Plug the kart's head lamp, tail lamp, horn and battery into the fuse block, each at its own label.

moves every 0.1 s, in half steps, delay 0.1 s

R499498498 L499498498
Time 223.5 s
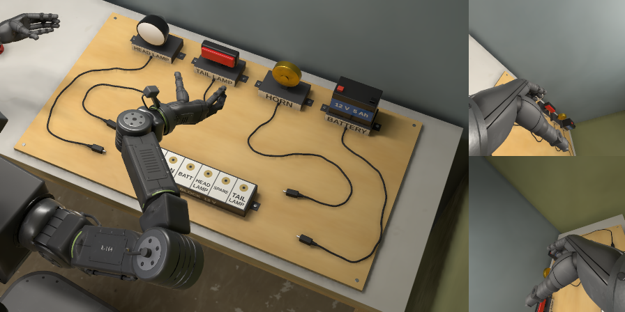C558 R488801483516515598595525481080t513490603i518589604m503590605r489590602l476588586e478782374 L388844559595488471469472409081t513510603i518411604m503411605r489410602l476412586e297881499

B499497501
B497488503
B493476506
B490464509
B487454511
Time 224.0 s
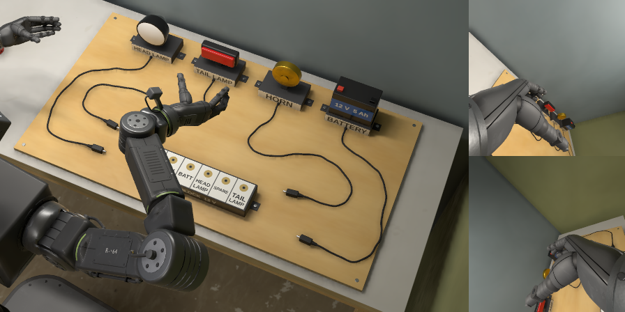C558 R493800479514516598595524482080t513490603i518589604m503590605r489590602l476588586e485783369 L392845554595487473470472409081t513510603i518411604m503411605r489410602l476412586e302881492

B485445513
B484439515
R499500498 B483435516
B482433516
B482434516
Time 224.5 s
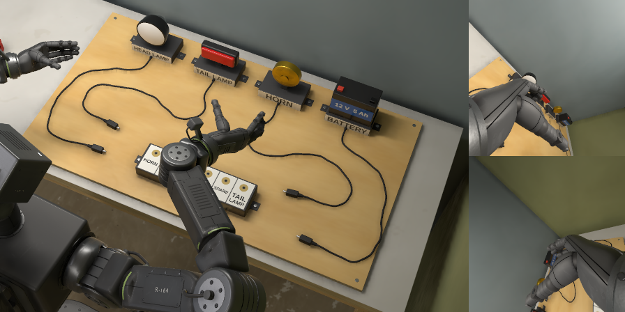C558 R513801462509515598596525487080t513490603i518589604m503590605r489590602l476588586e510782353 L408844532597488478475472407081t513510603i518411604m503411605r489410602l476412586e321881466

B484438516
B485444514
B487452512
B489461509
B493472507
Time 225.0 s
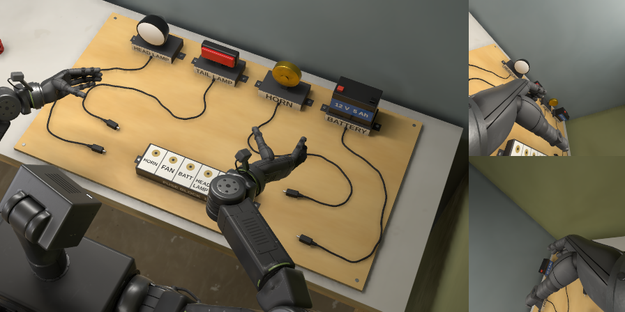C558 R531801449504515599597525492080t513490603i518589604m503590605r489590602l476588586e533782340 L423844513598488482480472406081t513510603i518411604m503411605r489410602l476412586e339881444

B496485504
hold
L492502503
hold
hold
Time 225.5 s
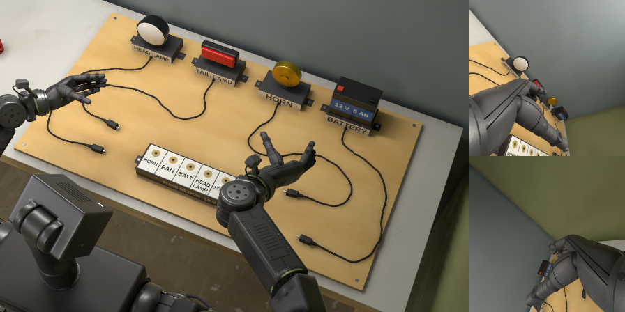C558 R532801448504516599597524492080t513490603i518589604m503590605r489590602l476588586e536782339 L424845511598487483480472406081t513510603i518411604m503411605r489410602l476412586e341881441

hold
hold
hold
hold
hold
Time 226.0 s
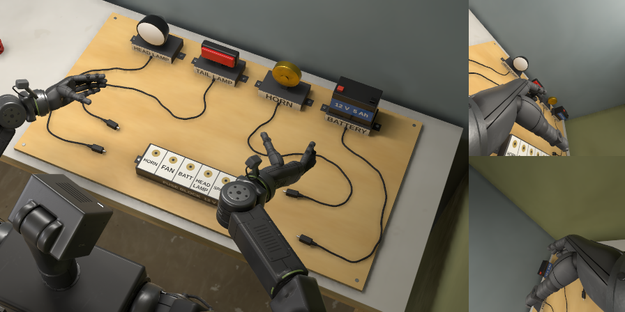C558 R533801448504515599597525492080t513490603i518589604m503590605r489590602l476588586e536782339 L425844511598488483480472406081t513510603i518411604m503411605r489410602l476412586e341881441

Lr500501500
Li501500500m501500500r500517501l501507503
Li502500500r501544490l503531505
Lm502500500r502553464l506551488
Lr502536457l505545464
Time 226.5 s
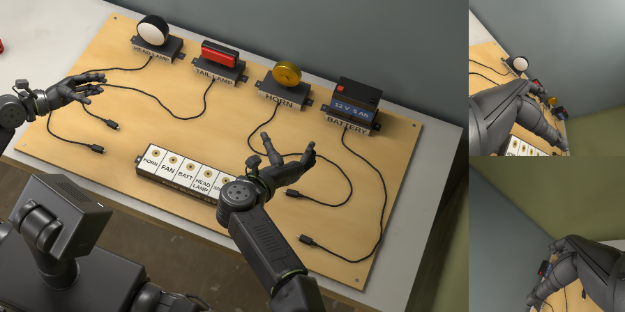C558 R533801448504515599597525492080t513490603i518589604m503590605r489590602l476588586e536782339 L425844511598488483480472406081t513510603i519411604m505411605r490455590l478446590e341881441

Ll505521461
hold
Lr500500497l500500494
Lr500499496l500500498
Rr500499500 Lr500500498
Ri501500500m501500500r500483501l501493503 Lr500500498
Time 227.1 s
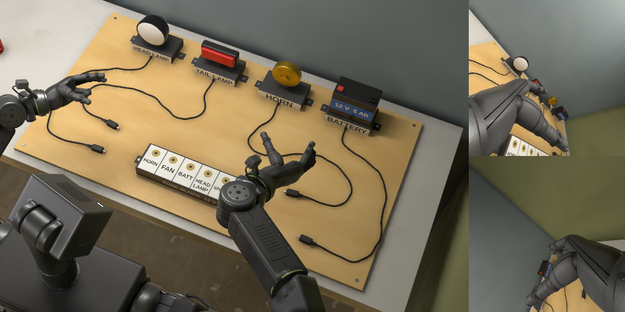C558 R533801448504515599597525492080t513490603i518589604m503590605r489590602l476588586e536782339 L425844511598488483480472406081t513511603i520411604m505411605r492467557l482467551e341881441

Ri502500500r501456489l503469505 Lr500500499
Rm502500500r502448464l506449488
Rr502465456l505455464
Rr501488467l505479461
hold
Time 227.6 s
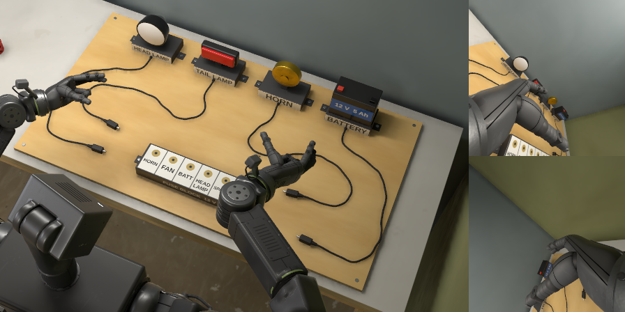C558 R533801448504515599597525492080t513490603i520589604m505590605r492533560l483532558e536782339 L425844511598488483480472406081t513511603i520411604m505411605r492467556l482467550e341881441

Rr500500496l500500494
Rl500500498
R501500497501500504500r500501499
R503504497502500512500
R508512497502500525500r500500499e510516492
R511518496504498541500e514526486
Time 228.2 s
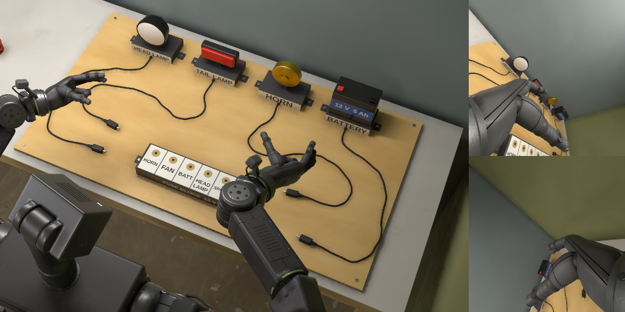C558 R533801448503515599596528493080t513489603i520589604m505590605r491534556l482533551e537783338 L424844511598488483480472406081t513511603i520411604m505411605r492467556l482467550e341881441

R512526498508496559500e519538482
R511528500513494576500e527552480
R506526504519492593500e530564478
R499520509525488610500e536578481
R492506513533484628500e537590485
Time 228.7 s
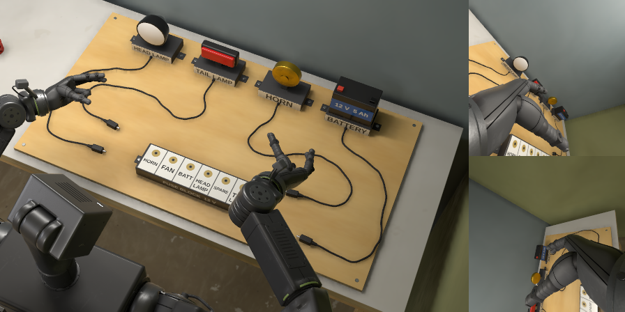C558 R535806448495508600575566499080t513489603i520589604m505590605r492534555l482533550e542793334 L425844511598488483480472406081t513511603i520411604m505411605r492467556l482467550e341881441

R487486517541482645500e540604488
R488462521551480658500e540616500
R498436524559480670500e541626513
R520414525566480683500e539632526
R549398525570480694500e535638545
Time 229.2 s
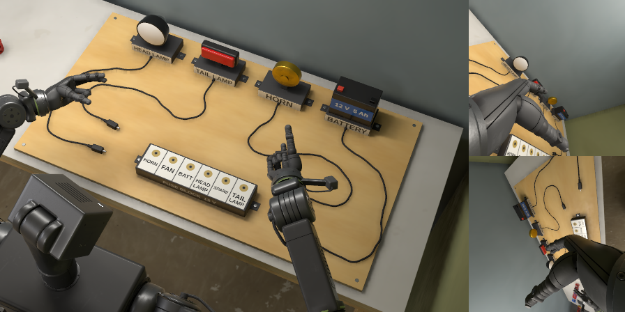C558 R533800452494470595485595528080t513489603i520589604m505590605r492534555l482533550e549814334 L425844511598488483480472406081t513511603i520411604m505411605r492467556l482467550e341881441

R585400525569482705500e531640561
R622418531566484712500e523640583
R650454546558484719500e516634603
R661502570545484724500
R650558599527482724500
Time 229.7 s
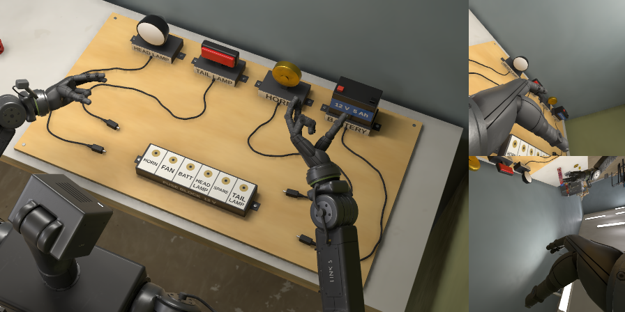C558 R554783457544457579411488543080t513489603i520589604m505590605r492534555l482533550e554839349 L425844511598488483480472406081t513511603i520411604m505411605r492467556l482467550e341881441

R613612631509476720500e486596645
R561654659490472708500e478578650
R500684672469468692500e472558646
R449700665448464668500e470534630
R415704637434464641500
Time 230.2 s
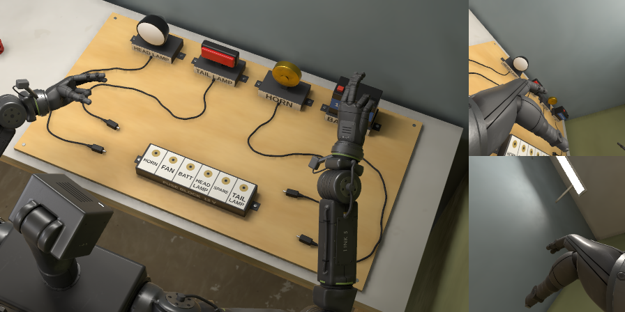C558 R572809484541531586493408537080t513489603i520589604m505590605r492534555l482533550e550854375 L425844511598488483480472406081t513511603i520411604m505411605r492467556l482467550e341882441

R407700595423464611500
R419692546418466585500e496478542
R445682501419470563500e507468514
R476666462423474547500e514464493
R502646434431478538500e519462476
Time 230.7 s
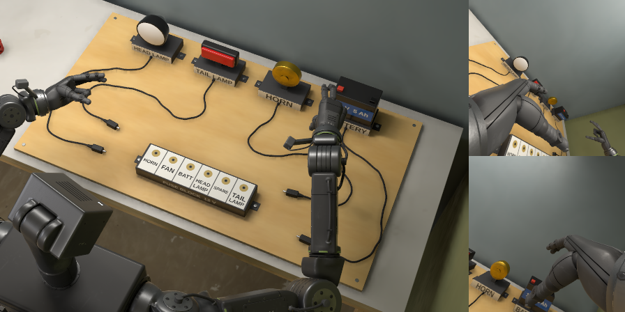C558 R555849498486580558533448579080t513489603i520589604m506590605r492534555l482533550e549851383 L424844511598488483480472406081t513511603i520411604m505411605r492467556l482467550e341881441

R518622419441480532500e519464470
R526600412451484528500e518468466
R529580415460486525500e514472467
R525560423470490522500e511478473
R521542435476492517500e509480478
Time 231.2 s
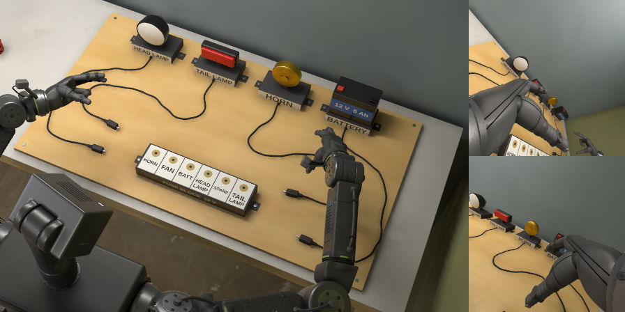C558 R558872482464590524529486595080t513489603i520589604m505590605r492534555l482533550e552845377 L425844511598488483480472406081t513511603i520411604m505411605r492467556l482467550e341881441

R517528452483496512500
R509518467488496509500
hold
R501502491
hold
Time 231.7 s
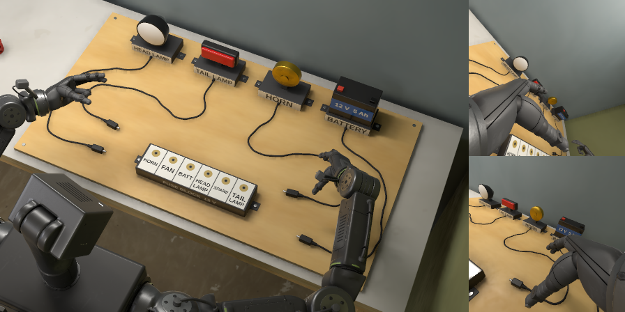C558 R561877474457589514526497596080t513489603i520589604m505590605r492534555l482533550e553843374 L425844511598488483480472406081t513511603i520411604m505411605r492467556l482467550e341881441

R499498498
hold
hold
hold
hold
R497498497
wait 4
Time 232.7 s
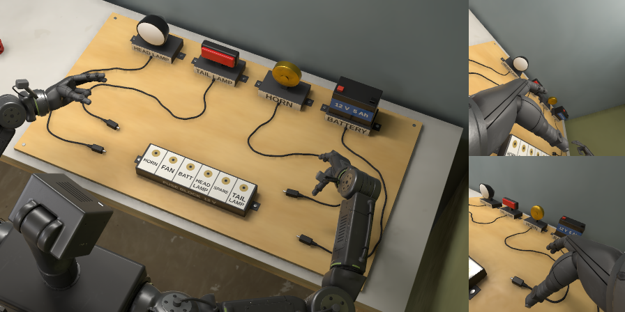C558 R561877474457589514526498596080t513489603i520589604m505590605r492534555l482533550e553843374 L425844511598488483480472406081t513511603i520411604m505411605r492467556l482467550e341881441

R496510499t500505501i500492501m500494500 L508508505508506510500t500495501i500508501m500506500
R494522500t500511501i500486501m500489500 L517520513518514521500t500489501i500514501m500511500
R492534501t500511501i500487501m500488500 L527536522527522535500t500488501i500513500m500512500
R490538502t500512500i500489500m500488500 L530550530535526545500t500488500i500511500m500512500
R490540502t500512500i500489500m500488500 L527562533542528551500t500488500i500512500m500512500
R489538500t500512500i500490500m500488500 L521572535543528555500t500488500i500511500m500512500
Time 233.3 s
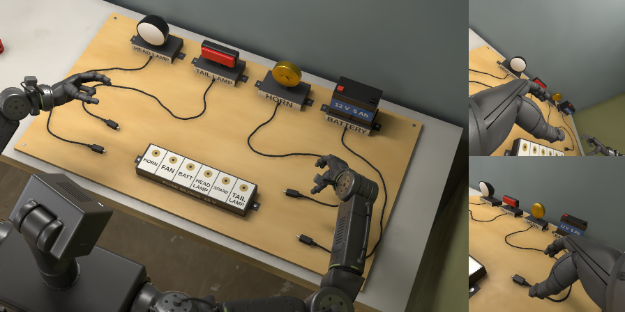C558 R560881475457589514526498596056t513504605i520572606m505574605r492534555l482533550e553846374 L429851514596508472474481405056t513496605i520428605m505426605r492467556l482467550e344878448

R489536500t500506500i500498500m500497500 L511580536546526556500t500495500i500505500m500505500
R490532502t501523496i499490498m500490497r500500498l500500498 L501588538544524558500t500496500i500503500m500505500
R490530502t500502500i500497500m500496500r500501500l500500499 L490592542544524558500t500497500
R492528501500502500500t500503500i500497500m500497500r500500501 L478598546543522561500t500496500m500503500
R492524501t499493501i501502500m500501501r500500501l500500501 L466600548543520561500t500496499i500503499m500502499r500499499
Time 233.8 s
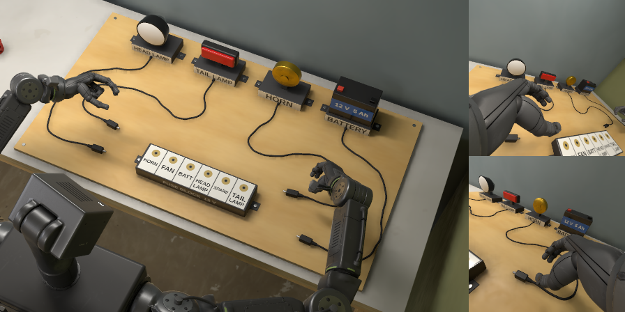C558 R558888475457589514526498597028t513520604i519561605m505562604r492534555l482533549e552848374 L430868521579550465462496408037t513486605i520437605m505436605r492467556l482467550e348872456

R494522500 L458600549541518560500t501487498i500507499m500507498r500500498l500500498
R494518500t500498500i500501500 L453590547537516555500t500499500i500499500m500501500r500500499l500500499
R496514499 L453580540530514549500t500503501m500498501
R497508499 L459566534525510540500r500500501l500500501
R497506499 L465552526520508531500
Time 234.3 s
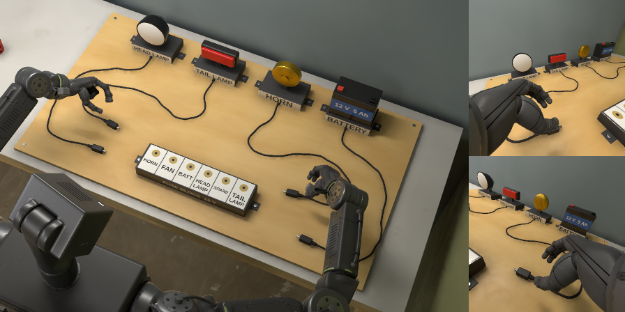C558 R557893475457589514527498596034t513516604i520562605m505563605r492534555l482533550e552850374 L421888531551582474451502413032t513482604i520438605m505438605r492467555l482467549e349869460

L476534515
hold
L494506502504500505500
hold
hold
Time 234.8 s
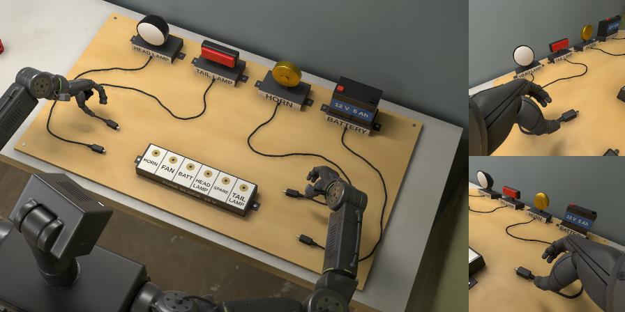C558 R557893475457589514527498596034t513516604i520562605m505563605r492534555l482533550e551850374 L417894534540589479449503414034t513484605i520437605m505437605r492467556l482467550e349869460

L499498498500500500500
L501500497
L510514492
L519532489
L526544484
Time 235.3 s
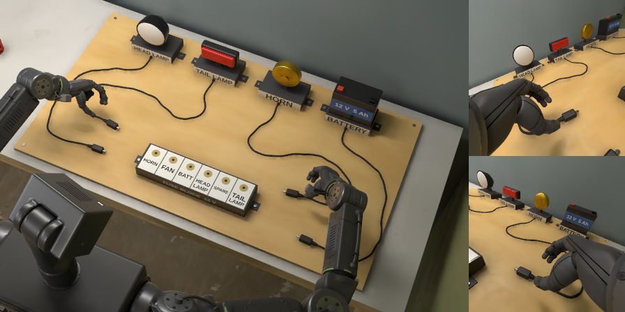C558 R557893475457589514527498596034t513516604i520562605m505563605r492534555l482533550e551850374 L418895533540589479449503414034t513484605i520437605m505437605r492467556l482467550e350869460

L526548484
L523544487
L517540489500502500500
L512534491
L506528494
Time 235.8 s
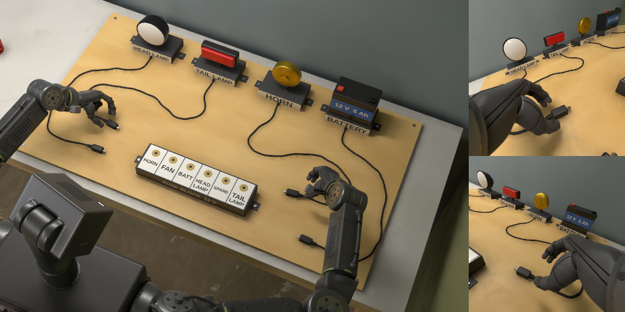C558 R557893475457589514527498596034t513516604i520562605m505563605r492534555l482533550e551850374 L423904531540589478448502415034t513484605i520437605m505437605r492467556l482467550e352873458

hold
hold
L499502498
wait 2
Lt500492499i500505500m500505500
Lt500487499i500510500m500511500
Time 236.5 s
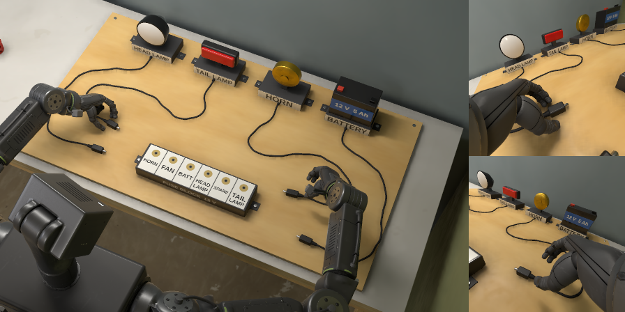C558 R557893475457589514527498596034t513516604i520562605m505563605r492534555l482533550e551850375 L423906531540589479448503415032t513483605i520438605m506438605r492467556l482467550e353874458

Lt500487500i500511500m500512500
Lt500494500i500508500
Lt500497499i500502499m499501499r500500499
Lt501492497i499503499m499502499r500500498l500500498
Lt501486495i499505498m499504498r500500497l501500498
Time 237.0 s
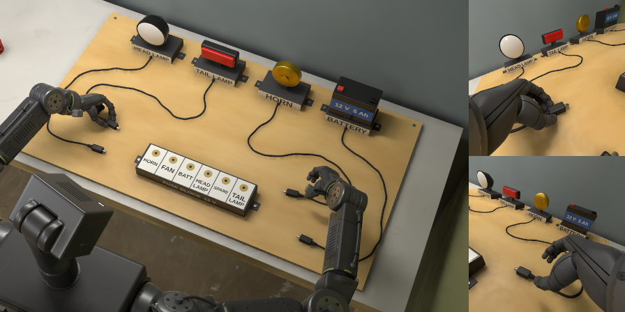C558 R557893475457589514527498596034t513516604i520562605m505563605r492534555l482533550e551850374 L423906531540589478448503415013t513472604i520447605m505447604r492467555l482467550e353874458

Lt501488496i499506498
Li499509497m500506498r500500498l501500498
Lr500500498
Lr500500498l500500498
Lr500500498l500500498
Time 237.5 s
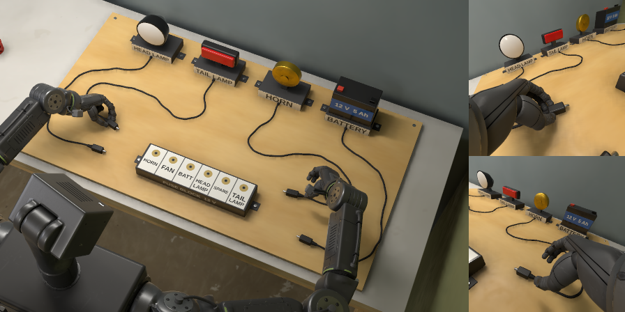C558 R557893475457589514527498596034t513516604i520562605m505563605r492534555l482533550e551850375 L423906531540589478448503415011t512470603i520447605m506448604r492467551l482467546e353874458

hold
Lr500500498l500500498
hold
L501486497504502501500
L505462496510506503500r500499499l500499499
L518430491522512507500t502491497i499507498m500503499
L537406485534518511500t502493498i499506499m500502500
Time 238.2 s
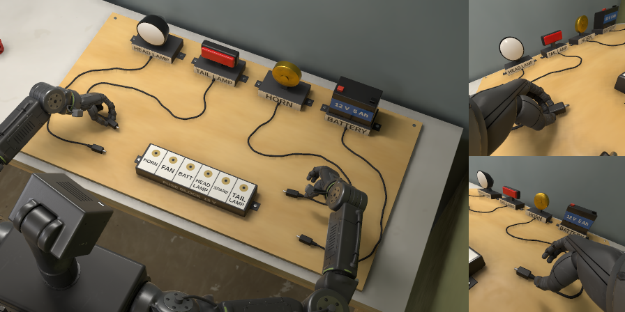C558 R557893476457589514527498596034t513516604i520562605m505563605r492534555l482533550e551850374 L424902531538590481446505416011t512471604i520447605m506448604r492466548l482466544e352873458

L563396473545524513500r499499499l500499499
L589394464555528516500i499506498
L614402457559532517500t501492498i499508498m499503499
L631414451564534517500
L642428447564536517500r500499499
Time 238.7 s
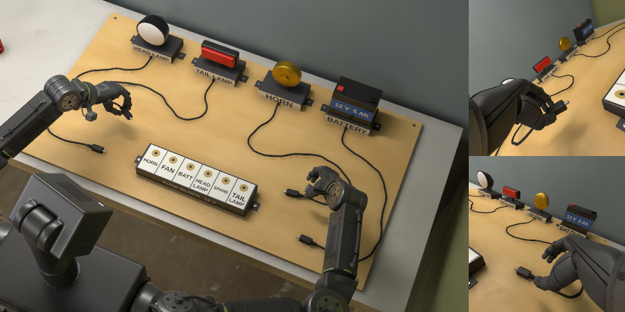C558 R557893475457589514527498596034t513516604i520562605m505563605r492534555l482533550e551850374 L440883526526596508430525433010t513471604i520447606m505449604r491465547l482465543e357870463

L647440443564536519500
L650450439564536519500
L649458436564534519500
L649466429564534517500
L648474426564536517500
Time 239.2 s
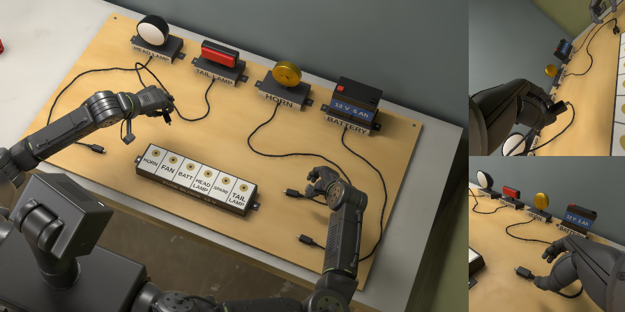C558 R557893475457589514527498596034t513516604i520562605m505563605r492534555l482533550e551850374 L469874516519589542414536464010t513471604i520448606m505449604r491465547l482465543e374870467

L645484420564536517500t502489497i498508497r500499500
L644494416564536519500t502490497
L641502413564536519500t502489496
L637508408564536519500t502487495i499509496m500503499
L627512405562534518500i499510496
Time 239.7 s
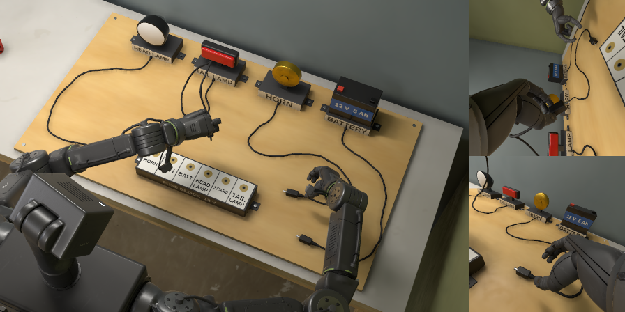C558 R557893475457589514527498596034t513516604i520562605m505563605r492534555l482533550e551850374 L497872502522567571405531500010t513470604i520447605m505449604r492464547l482465543e394871466

L612514404559532517500e582496479
L589514406552528513500i498510497
L561510410545524512500
L534510418533520509500t502490497m500502500
L511510424524516508500t501492498i499508498m500501500
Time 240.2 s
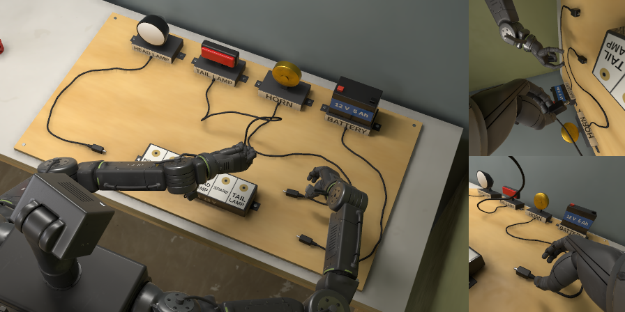C558 R557893475457589514527498596034t513516604i520562605m505563605r492534555l482533550e551850374 L514874487530545584405518524009t513470604i520447605m505449605r492464547l482465543e405871463

L498516437515510505500
L493524451
L493524469t502491497
hold
hold
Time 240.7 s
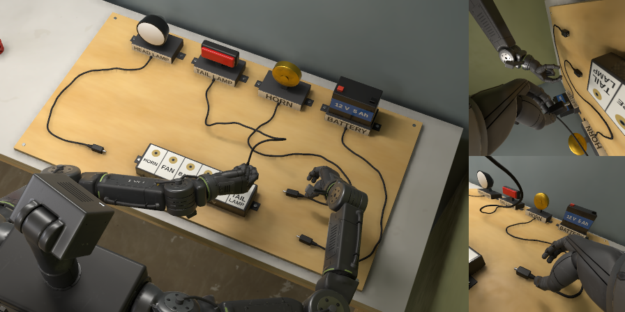C558 R557893475457589514527498596034t513516604i520562605m505563605r492534555l482533550e551850374 L515877476533538586406512531010t512471604i520448606m505449605r492464547l482465543e406875460

L497502497
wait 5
L496498499
hold
hold
hold
hold
L500482519495498498500
L500468542490494495500
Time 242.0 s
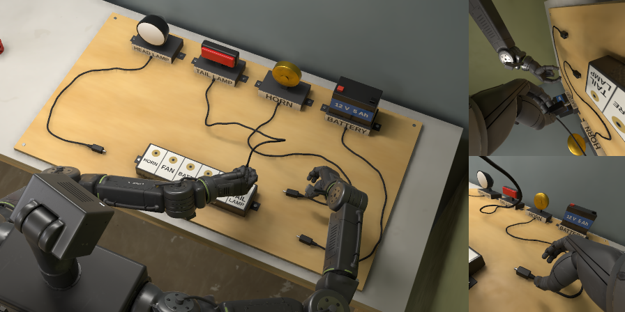C558 R557893475457589514527498596034t513516604i520562605m505563605r492534555l482533550e551850374 L515878476533538586406512531010t512471604i520448606m505449605r492464547l482465543e406875460

L493464570478488491500
L476470592466480489500
L444476605452474485500
L410480609445470482500
L383480606440466481500t503492497e419492529
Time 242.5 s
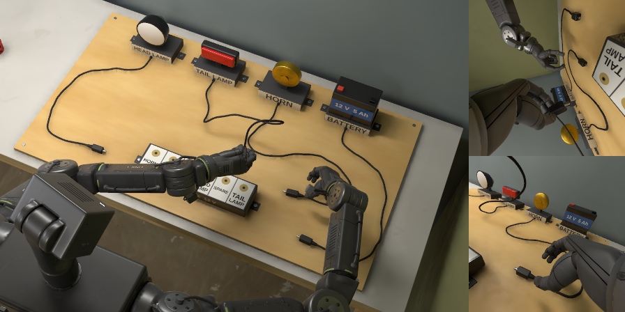C558 R557893475457589514527498596034t513516604i520562605m505563605r492534555l482533550e551850374 L511873491527553581404523518010t512471604i520448606m505449605r492464547l482465543e402871464

L366482599438466480500t503490497i498509497m501502499
L359484591438464480500t503489497m500503499
L352492585438464480500t503487496i498510497
L350498579438464480500i499510496
L347508576436466481500t503486495i499511496m500503499
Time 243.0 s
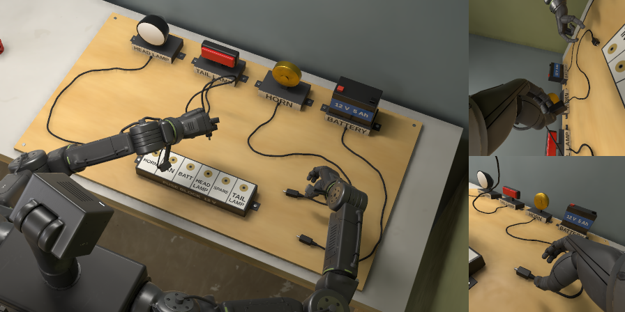C558 R557893475457589514527498596034t513516604i520562605m505563605r492534555l482533550e551850374 L485872508520579558408536483010t513471604i519447606m505450605r492464547l482465543e384871467

L345518573436466481500
L343528567436466481500
L344536563438464480500
L344544558436464481500
L348554555436464481500
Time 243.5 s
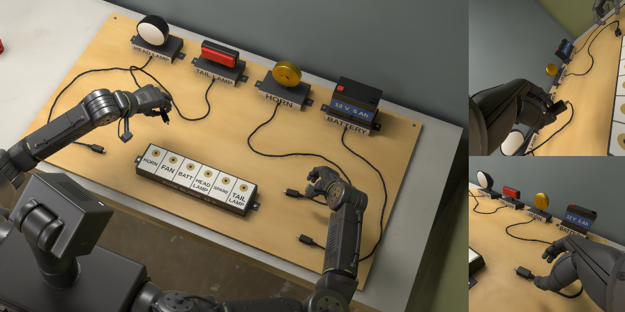C558 R557893475457589514527498596034t513516604i520562605m505563605r492534555l482533550e551850374 L456877521523594526421533449009t513471604i520448605m505450605r492464547l482465543e364871465

L353564551436466481500
L365576544440466481500
L380586539445468482500
L406586529452472485500
L433582522460478489500
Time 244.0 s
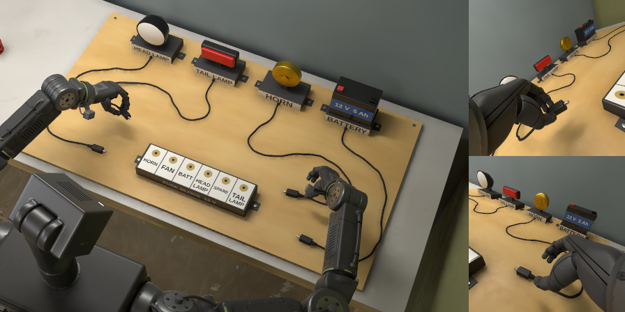C558 R557893475457589514527498596034t513516604i520562605m505563605r492534555l482533550e551850374 L430890529533594493439516423009t513471604i520448605m505450605r492464547l482465543e352872459

L458572513468482493500
L475562507476486494500
L486548503
L492536501493496498500t501491497i498509497m500501500
L496524499
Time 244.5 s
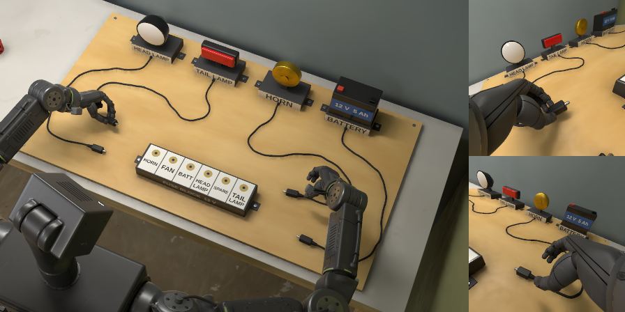C558 R557893475457589514527498596034t513516604i520562605m505563605r492534555l482533550e551850374 L423903531540589479448504415009t513471604i520448605m505450605r492464547l482465543e353874458

hold
hold
hold
Lt501492498i499507498
Lt500497500i500502500m500501500
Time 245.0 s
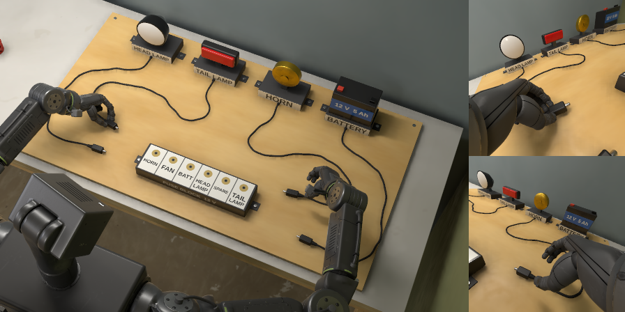C558 R557893475457589514527498596034t513516604i520562605m505563605r492534555l482533550e551850375 L423905531540589479448503415010t513471604i519448605m505449605r492464547l482465543e353874458

Lt500501500i500499500m500500499
Lt500501500i500499500m500499500
Lt500502500i500498500m500498500
Lt500502500i500498500m500497500
Lt500506500i500495500m500493500r500501501l500500501
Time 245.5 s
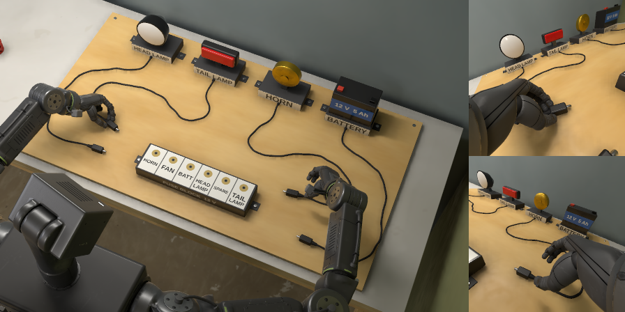C558 R557893475457589514527498596034t513516604i520562605m505563605r492534555l482533550e551850375 L423906531540589479448503415015t513474605i519446606m506448605r492464547l482465543e353874458

Lt500510500i500492500m500488500l501502502
Lm500492501r500502505l500501503
Lr500501503
Lr500501506l500500505
hold
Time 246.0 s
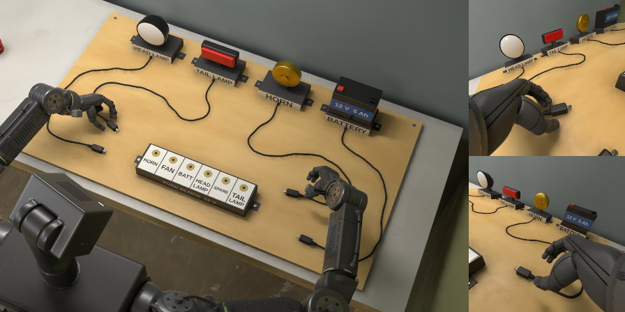C558 R557893475457589514527498596034t513516604i520562605m505563605r492534555l482533550e551850374 L423906531540589479448503415033t512483605i519437606m506437606r492466551l482466546e353874458

hold
Lm499500500
L497496499r500500501
L494488502
L491478503
L487470505
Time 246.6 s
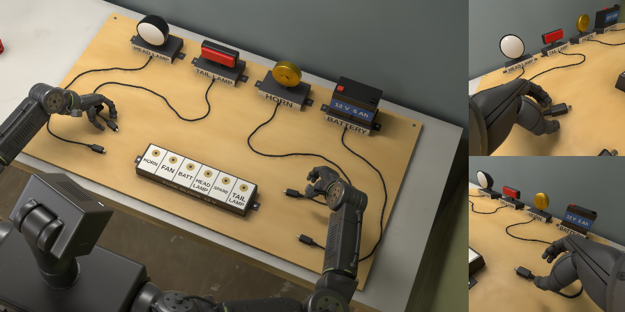C558 R557893475457589514527498596034t513516604i520562605m505563605r492534555l482533550e551850374 L422905531540589479448503415034t512484605i519437606m505438606r492466555l482467549e353874458

L485466505m501500500
L483464506
L486466507
L489476504
L492486503
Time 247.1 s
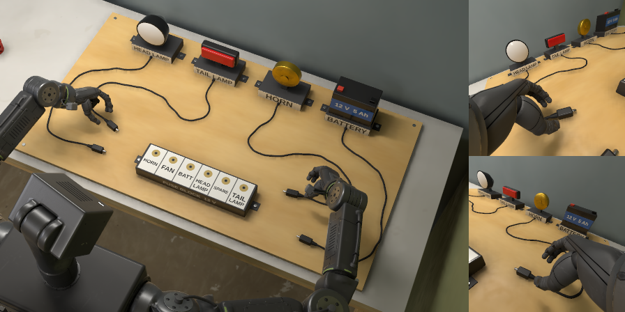C558 R557893475457589514527498596034t513516604i520562605m505563605r492534555l482533550e551850374 L420899533540589479448503415034t512484605i519437606m506438606r492466555l482467549e352872459

hold
L497496499
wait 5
L501500497
hold
hold
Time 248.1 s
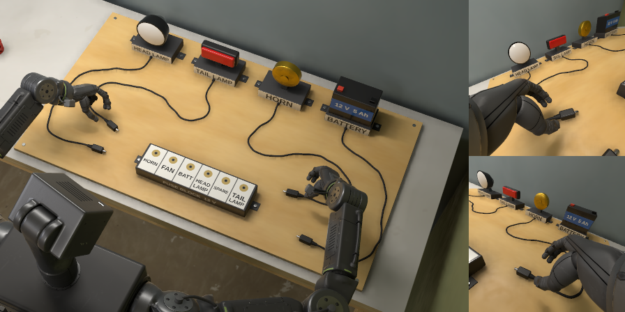C558 R557893475457589514527498596034t513516604i520562605m505563605r492534555l482533550e551850374 L419898533540589479448503415034t512484605i519437606m506438606r492466555l482467549e351871459

L499498498
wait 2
L504506494499508498500
L512514491499518498500
L517522489500524500500
L519526489500528500500
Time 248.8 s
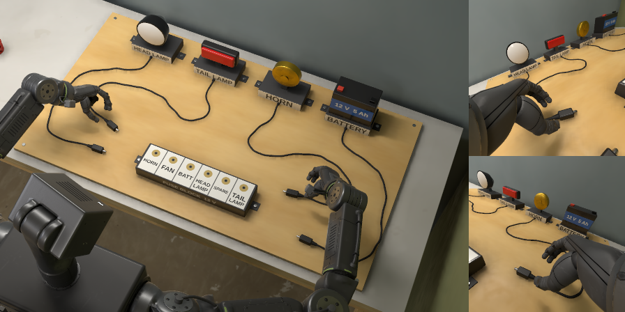C558 R557893475457589514527498596034t513516604i520562605m505563605r492534555l482533550e551850374 L420899532539589476444503417034t512484605i519437606m506438606r492466555l482467549e353872460

L517528489500524500500
L514528491500520500500
L510524492
L507520495
L503514497
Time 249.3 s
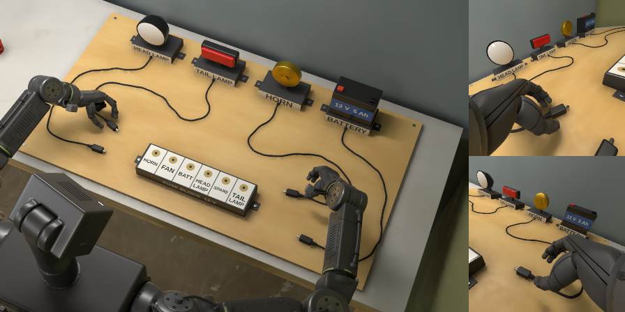C558 R557893475457589514527498596034t513516604i520562605m505563605r492534555l482533550e551850374 L423904531535589471433503426034t512484605i519437606m506438606r492466555l482467549e357873461

hold
hold
hold
Lt500494500i501507500m500506500l500501501
Lt500488500i501513500m500512500
Lt500488500i500513500m499513500
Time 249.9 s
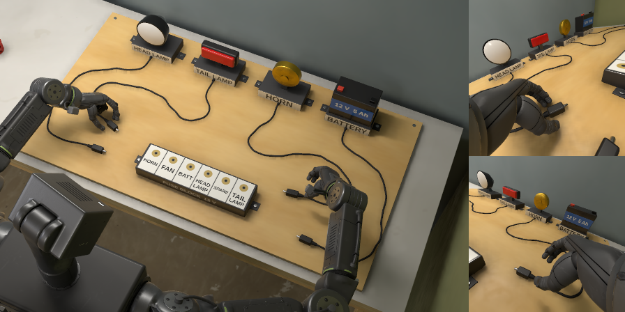C558 R557893475457589514527498596034t513516604i520562605m505563605r492534555l482533550e551850374 L424906530535589471433503426028t512481605i520441606m506440606r492466555l482467550e358873461

Lt500495500i500507500m499506500
Li499503499m499503499
Lt501494498i499505498r500500499l501499499
Lt502487496i499507498m500505498r500500498l501500498
Lt502484494i499508497m500506497r500500497l501500498
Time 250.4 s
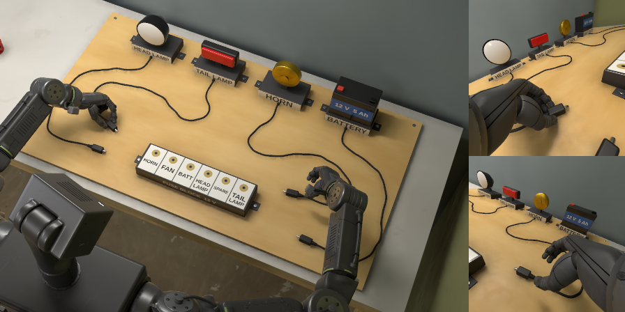C558 R557893475457589514527498596034t513516604i520562605m505563605r492534555l482533550e551850374 L424906530535589471433503426013t512474605i520449606m505448605r492466555l482467550e358873461

Li498509497l501500498
Li498510496m499507497r500500498l501500498
Li498510497r500500498l500500498
Lt502487496i498509497m500506498r500500498l500500498
Lt502486496i498509497m500506498r500500498l500500498
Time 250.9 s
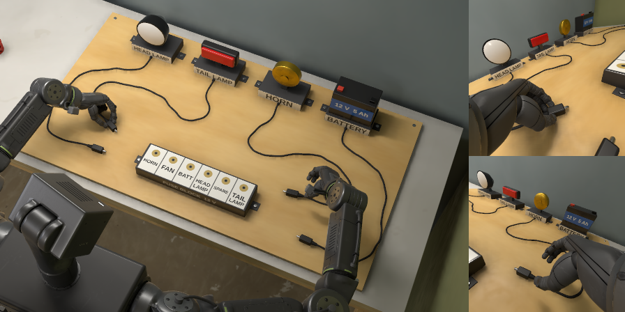C558 R557893475457589514527498596034t513516604i520562605m505563605r492534555l482533550e551850374 L424906530535589471433503426011t512473604i520450606m505449604r492466552l483467546e358873461

Lt502487496r500500498
Lt502486495r500500498l500499498
L501486497504502501500r500499498
L504460494511506502500
L517430489523510505500t502488497m500505499l500499499
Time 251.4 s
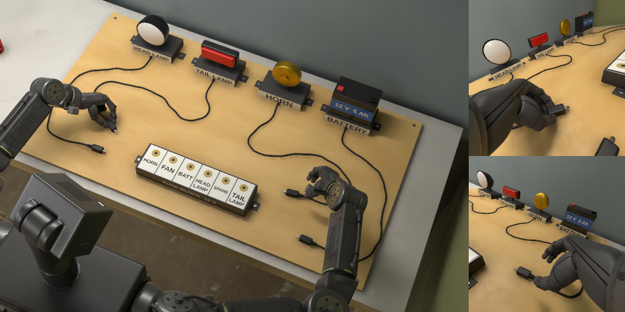C558 R557893476457589514527498596034t513516604i520562605m505563605r492534555l482533550e551850374 L424904530535590472432504427011t512472604i520450606m505449605r492466548l482466544e357873461

L536406483534516507500t502490498i499508498m500504499r500499499
L563396475546520509500
L592394465555524510500t502489496
L614404457560528512500t502489496i498507497r499499499l500499500
L629414451564530511500
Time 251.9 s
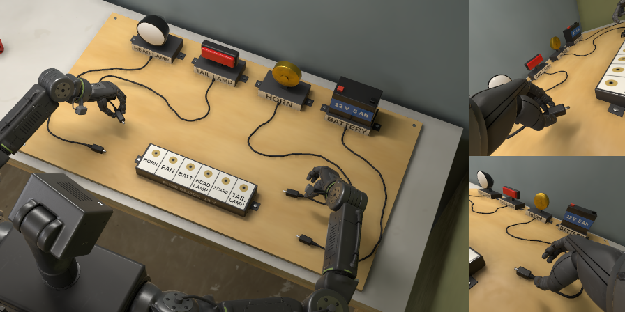C558 R557893475457589514527498596034t513516604i520562605m505563605r492534555l482533550e551850374 L436886527526596496423518439011t512473604i521450606m505449605r492465547l482465543e357870463

L640428447564530513500
L645440443564530511500
L647450441564530511500
L647458436564530511500
L648466432566530512500t502488497i498508497
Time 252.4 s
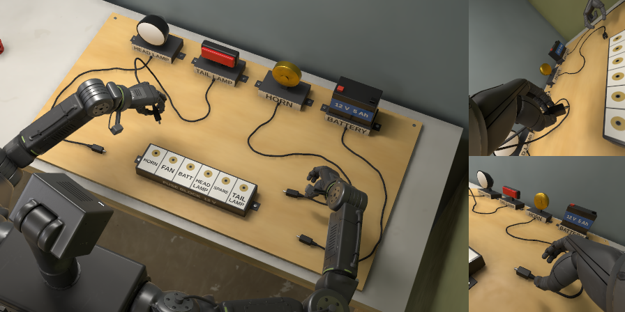C558 R557893475457589514527498596034t513516604i520562605m505563605r492534555l482533550e551850374 L463875518520593532411530467011t512473604i520450606m505449605r491464547l482465543e372870467

L648474426566530512500t502489497
L644484423566530512500t502487496m500505498
L642494417564530511500t502486496i499509497
L638502412565530510500t502485495m500506497
L634510407564530511500e596506478
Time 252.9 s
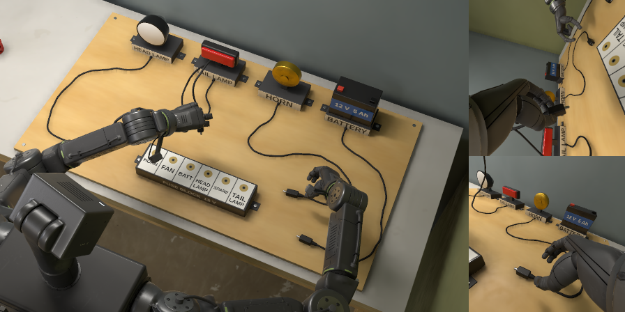C558 R557893475457589514527498596034t513516604i520562605m505563605r492534555l482533550e551850374 L492872505522574564404530498011t512473604i521450606m505449605r491464547l482465543e391871467

L625512404564528511500i498510497e590506474
L612514404559526511500
L589512406552524509500
L561510410546522509500
L533510416534518507500
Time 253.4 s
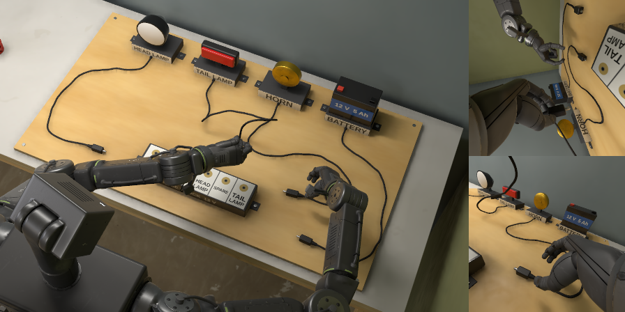C558 R557893475457589514527498596034t513516604i520562605m505563605r492534555l482533550e551850374 L513873488530547583405518524010t511473604i521451606m506449605r491464547l482465543e406873461

L511512424525512506500t503490497i498507497m500503499
L498516437516508503500
L494522453t504490497
L494522470
hold
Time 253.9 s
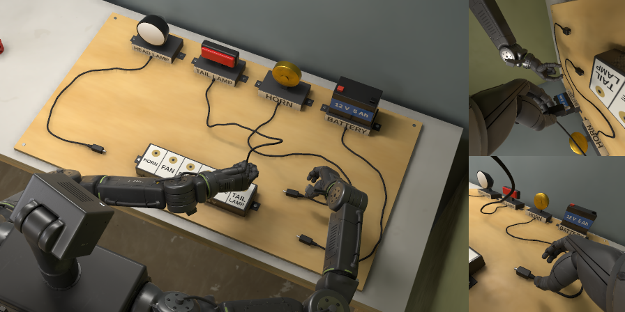C558 R557893475457589514527498596034t513516604i520562605m505563605r492534555l482533550e551850374 L515877477533538586406512531011t512473604i521450606m506449605r491464547l482465543e406877458

L497508492
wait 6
L496498499
hold
hold
hold
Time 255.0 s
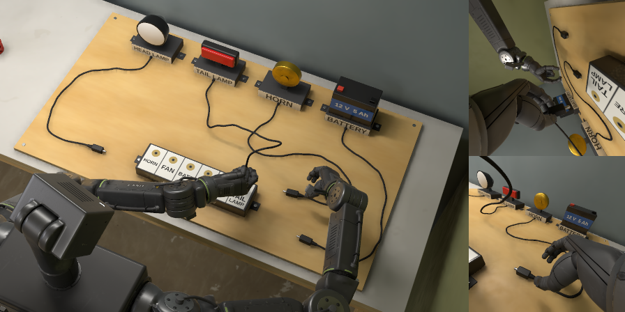C558 R557893475457589514527498596034t513516604i520562605m505563605r492534555l482533550e551850374 L515878476534538586406512531011t512473604i521450606m506449605r491464547l482465543e406878457

L496518499501500497500
L496534499502500493500
L496546499501500491500
L497546499501500491500
L497542499
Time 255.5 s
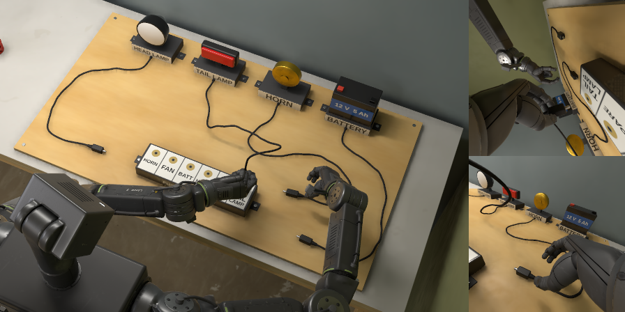C558 R557893475457589514527498596034t513516604i520562605m505563605r492534555l482533550e551850374 L515882476535537586406515531011t513473604i521450606m506449605r491464547l482465543e405880455

L497536499500500494500
L497530499501500496500
L497524499501500496500
L497518499
L497514499
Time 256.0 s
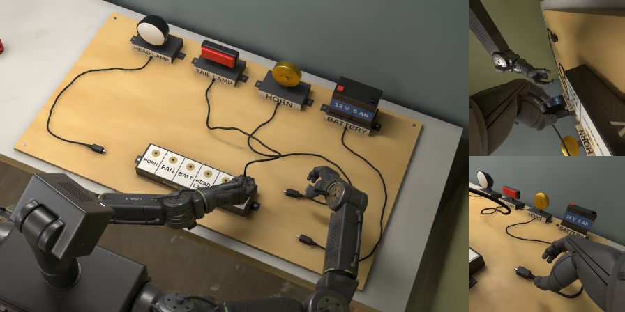C558 R557893475457589514527498596034t513516604i520562605m505563605r492534555l482533550e551850375 L515889476536535587407518531011t513473604i521450606m506449605r491464547l482465543e403885451

L497510499
L497508499
hold
hold
hold
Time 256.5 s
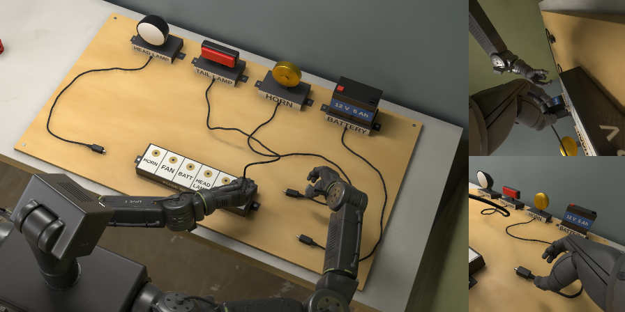C558 R557893475457589514527498596034t513516604i520562605m505563605r492534555l482533550e551850375 L515891476536535587407518531011t513473604i520450606m506449605r491464547l482465543e403885450

L498504501499500496500t502484495i498511496m499506498
L496506501497500492500t504473488i497517493m499512495r500500501l500501501
L496508501495500487500t506464480i495522489m499517491
L494510502495500485500t507466481e492516484
L494512502494500483500t507467482i493521490r500499499l500500499e491518482
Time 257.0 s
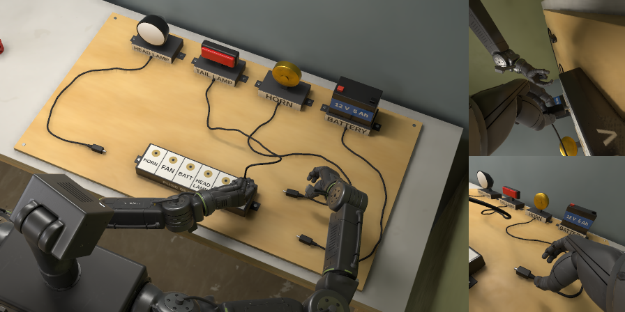C558 R557893475457589514527498596034t513516604i520562605m505563605r492534555l482533550e551850375 L515892476538534586408524531008t510471604i522451605m501450605r491464548l481465544e402887448

L495514504494500483500t509468483
L495516504493500488500t509469484i495519491m504515492
L495518504495500491500t509471486i495517492m504514493
L495520504t509474488i496516493m504513493
L493522505t509476490m503512494
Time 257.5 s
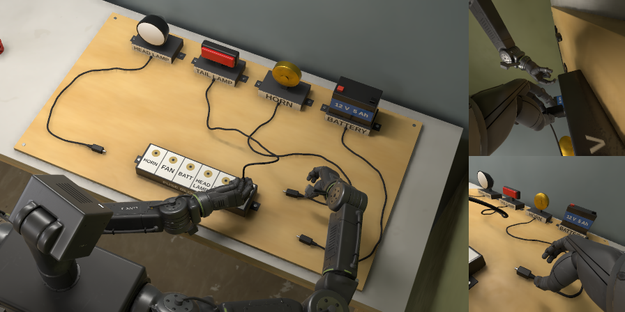C558 R557893475457589514527498596034t513516604i520562605m505563605r492534555l482533550e551850375 L514893476541533585411532531008t509471604i524453605m502449605r491464547l481465543e401890446

L491522505t506479491i493510496m502512495
L491524503t506481493m501512495
L492518503t505483493
Lt506481492i496515494m501514494
Lt508480492i497516494m501516493
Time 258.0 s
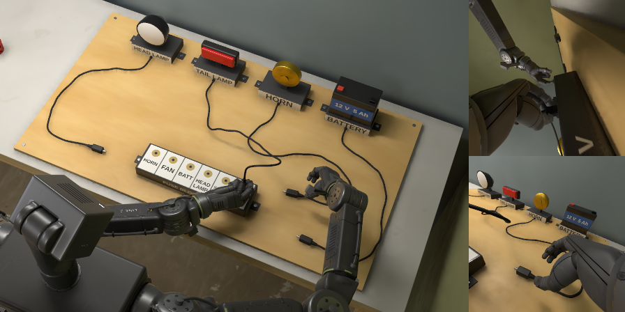C558 R557893475457589514527498596034t513516604i520562605m505563605r492534555l482533550e551850375 L514894476542533585411533531009t507469603i520449606m503446606r491464547l481465543e400891444

Lt508478490i497517493m501517492
Lt508476489
hold
Lt508477489
L494506502
L496500501
L498496501
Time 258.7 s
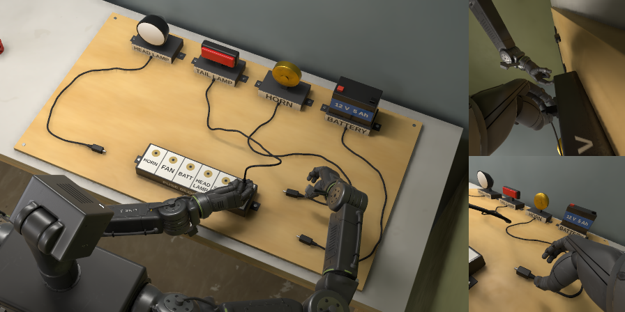C558 R557893475457589514527498596034t513516604i520562605m505563605r492534555l482533550e551850375 L514894476542533584411533531008t507468603i522450606m503446606r491464547l481465543e400891444

L498494501
L497494499500498500500
Lt507477489i495515494m501515493
L496498499t506478490
L496502499
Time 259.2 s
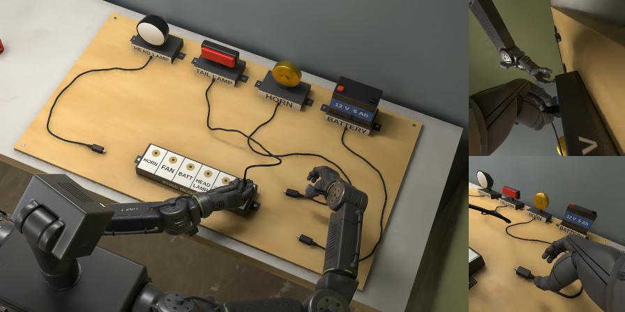C558 R557893475457589514527498596034t513516604i520562605m505563605r492534555l482533550e551850375 L514894476541534585411533530009t509469603i521450606m505447606r491464547l481465543e401890444

Lt505480492i497514495m500513495
Lt506478490i497515494m499514494
hold
Lt505478490
R497498499 Lt506479491i497514495
hold
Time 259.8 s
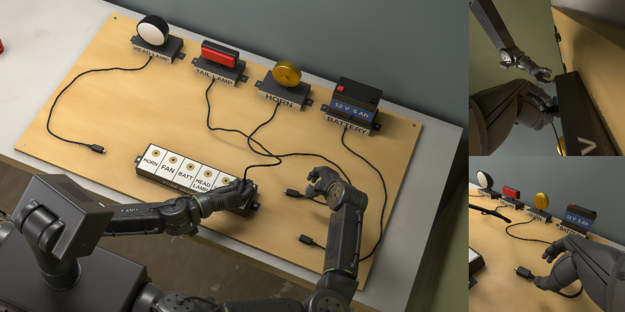C558 R557893475457589514527498596034t513516604i520562605m505563605r492534555l482533550e551850375 L514894476541534585411533530009t508469603i522449606m504446606r491464547l481465543e401891444

Lt504483493i498511496m501511495
Lt501494498i499504499m500504499
Lt500501500i499499500m500499500
Lt500501500i499499500m499499500
Lt500502500i499498500m500498500
Lt500502500i500498500m500498500
Lt501506500i500494499m500495499r500501501l500500501
Lt503508501i499493499m501493499r500500503
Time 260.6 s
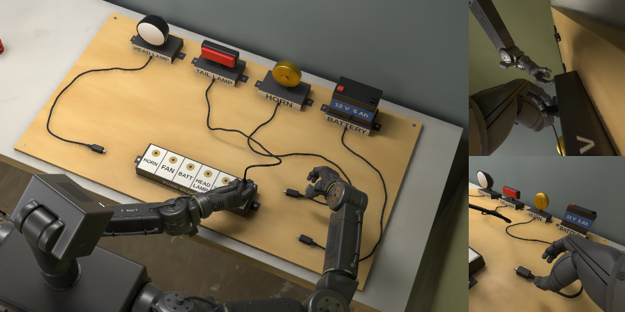C558 R557893475457589514527498596034t513516604i520562605m505563605r492534555l482533550e551850375 L514894476541534585410533530017t508473603i521445606m504442606r491464547l481465543e400891444

Lt504507501i499495499r500501504l501501504
Li499499500m501500500r500503504l501501503
L497498497m501503500r500502505l501501505
L495496491t501501500
L489494483l501501502
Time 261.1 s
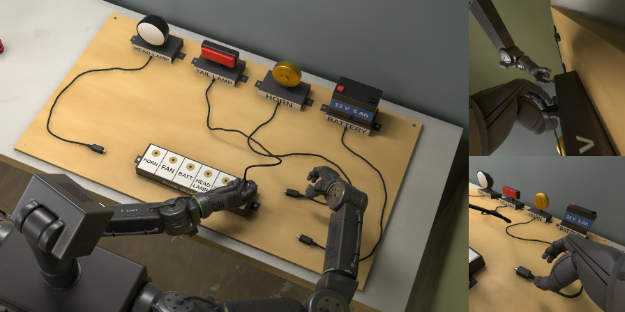C558 R557893475457589514527498596034t513516604i520562605m505563605r492534555l482533550e551850374 L514894476541534585410533530027t512480604i520441606m505440605r491466554l482467549e400891444

L482488468r500500502l500500501
L475482454r500500501l500500501
L471470442
L467460438
L470452441
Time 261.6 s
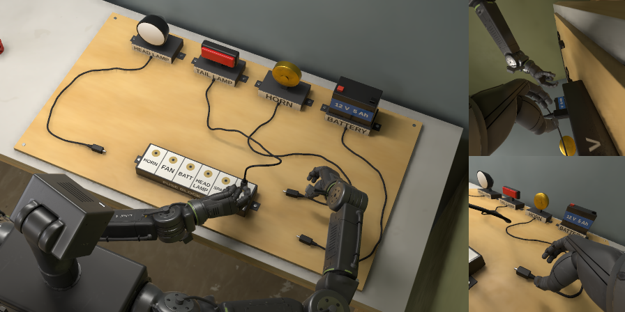C558 R557893475457589514527498596034t513516604i520562605m505563605r492534555l482533550e551850374 L510890468541534585410533530027t512480604i520441606m505440605r491466555l482467550e397893442

L474450450
L481460466
hold
hold
hold
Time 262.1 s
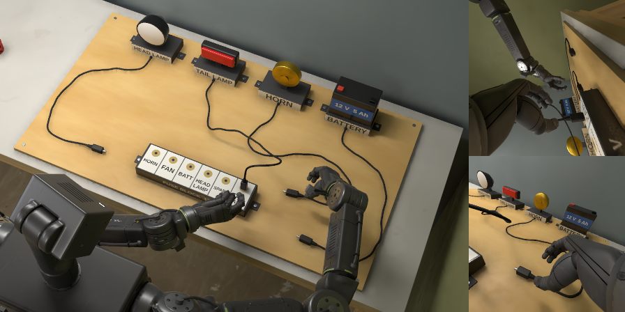C558 R557893475457589514527498596034t513516604i520562605m505563605r492534555l482533550e551850375 L507884462541534585410533530027t512480604i520441606m505440605r491466555l482467550e396893442

hold
R486514503
R476532504
R469546507
R467550508
R472544506e493516509
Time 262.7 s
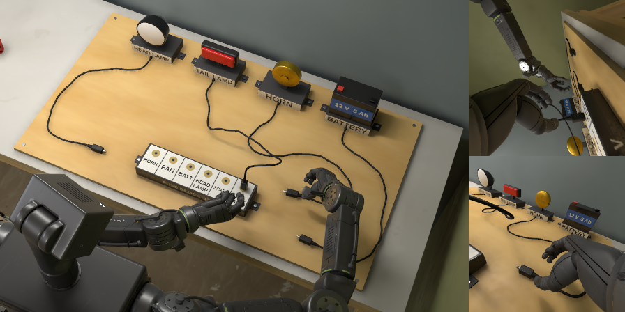C558 R554898476457589514527498596034t513516604i520562605m505563605r492534555l482533550e551852375 L507884461541534585410533530027t512480604i520441606m505440605r491466555l482467550e396893442

R478540504e494512506
R484532502
R488524502502502499500
R492516501
hold
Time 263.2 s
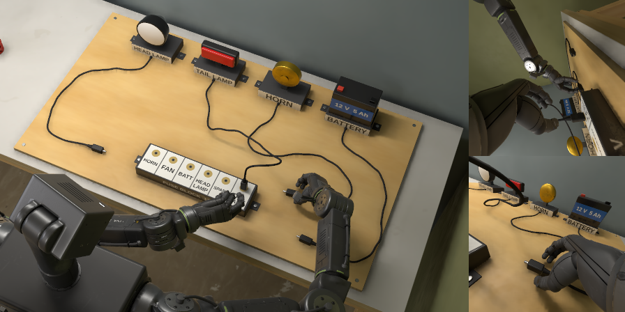C558 R551905477457589515527497596034t513516604i520562605m505563605r492534555l482533550e550854376 L507884461541534585410533530027t512480604i520441606m505440605r491466555l482467550e396893442

R497502499500500500500
hold
hold
hold
Rt500503500i500498500m500498500
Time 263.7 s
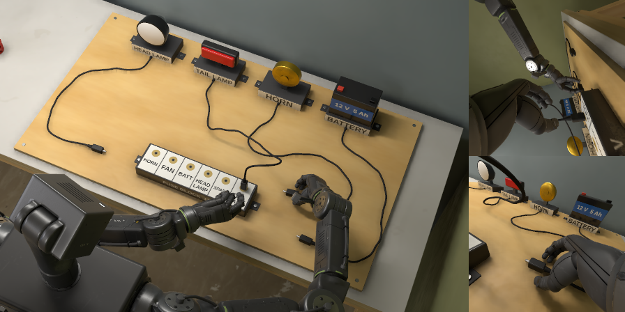C558 R551906477457589515527497596034t513516604i520562605m506563605r492534555l482533550e550855376 L507884461541534585410533530027t512480604i520441606m505440605r491466555l482467550e396893442

Rt500508500i500492500m500492500
Rt500512500i500489500m500489500
Rt500511500i500488500m500488500
Rt500502500i500499500m500499500
Rt501506498i500497499m499498499r500500499l501500499
Rt501511496i499495498m499497498r500500497l501500498
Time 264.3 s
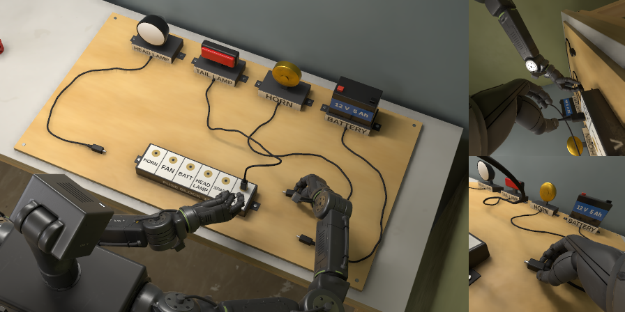C558 R551906477457589515527497596014t513526605i520553606m506553605r492534555l482533550e550855376 L507884461541534585410533530027t512480604i520441606m505440605r491466555l482467550e396893442

Rt501508497i499495498m500497499
Rt501507498i499493498m500497499l501500498
Rr500500498l501500498
Rr500500498
Rt501508498r500500498l500500498
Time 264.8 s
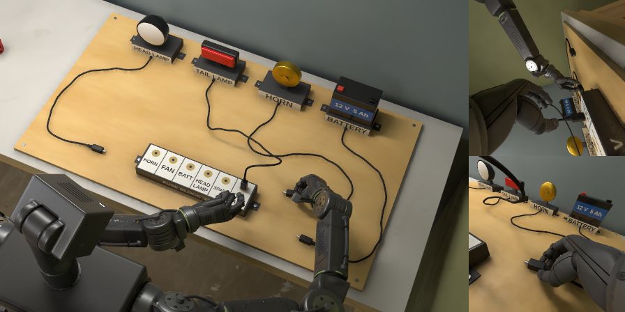C558 R551906477457589515527497596011t512528604i520552605m505551604r492534552l483533547e550855376 L507884461541534585410533530027t512480604i520441606m505440605r491466555l482467550e396893442

hold
Rm500498500r500500498l500500498
hold
R496494499 L494496502498500501500t500503500i500497500m500497500
R493470498504496492500r500501498l500501499 L476490509490494497500t500504500e486498507
R488438496507492485500 L450484520478488493500i500497500
R473402489512486474500 L419476534464482488500
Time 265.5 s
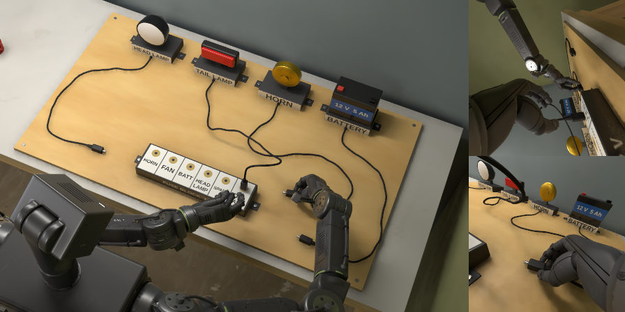C558 R550904477458589515527496596011t512528604i520552605m505551605r492534548l482533544e550853375 L506883462540536584410534528033t512483604i520438606m505438605r491466555l482467550e395893443

R455378480515480465500 L395472546452476483500
R432370469519476459500 L377472555443470482500
R414370463522474454500t502510497i499493498m500496499r499501499l500501499 L365472563438466480500
R397378456524472453500t502512496i498492497m500496498 L359478568435464479500e416500496
R384386457523470451500 L356482573435464479500
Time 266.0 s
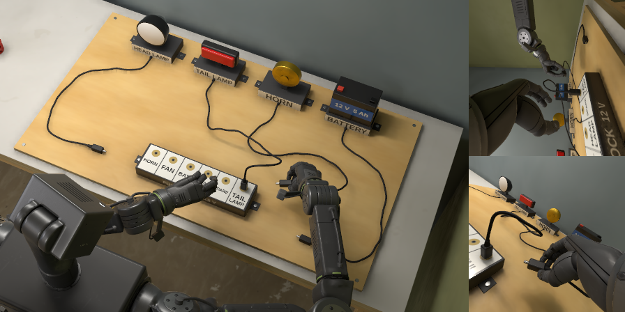C558 R541882473478595521511481597010t512528604i520552605m505551605r492535547l482534543e554844365 L485879471532559574413549499034t512484604i520437606m505437605r491466555l482467550e380895442

R373394471523470451500t502513496i498491497m500495498r500501500 L357490575433464479500
R366404493523470451500 L356494577433462479500
R368418528523472451500 L356502577433462479500
R374432562523472451500e486510614 L356506579433462479500
R387448594523472451500e474516639 L357514581433464479500
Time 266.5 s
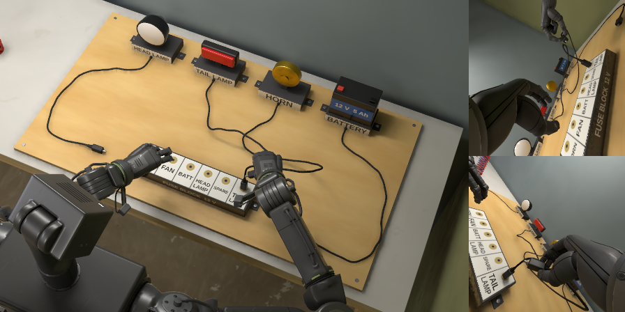C558 R519864471504594534484467593010t512528604i519552605m506551605r491536547l482535543e554842371 L458879485527583550425550457034t512484604i520437606m505437605r491466555l482467550e363892441

R397462616523472451500e462516648 L357518581433464479500
R406476628523472451500t502512496m499496498e449514648 L358524583433464479500
R410488632523472451500t502513496m499495498 L361528580433464479500
R404498630523470451500 L366534578435464479500
R397508622525470451500 L373538573438466480500
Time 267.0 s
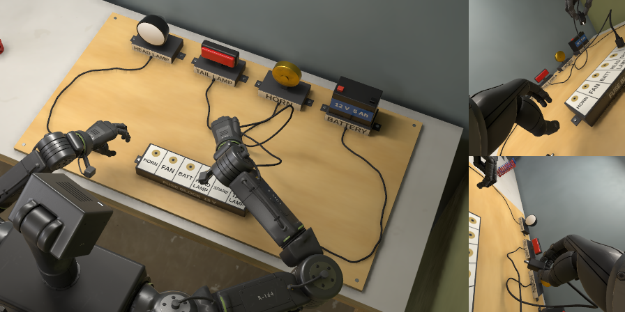C558 R500858494525583550456464582010t512528604i519552605m505551605r491536547l482535543e545844398 L431884499532593516445532423034t512484604i520437606m505437605r491466555l482467550e346886440

R383518606525470451500 L388538566445468482500
R371532585525472451500 L403536556452474485500e455464504
R360546553525472451500 L422532543462478488500e460464506
R357560522525472451500 L438526533471484491500
R367570484523472451500 L459518521482488496500
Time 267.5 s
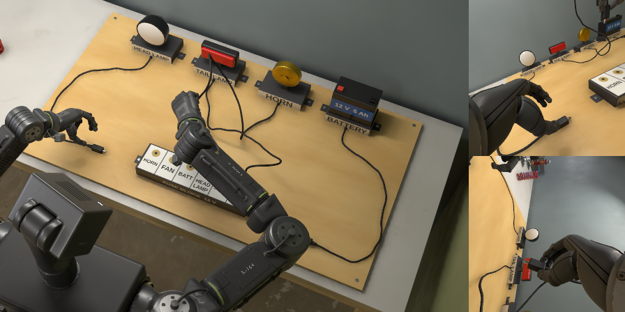C558 R477862513538563567431471566010t512528604i519552605m505551605r491536547l482535543e529849417 L412891510542590491463508407034t512484604i520437606m505437605r491466555l482467550e338880439

R386576456522474454500t502511497i499492498m500496499e457550516
R416576439520476461500t502509498i499493498m500497499
R445574435516480467500 L499498498500500500500
R468568446513484476500t502509497
R481564460507490485500
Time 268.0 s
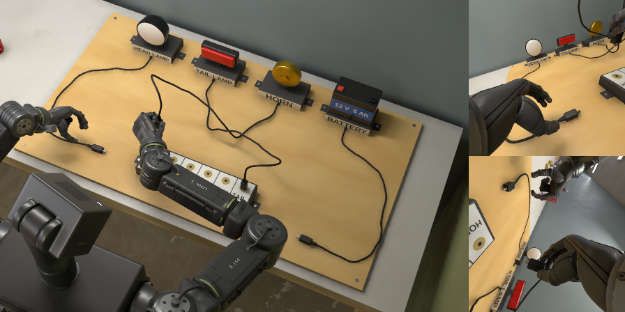C558 R459875505541542581415484551010t512528604i519552605m505551605r491536547l482535543e523859417 L408893512544589487467502406034t512484604i520437606m505437605r491466555l482467550e337879439

R491556474505494490500
R496548484
R499532492
hold
hold
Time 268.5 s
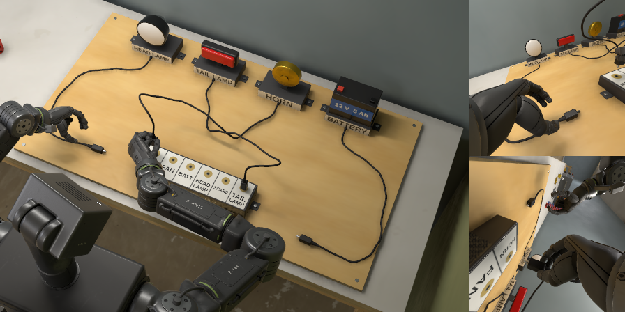C558 R457885501540537583413488547010t513528604i519552605m505551605r491536547l482535543e523864414 L408893512544589487467503406034t512484604i520437606m505437605r491466555l482467550e337879439

hold
R501500497
hold
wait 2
R503498497 L503498497
L505498496
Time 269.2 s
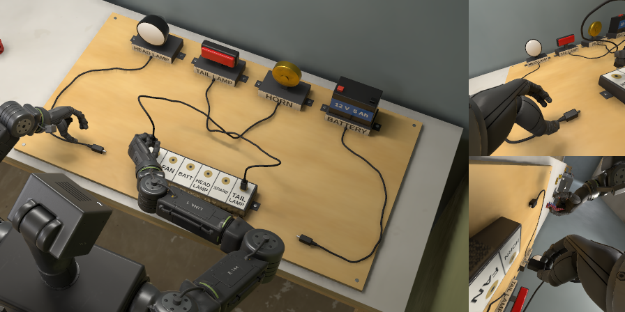C558 R457885501540538583413488547010t513528604i519552605m505551605r491536547l482535543e523864414 L408893512544589487467503406034t512484604i520437606m505437605r491466555l482467550e337879439

hold
hold
hold
R501498497
Rt500509498m500498499
hold
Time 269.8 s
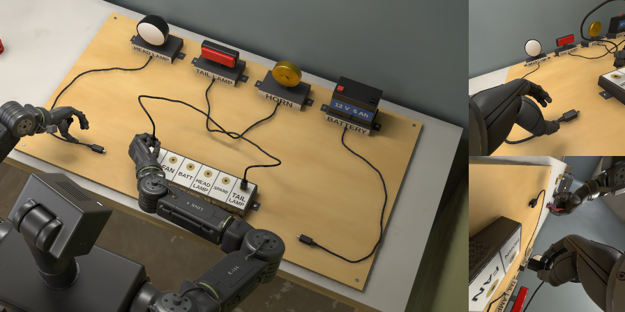C558 R457885501540538583413488547010t512528604i519552605m505551605r491536547l482535543e523864414 L408893512544589487467503406034t512484604i520437606m505437605r491466555l482467550e337879440

R501504497498500501500
R502512495
R502520495496500501500
R502522495
R501520496496500501500t502509497
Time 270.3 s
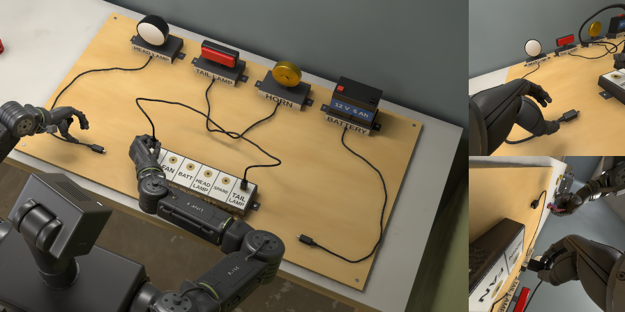C558 R457888501540539583413488548010t511528605i519551605m505551605r491536547l482535543e523865413 L408893512544589487467503406034t512484604i520437606m505437605r491466555l482467550e337879439

R501516497
R501512497
R501510497
hold
R501504497
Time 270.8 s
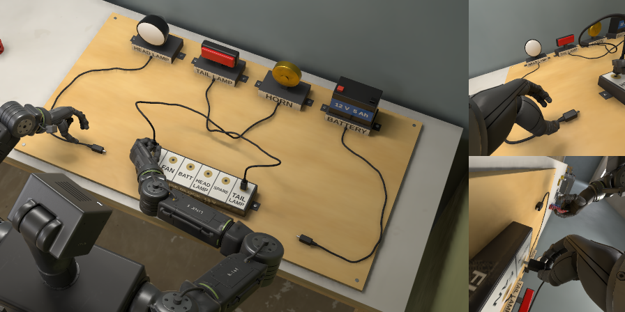C558 R458891501540540582413489548010t511528604i519551605m505551605r491536547l482535543e522867412 L408893512544589487467503406034t512484604i520437606m505437605r491466555l482467550e337879439

hold
hold
hold
R501500497
hold
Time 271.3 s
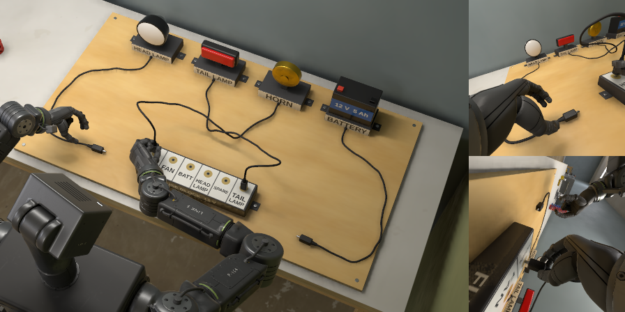C558 R457891501540540582413489548010t512528604i519552605m505551605r491536547l482535543e522867412 L408893512544589487467503406034t512484604i520437606m505437605r491466555l482467550e337879440

Rt503513496i499491497m500495498
R501502497503500503500t505524489i498485494m500490495r500500501l500500501
R503504497505500509500t507535480i497479490m499484491
R503508497510500516500t507536478i497478489m499483490e500522481
R505510496513500523500t507536478i496476489m500481490r500500499
R506510498513500525500i496476488l500500499
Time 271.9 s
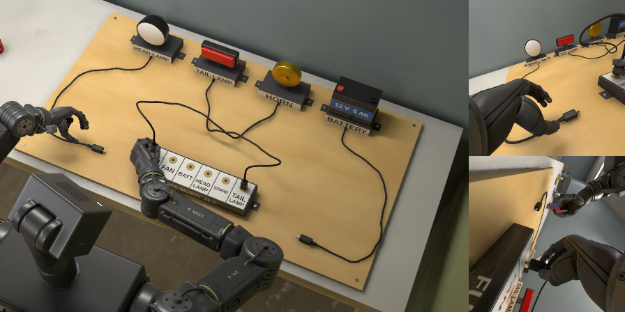C558 R458891501538539584414481547008t511530603i519551605m503551605r492536548l481535544e522869410 L408893512544589487467503406034t512484604i520437606m505437605r491466555l482467550e337879440

R506514498513500523500t508535479i497477489r500501499
R506516498511500517500t508533481i496478489m501482490
R505518496507500514500t509530484i497480491m502484492
R505520496t509528486i498481492m501485492
R504524494t506527487i497484494m498485493
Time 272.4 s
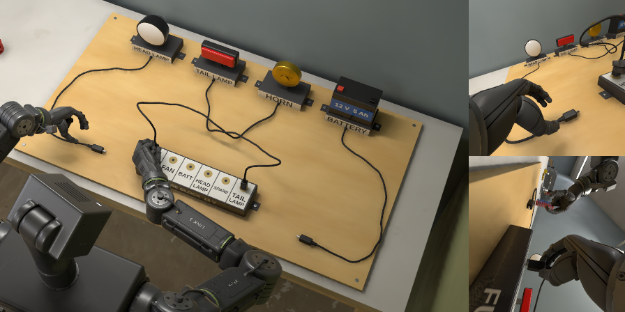C558 R458893501533537587417468545008t512530604i523550605m508552605r492536547l481535543e521875405 L408893512544589487467503406034t512484604i520437606m505437605r491466555l482467550e337879439

R507520495t504525488i495486495m497486494
R507520495t505523489i493488495m499487494
R508516497t507521491
Rt506522490
Rt507525487i496483493m500483493
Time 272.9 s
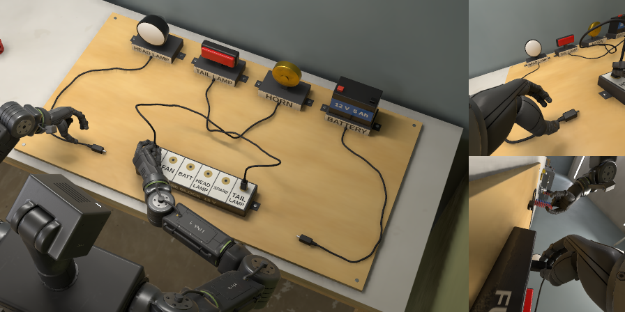C558 R458893500532537587417466545008t509532603i521552606m505554605r492536547l481535543e521877404 L408893512544589487467503406034t512484604i520437606m505437605r491466555l482467550e337879440

Rt507527485i496482492m500482492
Rt508528484i496481492m499481491
Rt508529484m499480491
R506512498t508529484
R503500497t512529484m505480490
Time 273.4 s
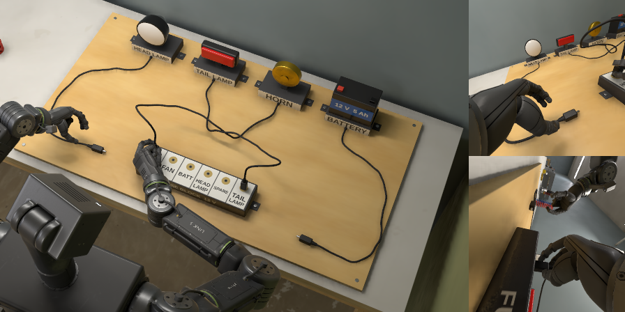C558 R458894500532537587417467545006t506533602i524551605m501554606r492536547l481535543e521877404 L408893512544589487467503406034t512484604i520437606m505437605r491466555l482467550e337879440

R501492497t511528485
R499488498t511527485
R500486500t511526486m505481491
hold
R501490497t508525487i493484493m501483492
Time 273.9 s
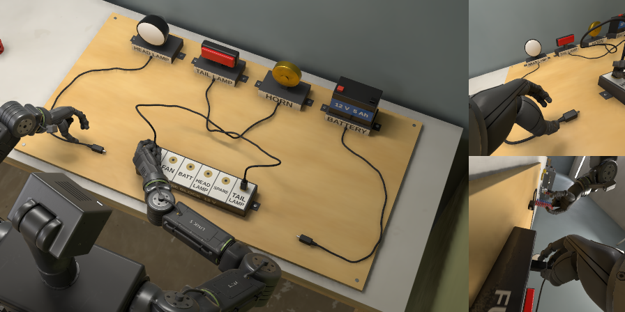C558 R458892501533538587417467545008t512531603i525550605m508553605r492536547l481535543e521876405 L408893512544589487467503406034t512484604i520437606m505437605r491466555l482467550e337879440

R501502496t504524488i492485493m496485493
R501504496t503522489i493486494m497487494
Rt505522490i495487495
Rt506526487i497485494m500486493
Rt505520492i497488496m500489495
R501502497
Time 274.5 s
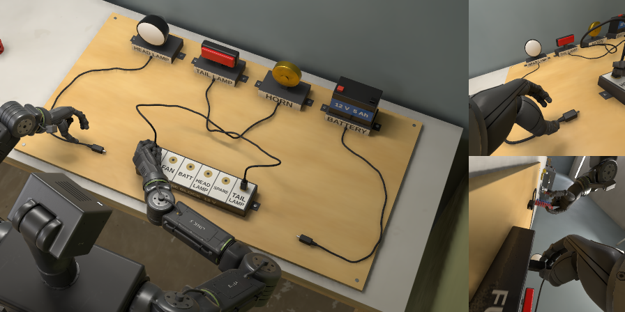C558 R458893501533538587417467546008t510531603i521551605m505553605r492536547l481535543e521876405 L408893512544589487467503406034t512484604i520437606m505437605r491466555l482467550e337879439

Rt505523490i497487495m499487494
Rt505526487i497485494m499486493
Rt504521491i498488496m500489495
R501500497t502507498i499496499m500496499
Rt501499500i500501500m501500500
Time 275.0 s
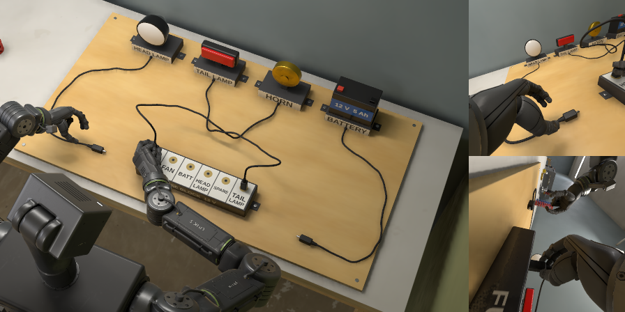C558 R458893501533538587417467545009t509531603i521552606m505553606r492536547l481535543e521876405 L408893512544589487467503406034t512484604i520437606m505437605r491466555l482467550e337879439

Rt501498500i499501500m500501500
Rt501498500i499502500m500502500
Rt501498500i500502500m500502500
Rt501494500i500506499m500505499r500499501l500500501
Rt502492500m500506499r500500503
Rt502493501m500503500r500499504l501498504
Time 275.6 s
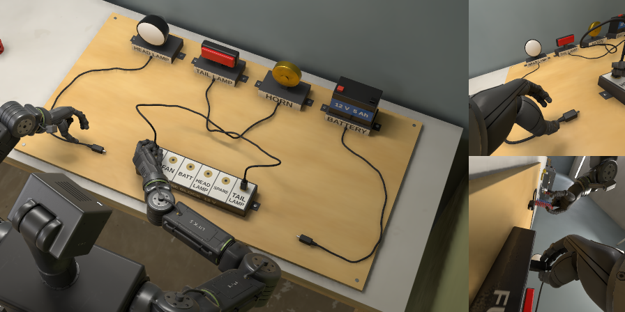C558 R458893501533538586417467546020t510525604i520557605m505558605r492536548l481535543e521876405 L408893512544589487467503406034t512484604i520437606m505437605r491466555l482467550e337879439

Rr500497504l501499503
R501498496m500499500r500498504l501499505
R498498490r500499504
R495494481t501500500l500499503
R490488465l500500501
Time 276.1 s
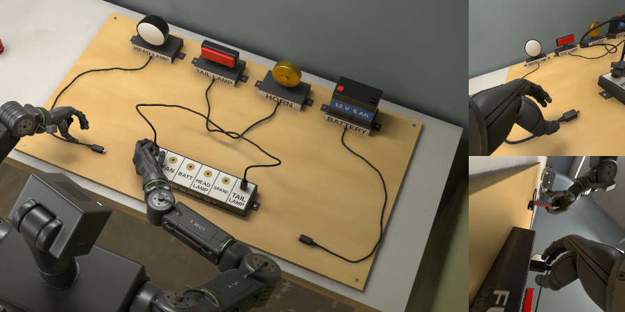C558 R458893500533538586417467546027t512519604i520560605m505560605r492534554l482533549e521876404 L408893512544589487467503406034t512484604i520437606m505437605r491466555l482467550e337879439

R482480451r500500501l500500501
R478470440e514496491
R476460434
R478452438
R481450447
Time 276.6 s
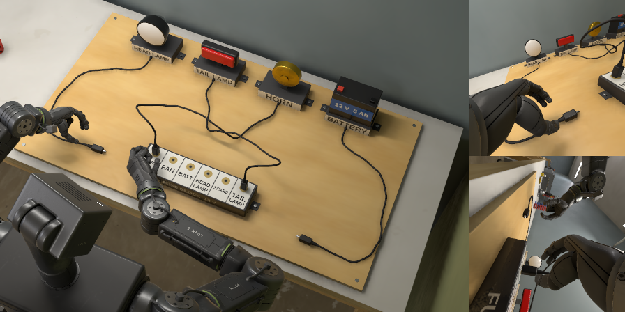C558 R454889491533538587417467546027t513520604i520560605m505560605r492534556l482533550e523876402 L408893512544589487467503406034t512484604i520437606m505437605r491466555l482467550e337879439

R489462464
R494476479
hold
hold
hold
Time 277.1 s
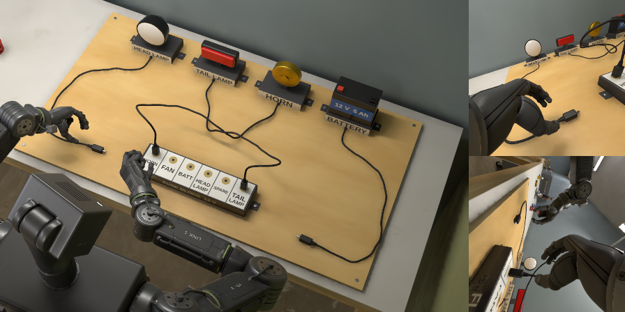C558 R453883485533538586417467546027t513520604i520560605m505560605r492534556l482533550e524875402 L408893512544589487467503406034t512484604i520437606m505437605r491466555l482467550e337879440

hold
L513516495
L523532492500502500500
L531546491500504500500
L533550490
L528546490
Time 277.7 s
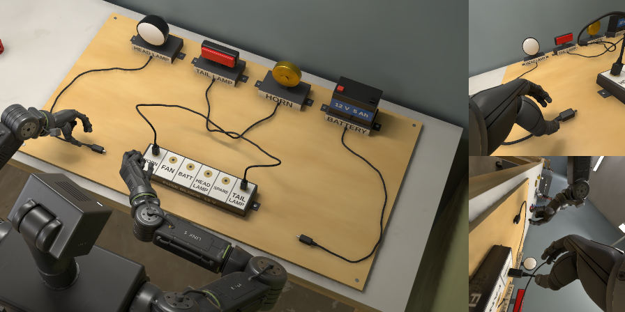C558 R453883485533538586417467546027t513520604i520560605m505560605r492534556l482533550e524875402 L411898512544589486466502406034t512484604i520437606m505437605r491466555l482467550e340881439

L523540492500502500500
L514534493
L509528495
L505518496
hold
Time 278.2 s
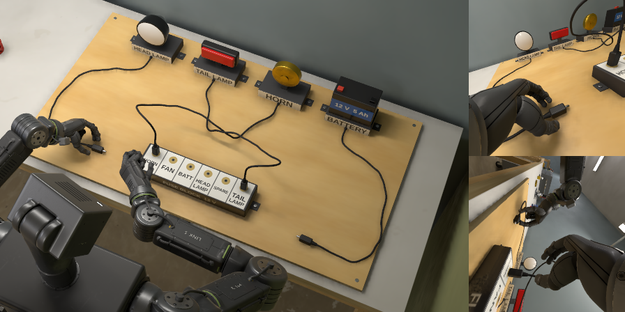C558 R452883485533538586417467546027t513520604i520560605m505560605r492534556l482533550e524875402 L415905511544589486464502407034t512484604i520437606m505437605r491466555l482467550e342884437

hold
hold
Lt501495500i500506499m500505500
Lt501489500i500512499m500511500
Lt500488500i500512500m500511500
Lt500490500i500507500m500511500
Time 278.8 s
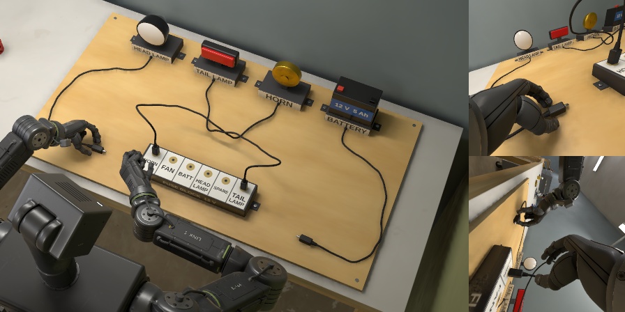C558 R453883485533538586417467546027t513520604i520560605m505560605r492534556l482533550e524875402 L415906511544589486465503407020t513477604i520446605m506444605r491466555l482467550e342884437

Lt500497499i500501499m499502499
Lt501493497i499503498m499501499r500500498l501500498
Lt502487495i499506498m499503498
Lt501488496r500500497
Li499508498m500505499l500500498
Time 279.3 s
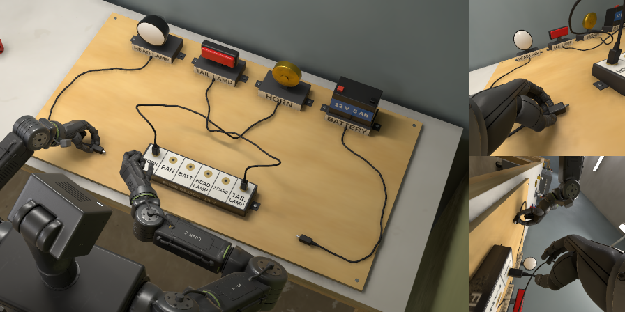C558 R453883485533538586417467546027t513520604i520560605m505560605r492534556l482533550e524875402 L415906511544589486464503407011t513471603i520447605m505448604r492466554l482467548e342884437

Li498509497r500500498
Lt502490497r500500498l500500498
Lm500505498r500500498l501499498
hold
Lt502489497r500500498l500499498
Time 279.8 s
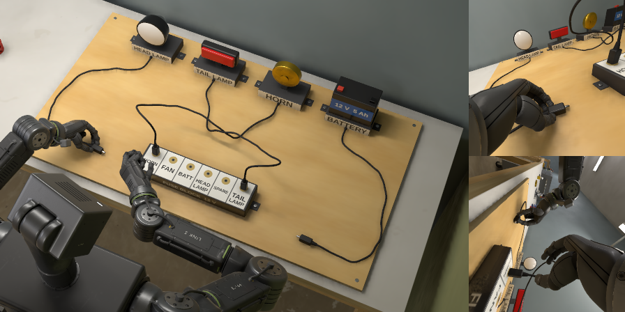C558 R453883485533538587417467546027t513520604i520560605m505560605r492534556l482533550e524875402 L415906511544589486465503407011t512472603i519448605m506449604r492466551l482466545e342884437

hold
R512494491498502505500t500496500i500503500m500503500 L501486497505504502500
R536488481493508515500 L504462494510508505500m499504499r500499499l500499499
R569482469486514526500t500497500 L512432491522514509500t502491497i499507498m499503499r500499499
R601476455482522538500e562480435 L522404484534520513500t502493498i500506498m500502499r500499499
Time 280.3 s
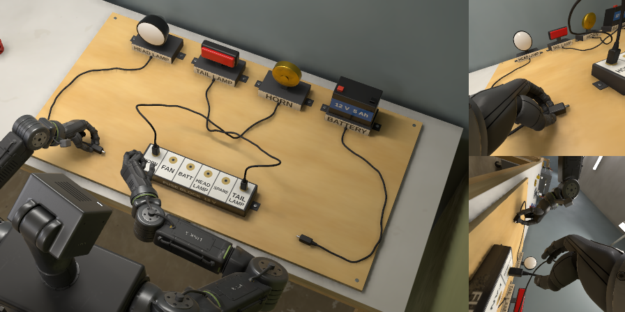C558 R455882484533541585419465548033t513517604i520562605m505562605r492534556l482533550e527875399 L415903511542590487462505407011t512472604i519448605m505449604r492466548l482465544e341883438

R626474448477528549500e575470418 L537388474545528518500r500499499l500500499
R643476442474532556500e581460401 L555382463552534522500t501493498
R652480439472534559500e582448390 L572384453558538524500m500502500r500499499
R659484439470536560500e580436380 L588392443562538524500t501491497i498507498m500503499
R660490438471536561500e572422374 L602402436562540524500t502489497
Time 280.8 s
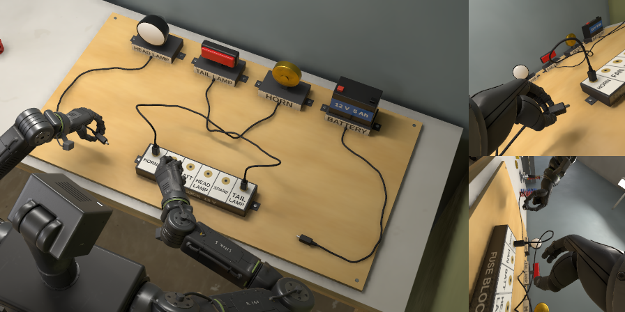C558 R479879474529564571444452567034t513516604i520563605m505563605r492534556l482533550e542867381 L424883506529595509443525421011t512472604i520449605m505449605r492465547l482465542e342879446

R661496440469538562500e562412371 L612416432562540524500t502488496i498508497m499504498e557480564
R661502440471538561500e551402371 L620430431562540524500e571482566
R662508442471538561500 L625444429562540524500t502488496i499509497m500505498
R662514442471536561500 L630458430562540524500
R662518442471536561500 L632470431562540524500
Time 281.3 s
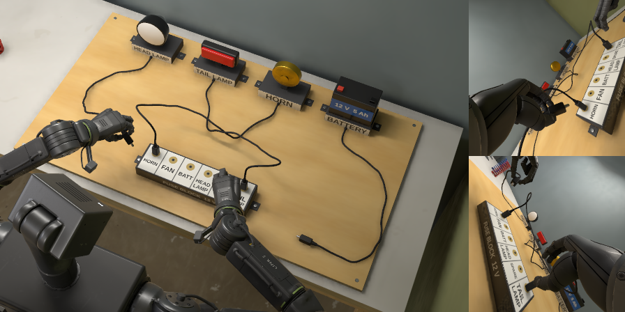C558 R510880463513586550483453586034t513516604i520563605m505563605r492534556l482533550e553849357 L445869495520589542421539453010t512472604i520449605m505449604r492464547l482465542e356877457

R662522442469536562500 L635480432562540524500t502489497m500504499
R659528441469536562500 L638488433564540524500t502487496m499505498
R655530440470536560500 L639498437564540524500
R651534441472536559500 L638510442563542526500
R637534444475534554500 L624530453560540525500e583504500
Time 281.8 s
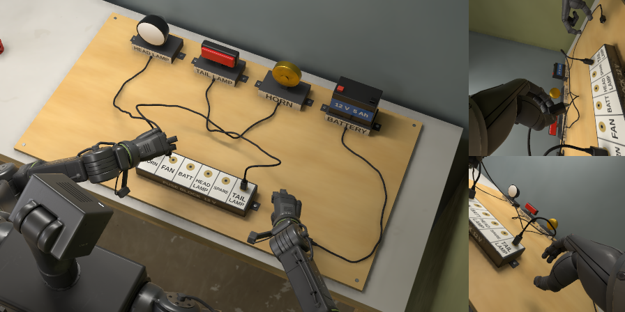C558 R540886451485594530519473594034t513516604i520563605m505563605r492534556l482533550e553834343 L472865484520569570407536492010t512472604i520449605m505449605r492464547l482465542e378877462

R620532450479530548500 L601556472558538524500
R598528458483524540500 L572574493552534520500
R576524464486520533500 L545582512544530516500
R553516475491514522500 L525580521534524513500
R530510483494508513500 L514576527525518510500
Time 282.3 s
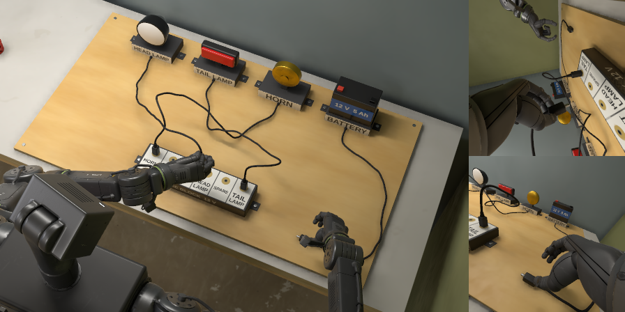C558 R561892442463590523541494591034t513516604i520563605m505563605r492534556l482533550e553833341 L490875481530545584405519524010t513472604i520449605m505450605r492464547l482465542e383879461

L509566526515512507500
L506554523t501492497i498507498m501502499
L504540518
L502524510
Li499507498
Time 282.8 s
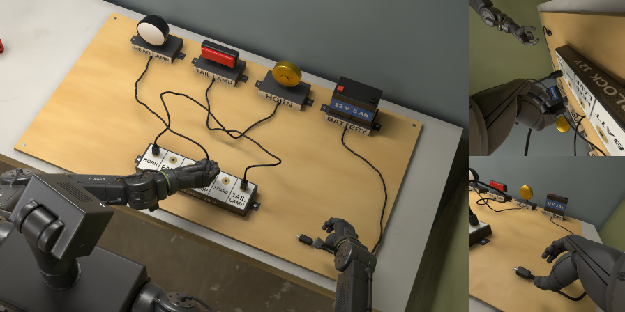C558 R563893441460589522543497590034t513516604i520563605m505563605r492534556l482533550e553833341 L492886485534538586406512531011t513473604i519449605m506450604r492464547l482465542e382880460

hold
hold
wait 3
R496498499 L494498500
R494498500
hold
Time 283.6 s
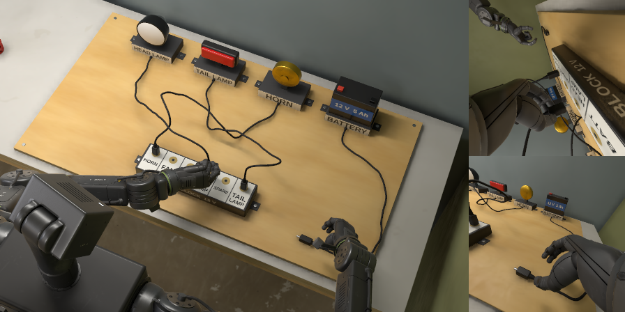C558 R563893441460589522543497590034t513516604i520563605m505563605r492534556l482533550e553833341 L492887486534538586406512531011t513473604i519449605m506450604r492464547l482465542e381880460

hold
hold
hold
L498504501503500501500
L498508501503500503500
L500512500506500504500t501491498m500501500
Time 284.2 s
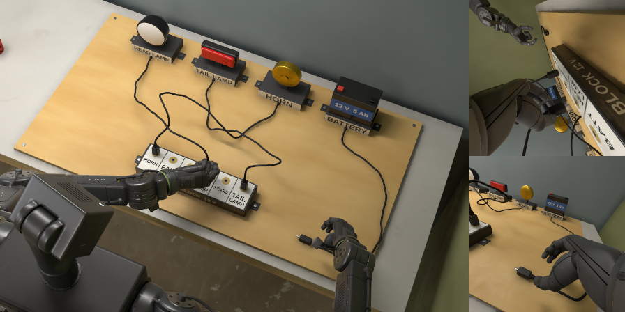C558 R563893441460589522543497590034t513516604i520563605m505563605r492534556l482533550e553833341 L492888486533538586406512531011t513473604i519449605m506450604r492464547l482465542e381880460

L500512500
L499512498
L497512499
L497510499
L497508499
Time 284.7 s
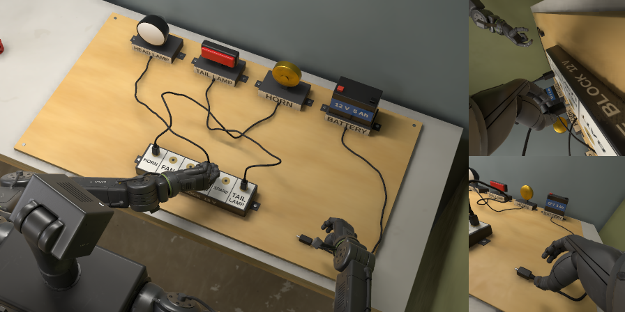C558 R563893441460589522543497590034t513516604i520563605m505563605r492534556l482533550e553833341 L492890486533537587406510532011t513472604i520449605m506449605r492464547l482465542e382881459

hold
L497502499
hold
hold
hold
L498502501499500496500t502488496i499509497m499503499l500500501
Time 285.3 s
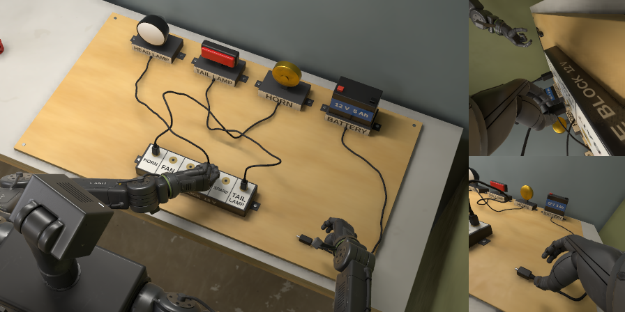C558 R563893441460589522543497590034t513516604i520563605m505563605r492534556l482533550e553833341 L492891486533537587406510532011t512472604i520449605m506449605r492464547l482465542e381881459

L496504501497500491500t503476490i498515494m499509496r500500501
L496508501494500483500t506464479i497522489m499516491
L494510502491500476500t507460473i496525487m499519489
L494512502490500472500t508460474m499520489
L494512502491500474500r499499499
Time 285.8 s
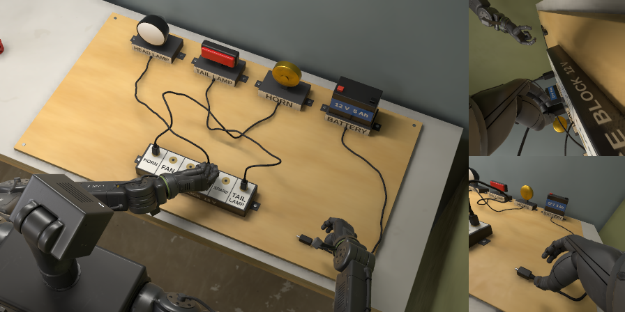C558 R563893441460589522543497590034t513516604i520563605m505563605r492534556l482533550e553833341 L492892486537536586407521531008t510470603i519449605m505449605r492464548l481465543e380885455

L494516502493500479500t509463477
L494516500495500485500t509466480i497523489m499519489l501500499
L494518500t510469483i497521490m499518490
L492520503t510472486i497520491m499516492
L492520503t510474487i497519492
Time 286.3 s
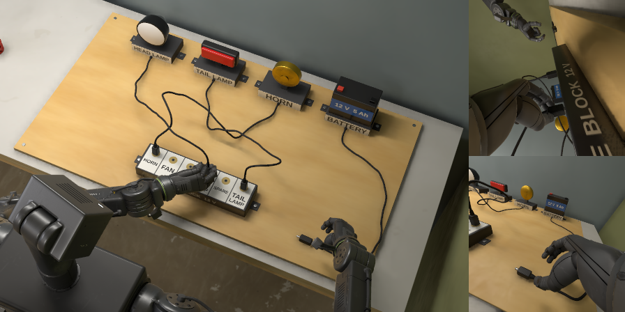C558 R563893441460589522543497590034t513516604i520563605m505563605r492534556l482533550e553833341 L491893486541535584410532530008t510470603i521450605m505448605r491464547l482465543e378890449

L492518503t509475488i496517492m499515492
Lt510477490m501514493
Lt510478491
Lt507476489i496514495
Lt507474487i496516494m500516492
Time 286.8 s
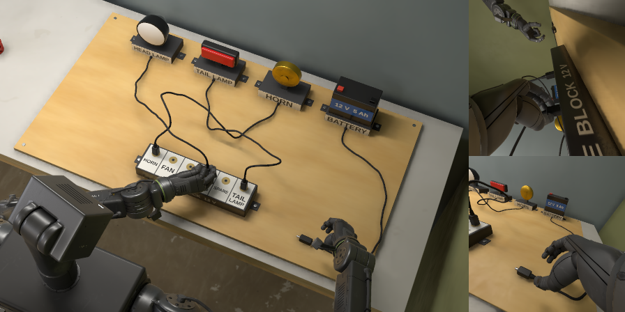C558 R563893441460589522543497590034t513516604i520563605m505563605r492534556l482533550e553834341 L491894486541534585410532531008t509469603i521449605m504447606r491464547l482465542e378890448

Lt508473487
Lt508475487m500518491
hold
hold
L496508501
L499502498t507476488m497517492
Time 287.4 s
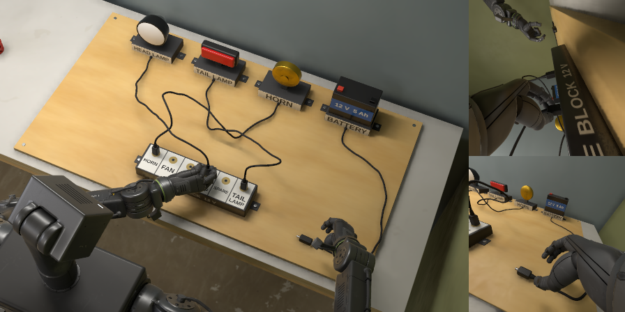C558 R563893441460589522543497590034t513516604i520563605m505563605r492534556l482533550e553834342 L491893486541534585411533530008t509468603i522448606m508446606r491464547l482465542e378890448

L499500498
L499496498
L499496498501500502500
Lt506476488i495515494m497515493
L497500499
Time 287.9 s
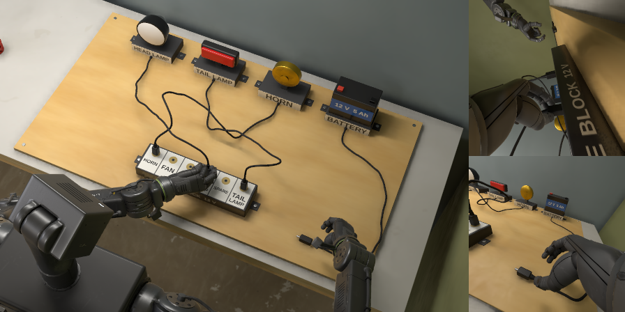C558 R563893441460589522543497590034t513516604i520563605m505563605r492534556l482533550e553833341 L491893486540535584410532530008t510469603i522449606m507447605r491464547l482465542e378890449

L497502499t505479491i496513495m498513494
R497498499 L497502499t507476488i497515494m499515493
Lt507473486i497517493m500516492
Lt506480491i498513495m500512494
Lt506481492m500512495
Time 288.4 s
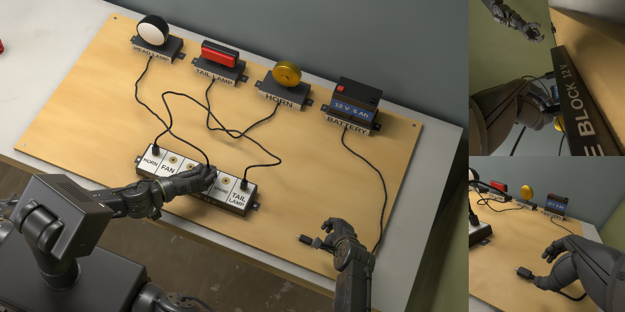C558 R563893441460589522543497590034t513516604i520563605m505563605r492534556l482533550e553833341 L491894486541535585410531530008t508469603i520448606m506447605r491464547l482465542e378890449

Lt506480491
Lt506476489i497514495m499514494
Lt505481492i498511496m499511495
Lt502493498i499504499m500504499
Lt500501500i501500500m501500500
Lt500501500i500499500m501499500
Lt501502500i500498500m500498500
Lt501502500i499498500m500498500
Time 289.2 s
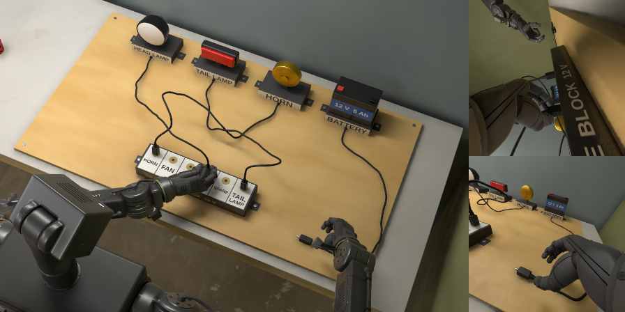C558 R563893441460589522543497590034t513516604i520563605m505563605r492534556l482533550e553833341 L491894486541535585410531530012t508471603i521447606m505446606r491464547l482465542e378890449

Lt501507500i500495499m500495499r500501501l500501501
Lt503508501i500494499m500493499r500500503
Li500496500r500501504l500501503
Lt503504501m500499500r501503504
Lm500502500r501502504l501501505
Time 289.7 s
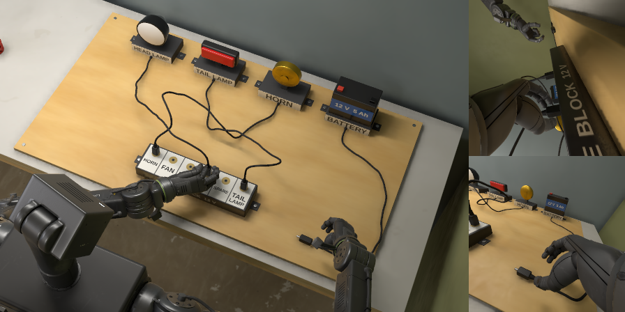C558 R563893441460589522543497590034t513516604i520563605m505563605r492534556l482533550e553833341 L491894486540535585410531530027t511479604i520441605m505438605r491465550l482466545e378890449

L493496492m500503500r500501504
L489494483l500500502e492500501
L482488468l500500502e484502497
L477482453r500500501e481502494
L471470444
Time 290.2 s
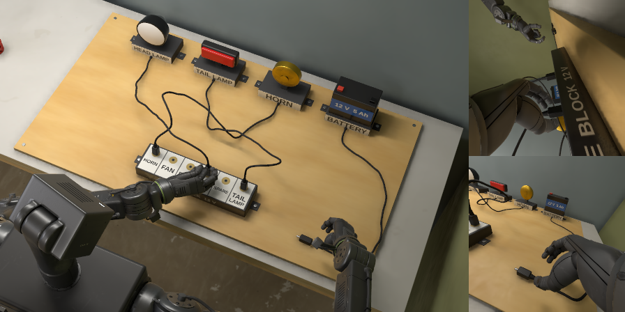C558 R563894441460589522543497590034t513516604i520563605m505563605r492534556l482533550e553833341 L490893484540535585410531530027t512481604i520441606m505441605r491466555l482467549e376890448

L469460439
L468450441
L474448450
L481460466
hold
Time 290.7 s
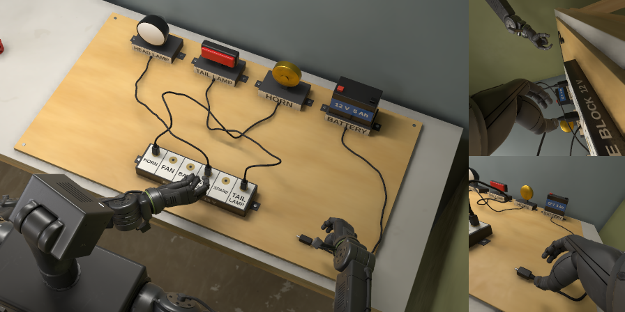C558 R563893441460589522543497590034t513516604i520563605m505563605r492534556l482533550e553833341 L485885473540535584410531530027t512481604i520441606m505441605r492466555l482467550e373890448

hold
L497496497
hold
hold
R489516504
R478532510
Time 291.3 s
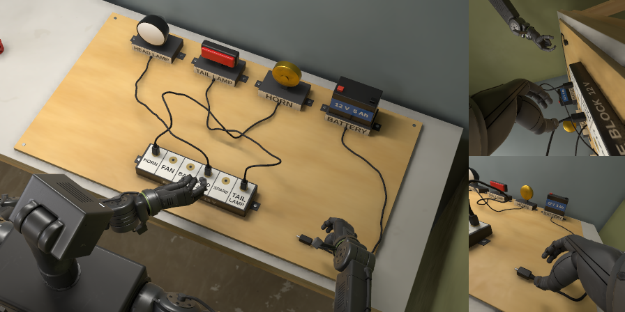C558 R563893441460589522543497590034t513516604i520563605m505563605r492534556l482533550e553833341 L484883471540535585410531530027t512481604i520441606m505441605r492466555l482467550e373890448

R471546513
R471550513
R474546511
R479540507
R485532505
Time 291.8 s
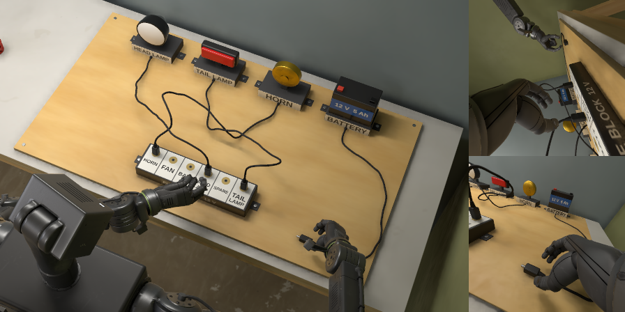C558 R559902443460589522543497590034t513516604i520563605m505563605r492534556l482533550e553838344 L484883472540535585410531530027t512481604i520441606m505441605r492466555l482467550e373890448

R491526503
R494516502
hold
hold
hold
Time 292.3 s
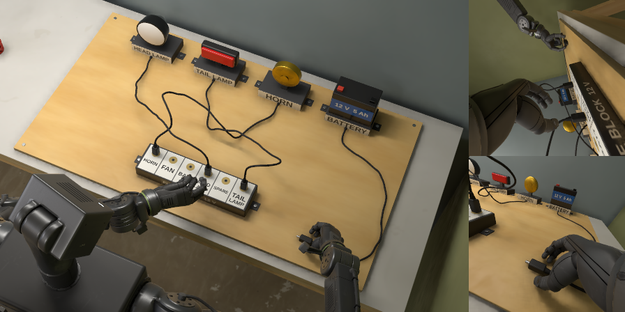C558 R557906444460589522543497590034t513516604i520563605m505562605r492534556l482533550e553839345 L484883471540535585410531530027t512481604i520441606m505441605r492466555l482467550e373890448

Rt500506500i500495500m500495500
R499502498t500512500i500489500m500489500
Rt500512500i500489500m500489500
R499502496i500492500
Rt500504499i499498500m499498500r500500499
Rt501509497i499496499m499497499r500500498l500500498
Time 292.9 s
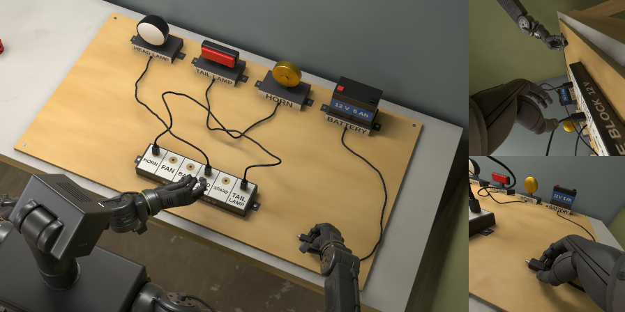C558 R558906444460589522543497590014t513527605i521553606m506553605r492534556l482533550e553840345 L484883472540535585410531530027t512481604i520441606m505441605r492466555l482467550e373890448

Rt501514495i498494498m499495498r500500497l501500498
Rt502512495i499493497
Rt502513496i499491497m499493498r500500498l501501498
R497498497t502512496r500500498 L496498499497498499500t501503500i500498499m500497500
R495476498502496493500r500500498l500500498 L481492505490494497500i500497499m500496500
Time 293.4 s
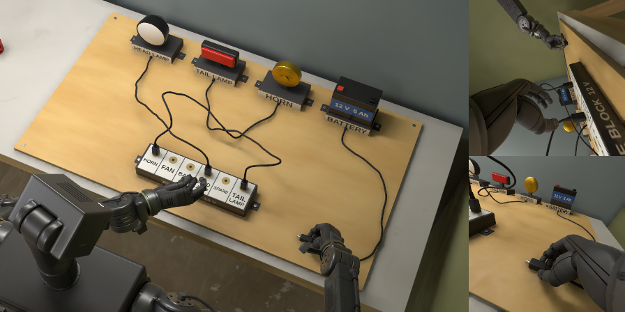C558 R558906444460589522543497590011t512529604i521552605m505553604r492534552l483533547e553839345 L484883471540535585410531530027t512481604i520441606m505441605r492466555l482467550e373890448

R490448502505490485500i498491497r500500498l500500498 L464484513478486493500i500497500
R476414509511482471500t501510497i498492498m500496499r500500498 L442476523466478489500
R457392516514476461500t501508498i498493498m501497499r500500498l500500498 L426472531454472485500t500501500
R433382526518468449500r500501498 L412472540445466484500
R411382536522464443500l500501498 L406476547440464481500
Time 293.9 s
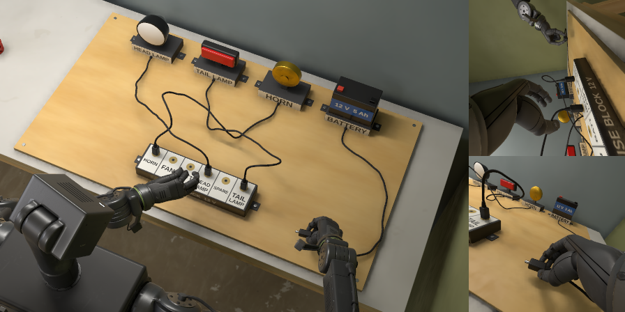C558 R554894445471593524534487593011t512528604i520552605m505551605r492534549l482534545e553834342 L476880475534548581410541513034t513484604i520437605m505437605r492466555l482467550e368890446

R394392547523462439500t502511497 L403480550438462482500e456490497
R379402554524460438500t502512496i499493497m500496498r500501499 L402484552438460480500e455488499
R368416558524460438500t502513495i499492497m499495498 L401490555438460480500
R364426560526460435500e510542569 L401496557436460481500
R358438562526460435500r499501499e507552591 L400502559436460481500
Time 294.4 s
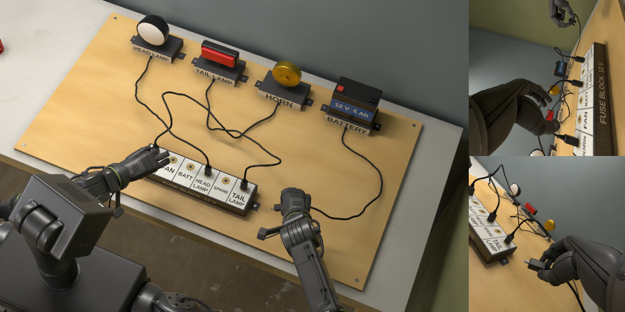C558 R534875455502594534499466594010t512529604i521552605m505551605r492535547l482535543e554837348 L457878484524574562417549472034t513484604i520437605m505437605r492466555l482467550e358888446

R355448563526460435500t502513496 L400506559436460481500
R352458562526460437500t501508498i498494498m500498499 L401512561436460481500
R350468562524460438500 L403516561436460481500
R350478562524460438500 L403522561438460480500e453474498
R348488563524460436500 L405526560438460482500e441458506
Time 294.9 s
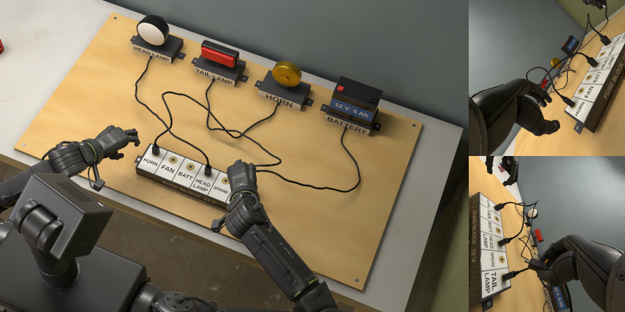C558 R508866468528580553459460582011t512528604i520552605m505551605r491536547l482535543e552849371 L439881495523592531436538434034t513484604i520437605m505437605r492466555l482467550e349884445

R349500565526460435500 L408530558438462482500e433442514
R355514565524460438500t502510497 L411532555441462483500e436442512
R382538562523462441500t502511497i499493498m501497499 L420530550447466483500e453456504
R416562556521464446500t502513496i499492498m500496499 L432528541455470487500e468474499
R455578546519470453500m500496498 L446526532462476488500
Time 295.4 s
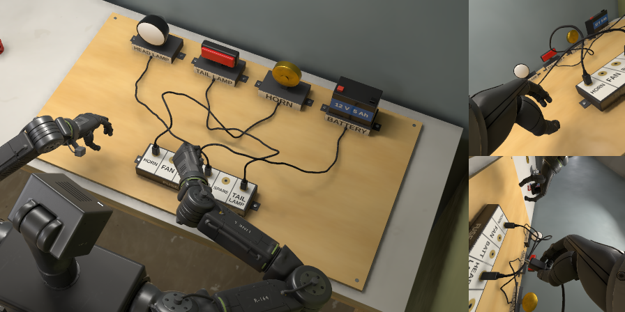C558 R482868481540556573426473562010t513528604i520552605m505551605r491536547l482535543e542859394 L422887505530595500459514410034t513484604i520437605m505437605r492466555l482467550e338875446

R484584538516474460500t501513496i499490497m500495498e484524508 L458522524471482491500
R503580531513480470500 L472516516481488494500
R510572528507484478500 L484508508
R511562524
R511548519502496493500t500509497i498493498m500497499
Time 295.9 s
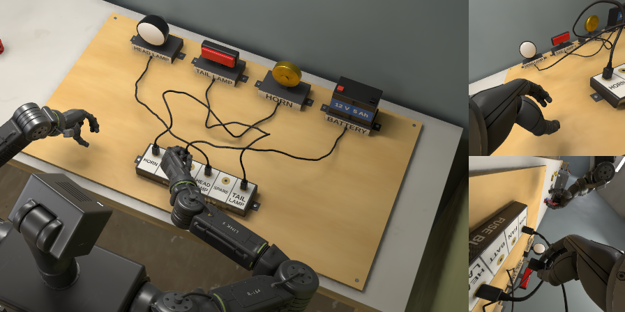C558 R479882489540539583413486548010t512528604i521551605m505551605r491536547l482535543e539864394 L415891509536593488468500405034t513484604i520437605m505437605r492466555l482467550e336874445

R509532512
hold
Rt501510497
hold
R499498498
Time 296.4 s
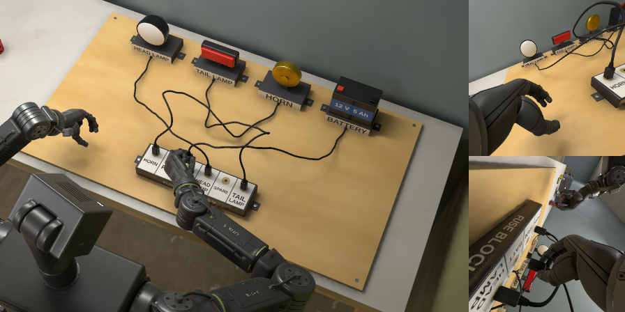C558 R480887491540538584413488547010t512528604i520551606m505551605r491536547l482535543e538866394 L415891509536593488468500405034t513484604i520437605m505437605r492466555l482467550e336874445

hold
hold
hold
R501498497 L501498497
L503498497
R503498497
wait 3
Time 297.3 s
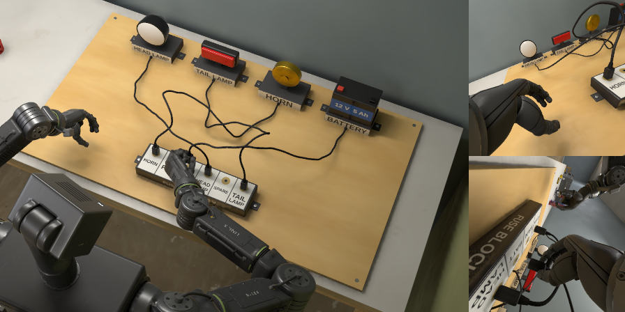C558 R480887491539538584413488547010t512528604i520551606m505551605r491536547l482535543e538865394 L415891509536593488468500405034t513484604i520437605m505437605r492466555l482467550e337874445

R501504497502500499500
R502510495506500498500
R502516495
R502516495506500498500
R501514497
R501512497
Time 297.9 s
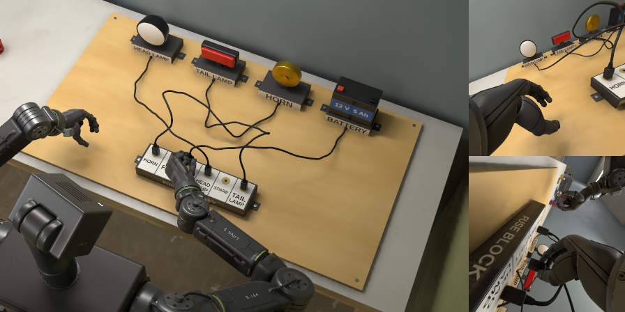C558 R480889491540535585412487547010t512528604i520551606m505551605r491536547l482535543e537868392 L415891509536593488468500405034t513484604i520437605m505437605r492466555l482467550e337874445

R499512498
R499508498502500499500
R499506498
hold
hold
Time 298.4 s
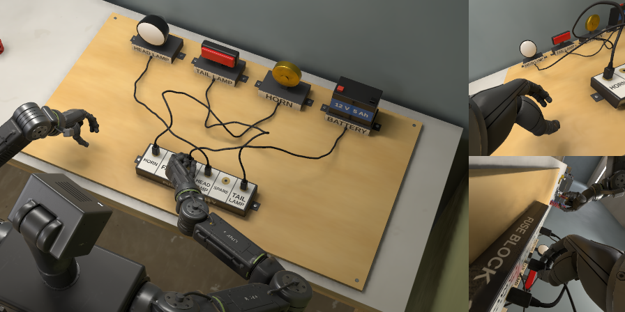C558 R480891491540534585412487546010t512528604i520551606m505551605r491536547l482535543e536869391 L415891508536593488468500405034t513484604i520437605m505437605r492466555l482467550e337874445

hold
R501502497501500504500t501514495i498490496m500496498
R502504499503500508500t503525489i497485494m499490496r500500501l500500501
R504506499507500514500t506537479i497479490m499484492
R504508499511500519500t507538477i497478489m499483491
R504512499513500523500i498477488m499482490r500500499l500500499
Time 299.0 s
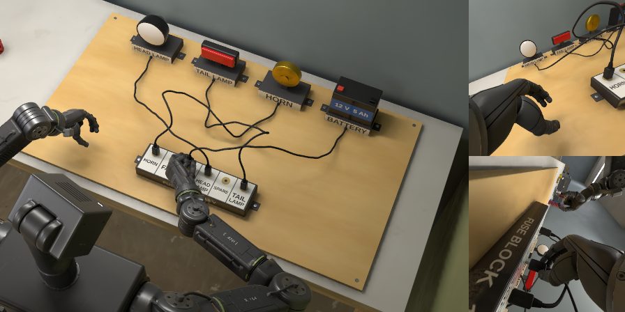C558 R480891491539534586413482546009t511530604i517551605m506551605r491536548l481535544e536872389 L415891508536593488468500405034t513484604i520437605m505437605r492466555l482467550e337874445

R505514496510500522500t507536478i498477489
R505516496509500518500t508534481i497479490m499482491
R507516495t509532483i497480491m500483491r500501500
R506516498503500508500t510530484i497481491
R506516498t511529486i498482492m504484492
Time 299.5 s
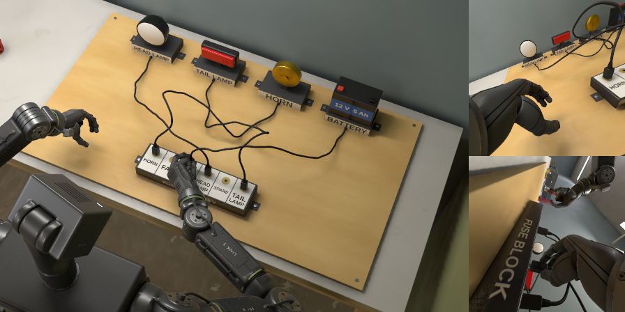C558 R481893491534533588416469545008t507530603i518550605m499551605r491536547l481535543e533878384 L415891508536593488468500405034t513484604i520437605m505437605r492466555l482467550e337874445

R504516501t512528486i499482492m505485492
R504518499t512528487
Rt512526488
Rt509526487i497486494m503486493 L502500499
hold
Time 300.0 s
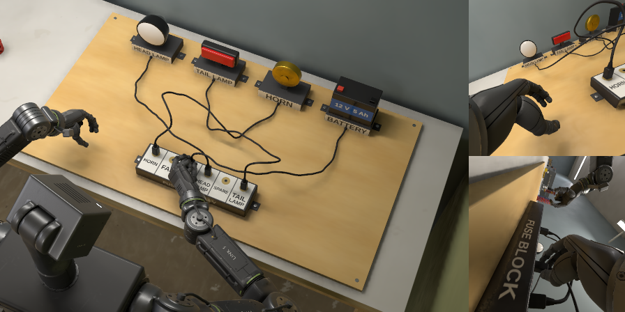C558 R481894491534533588416468544008t507531603i520551605m502553605r491536547l481535543e532880383 L415891508536593488468500405034t513484604i520437605m505437605r492466555l482467550e337874446

Rt509527487i497484494m502484492
Rt509528485i496481492m500480490
R506510498t510530483i495480491m500479489
Ri494482492m498480490
R503506497t510528485i492485494m496480491
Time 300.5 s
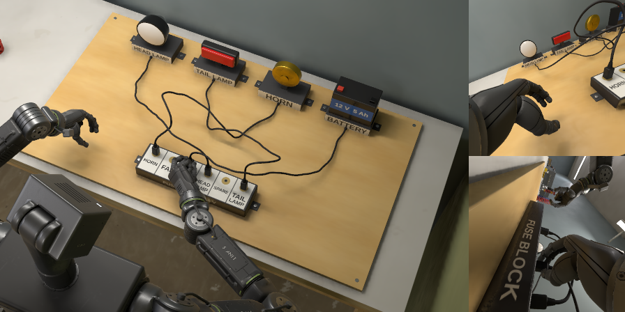C558 R481895491533533588416467544007t506533602i525550605m506556606r491536547l481535543e532880383 L415891508536593488469500405034t513484604i520437605m505437605r492466555l482467550e337874445

R501496497499500498500t512527486
R499492498i495483493
R499492498
R499490498t510527486m495482491
Rt508525488i495485494m494483492
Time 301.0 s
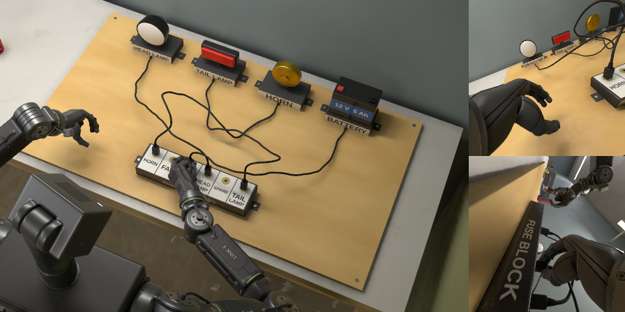C558 R481894491534533588416468544008t508532603i523551606m510555606r491536547l481535543e532879384 L415891509536593488468500405034t513484604i520437605m505437605r492466555l482467550e337874445

Rt507524489i495486495
R499498498t507523490i495487495m496484493
Rt507523489m499487494
Rt506523490
Rt506524489
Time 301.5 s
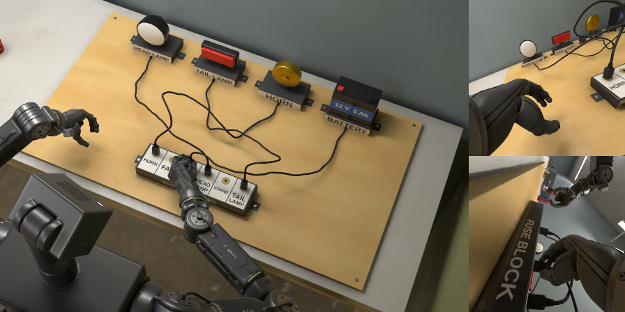C558 R481894491534533588416468544008t509531603i520551606m505553605r491536547l481535543e532879384 L415891508536593488468500405034t513484604i520437605m505437605r492466555l482467550e337874445

Rt505518493i498490496m500491496
Rt504518492
Rt504519492
Rt504520492i498489496m500490496
Rt504522490i498488495m500489495
Rt503517493i499491497m500491497
Rt501506498i499497499m500497499
Rt500499500i499501500m500501500
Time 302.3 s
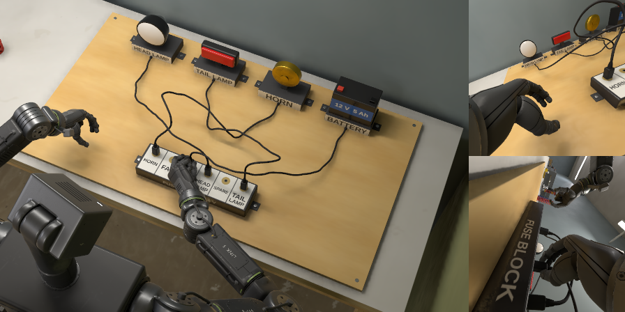C558 R481894491534533588416468544009t508531603i521552605m505554606r491536547l481535543e532879384 L415891508536593488468500405034t513484604i520437605m505437605r492466555l482467550e337874445

Rt500499500i499502500m500501500
R501500497t500498500i500502500m500502500
Rt500498500i500502500m500502500
Rt501493500i500505500m500505500r500499501l500500501
Rt503488501i500510500m500512499r500500503
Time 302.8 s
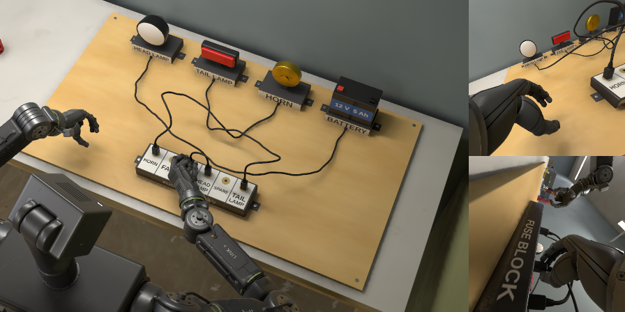C558 R481894491534533588416468544017t508526603i520556606m505557606r491536547l481535543e532879384 L415891509536593488468500405034t513484604i520437605m505437605r492466555l482467550e337874445

Rt504485501i500512500m500512500r500499504l500499503
Rm500507500l501498504
Rr500498504l501499505
Rt501497500l501500503
Rr500499503l500500502
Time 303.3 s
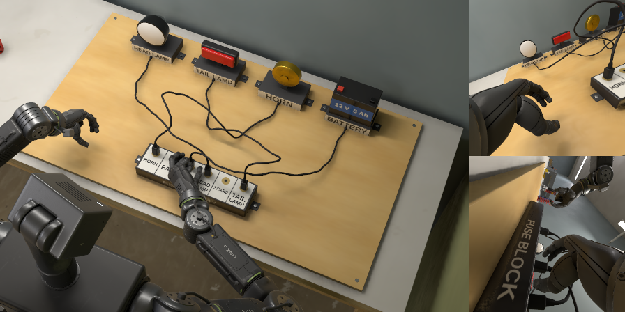C558 R481894491534533588416468544043t512512604i520567606m505568606r491534553l482533548e532879384 L415891508536593488468500405034t513484604i520437605m505437605r492466555l482467550e337874445

hold
R499500496r500500502l500500501
R496498489r500500501e504496499
R493496479l501500501e506494494
R488488466
R483480453
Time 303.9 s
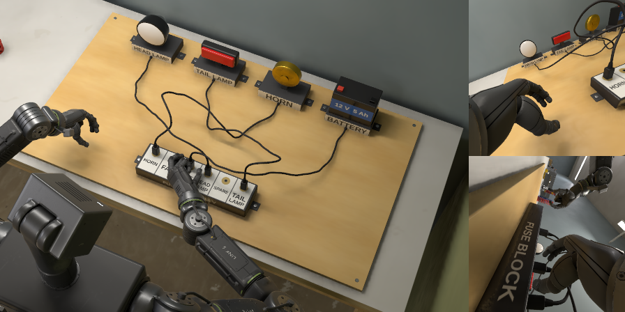C558 R480894489534533588416468544044t512511604i520568606m505568606r492534555l482533550e533878383 L415891509536593488468500405034t513484604i520437605m505437605r492466555l482467550e337874445

R476470440
R474458435
R474442433
R477426436
R480414444
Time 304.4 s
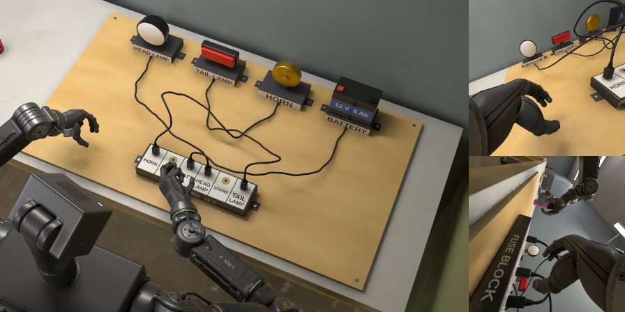C558 R475885477534533588416468544044t512511604i520568606m505568606r492534555l482533550e536876379 L415891508536593488468500405034t513484604i520437605m505437605r492466555l482467550e337874445

R483410453
R487418464
R491432474e518470519
R495454485
hold
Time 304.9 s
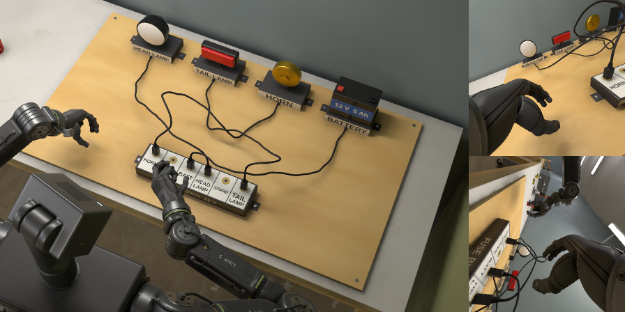C558 R473871470534533588416468544044t512511604i520568606m505568606r492534555l482533550e540870381 L415891508536593488468500405034t513484604i520437605m505437605r492466555l482467550e337874445

hold
hold
hold
hold
hold
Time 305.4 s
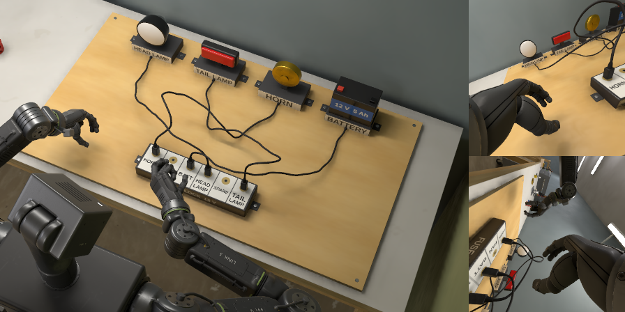C558 R473869470534533588416468544044t512511604i520568606m505568606r492534555l482533550e540870381 L415891508536593488468500405034t513484604i520437605m505437605r492466555l482467550e337874445

hold
hold
hold
hold
hold
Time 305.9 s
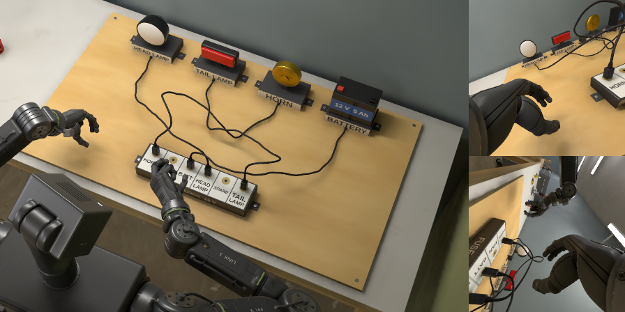C558 R473870470534533588416468544044t512511604i520568606m505568606r492534555l482533550e540870381 L415891508536593488468500405034t513484604i520437605m505437605r492466555l482467550e337874445

done
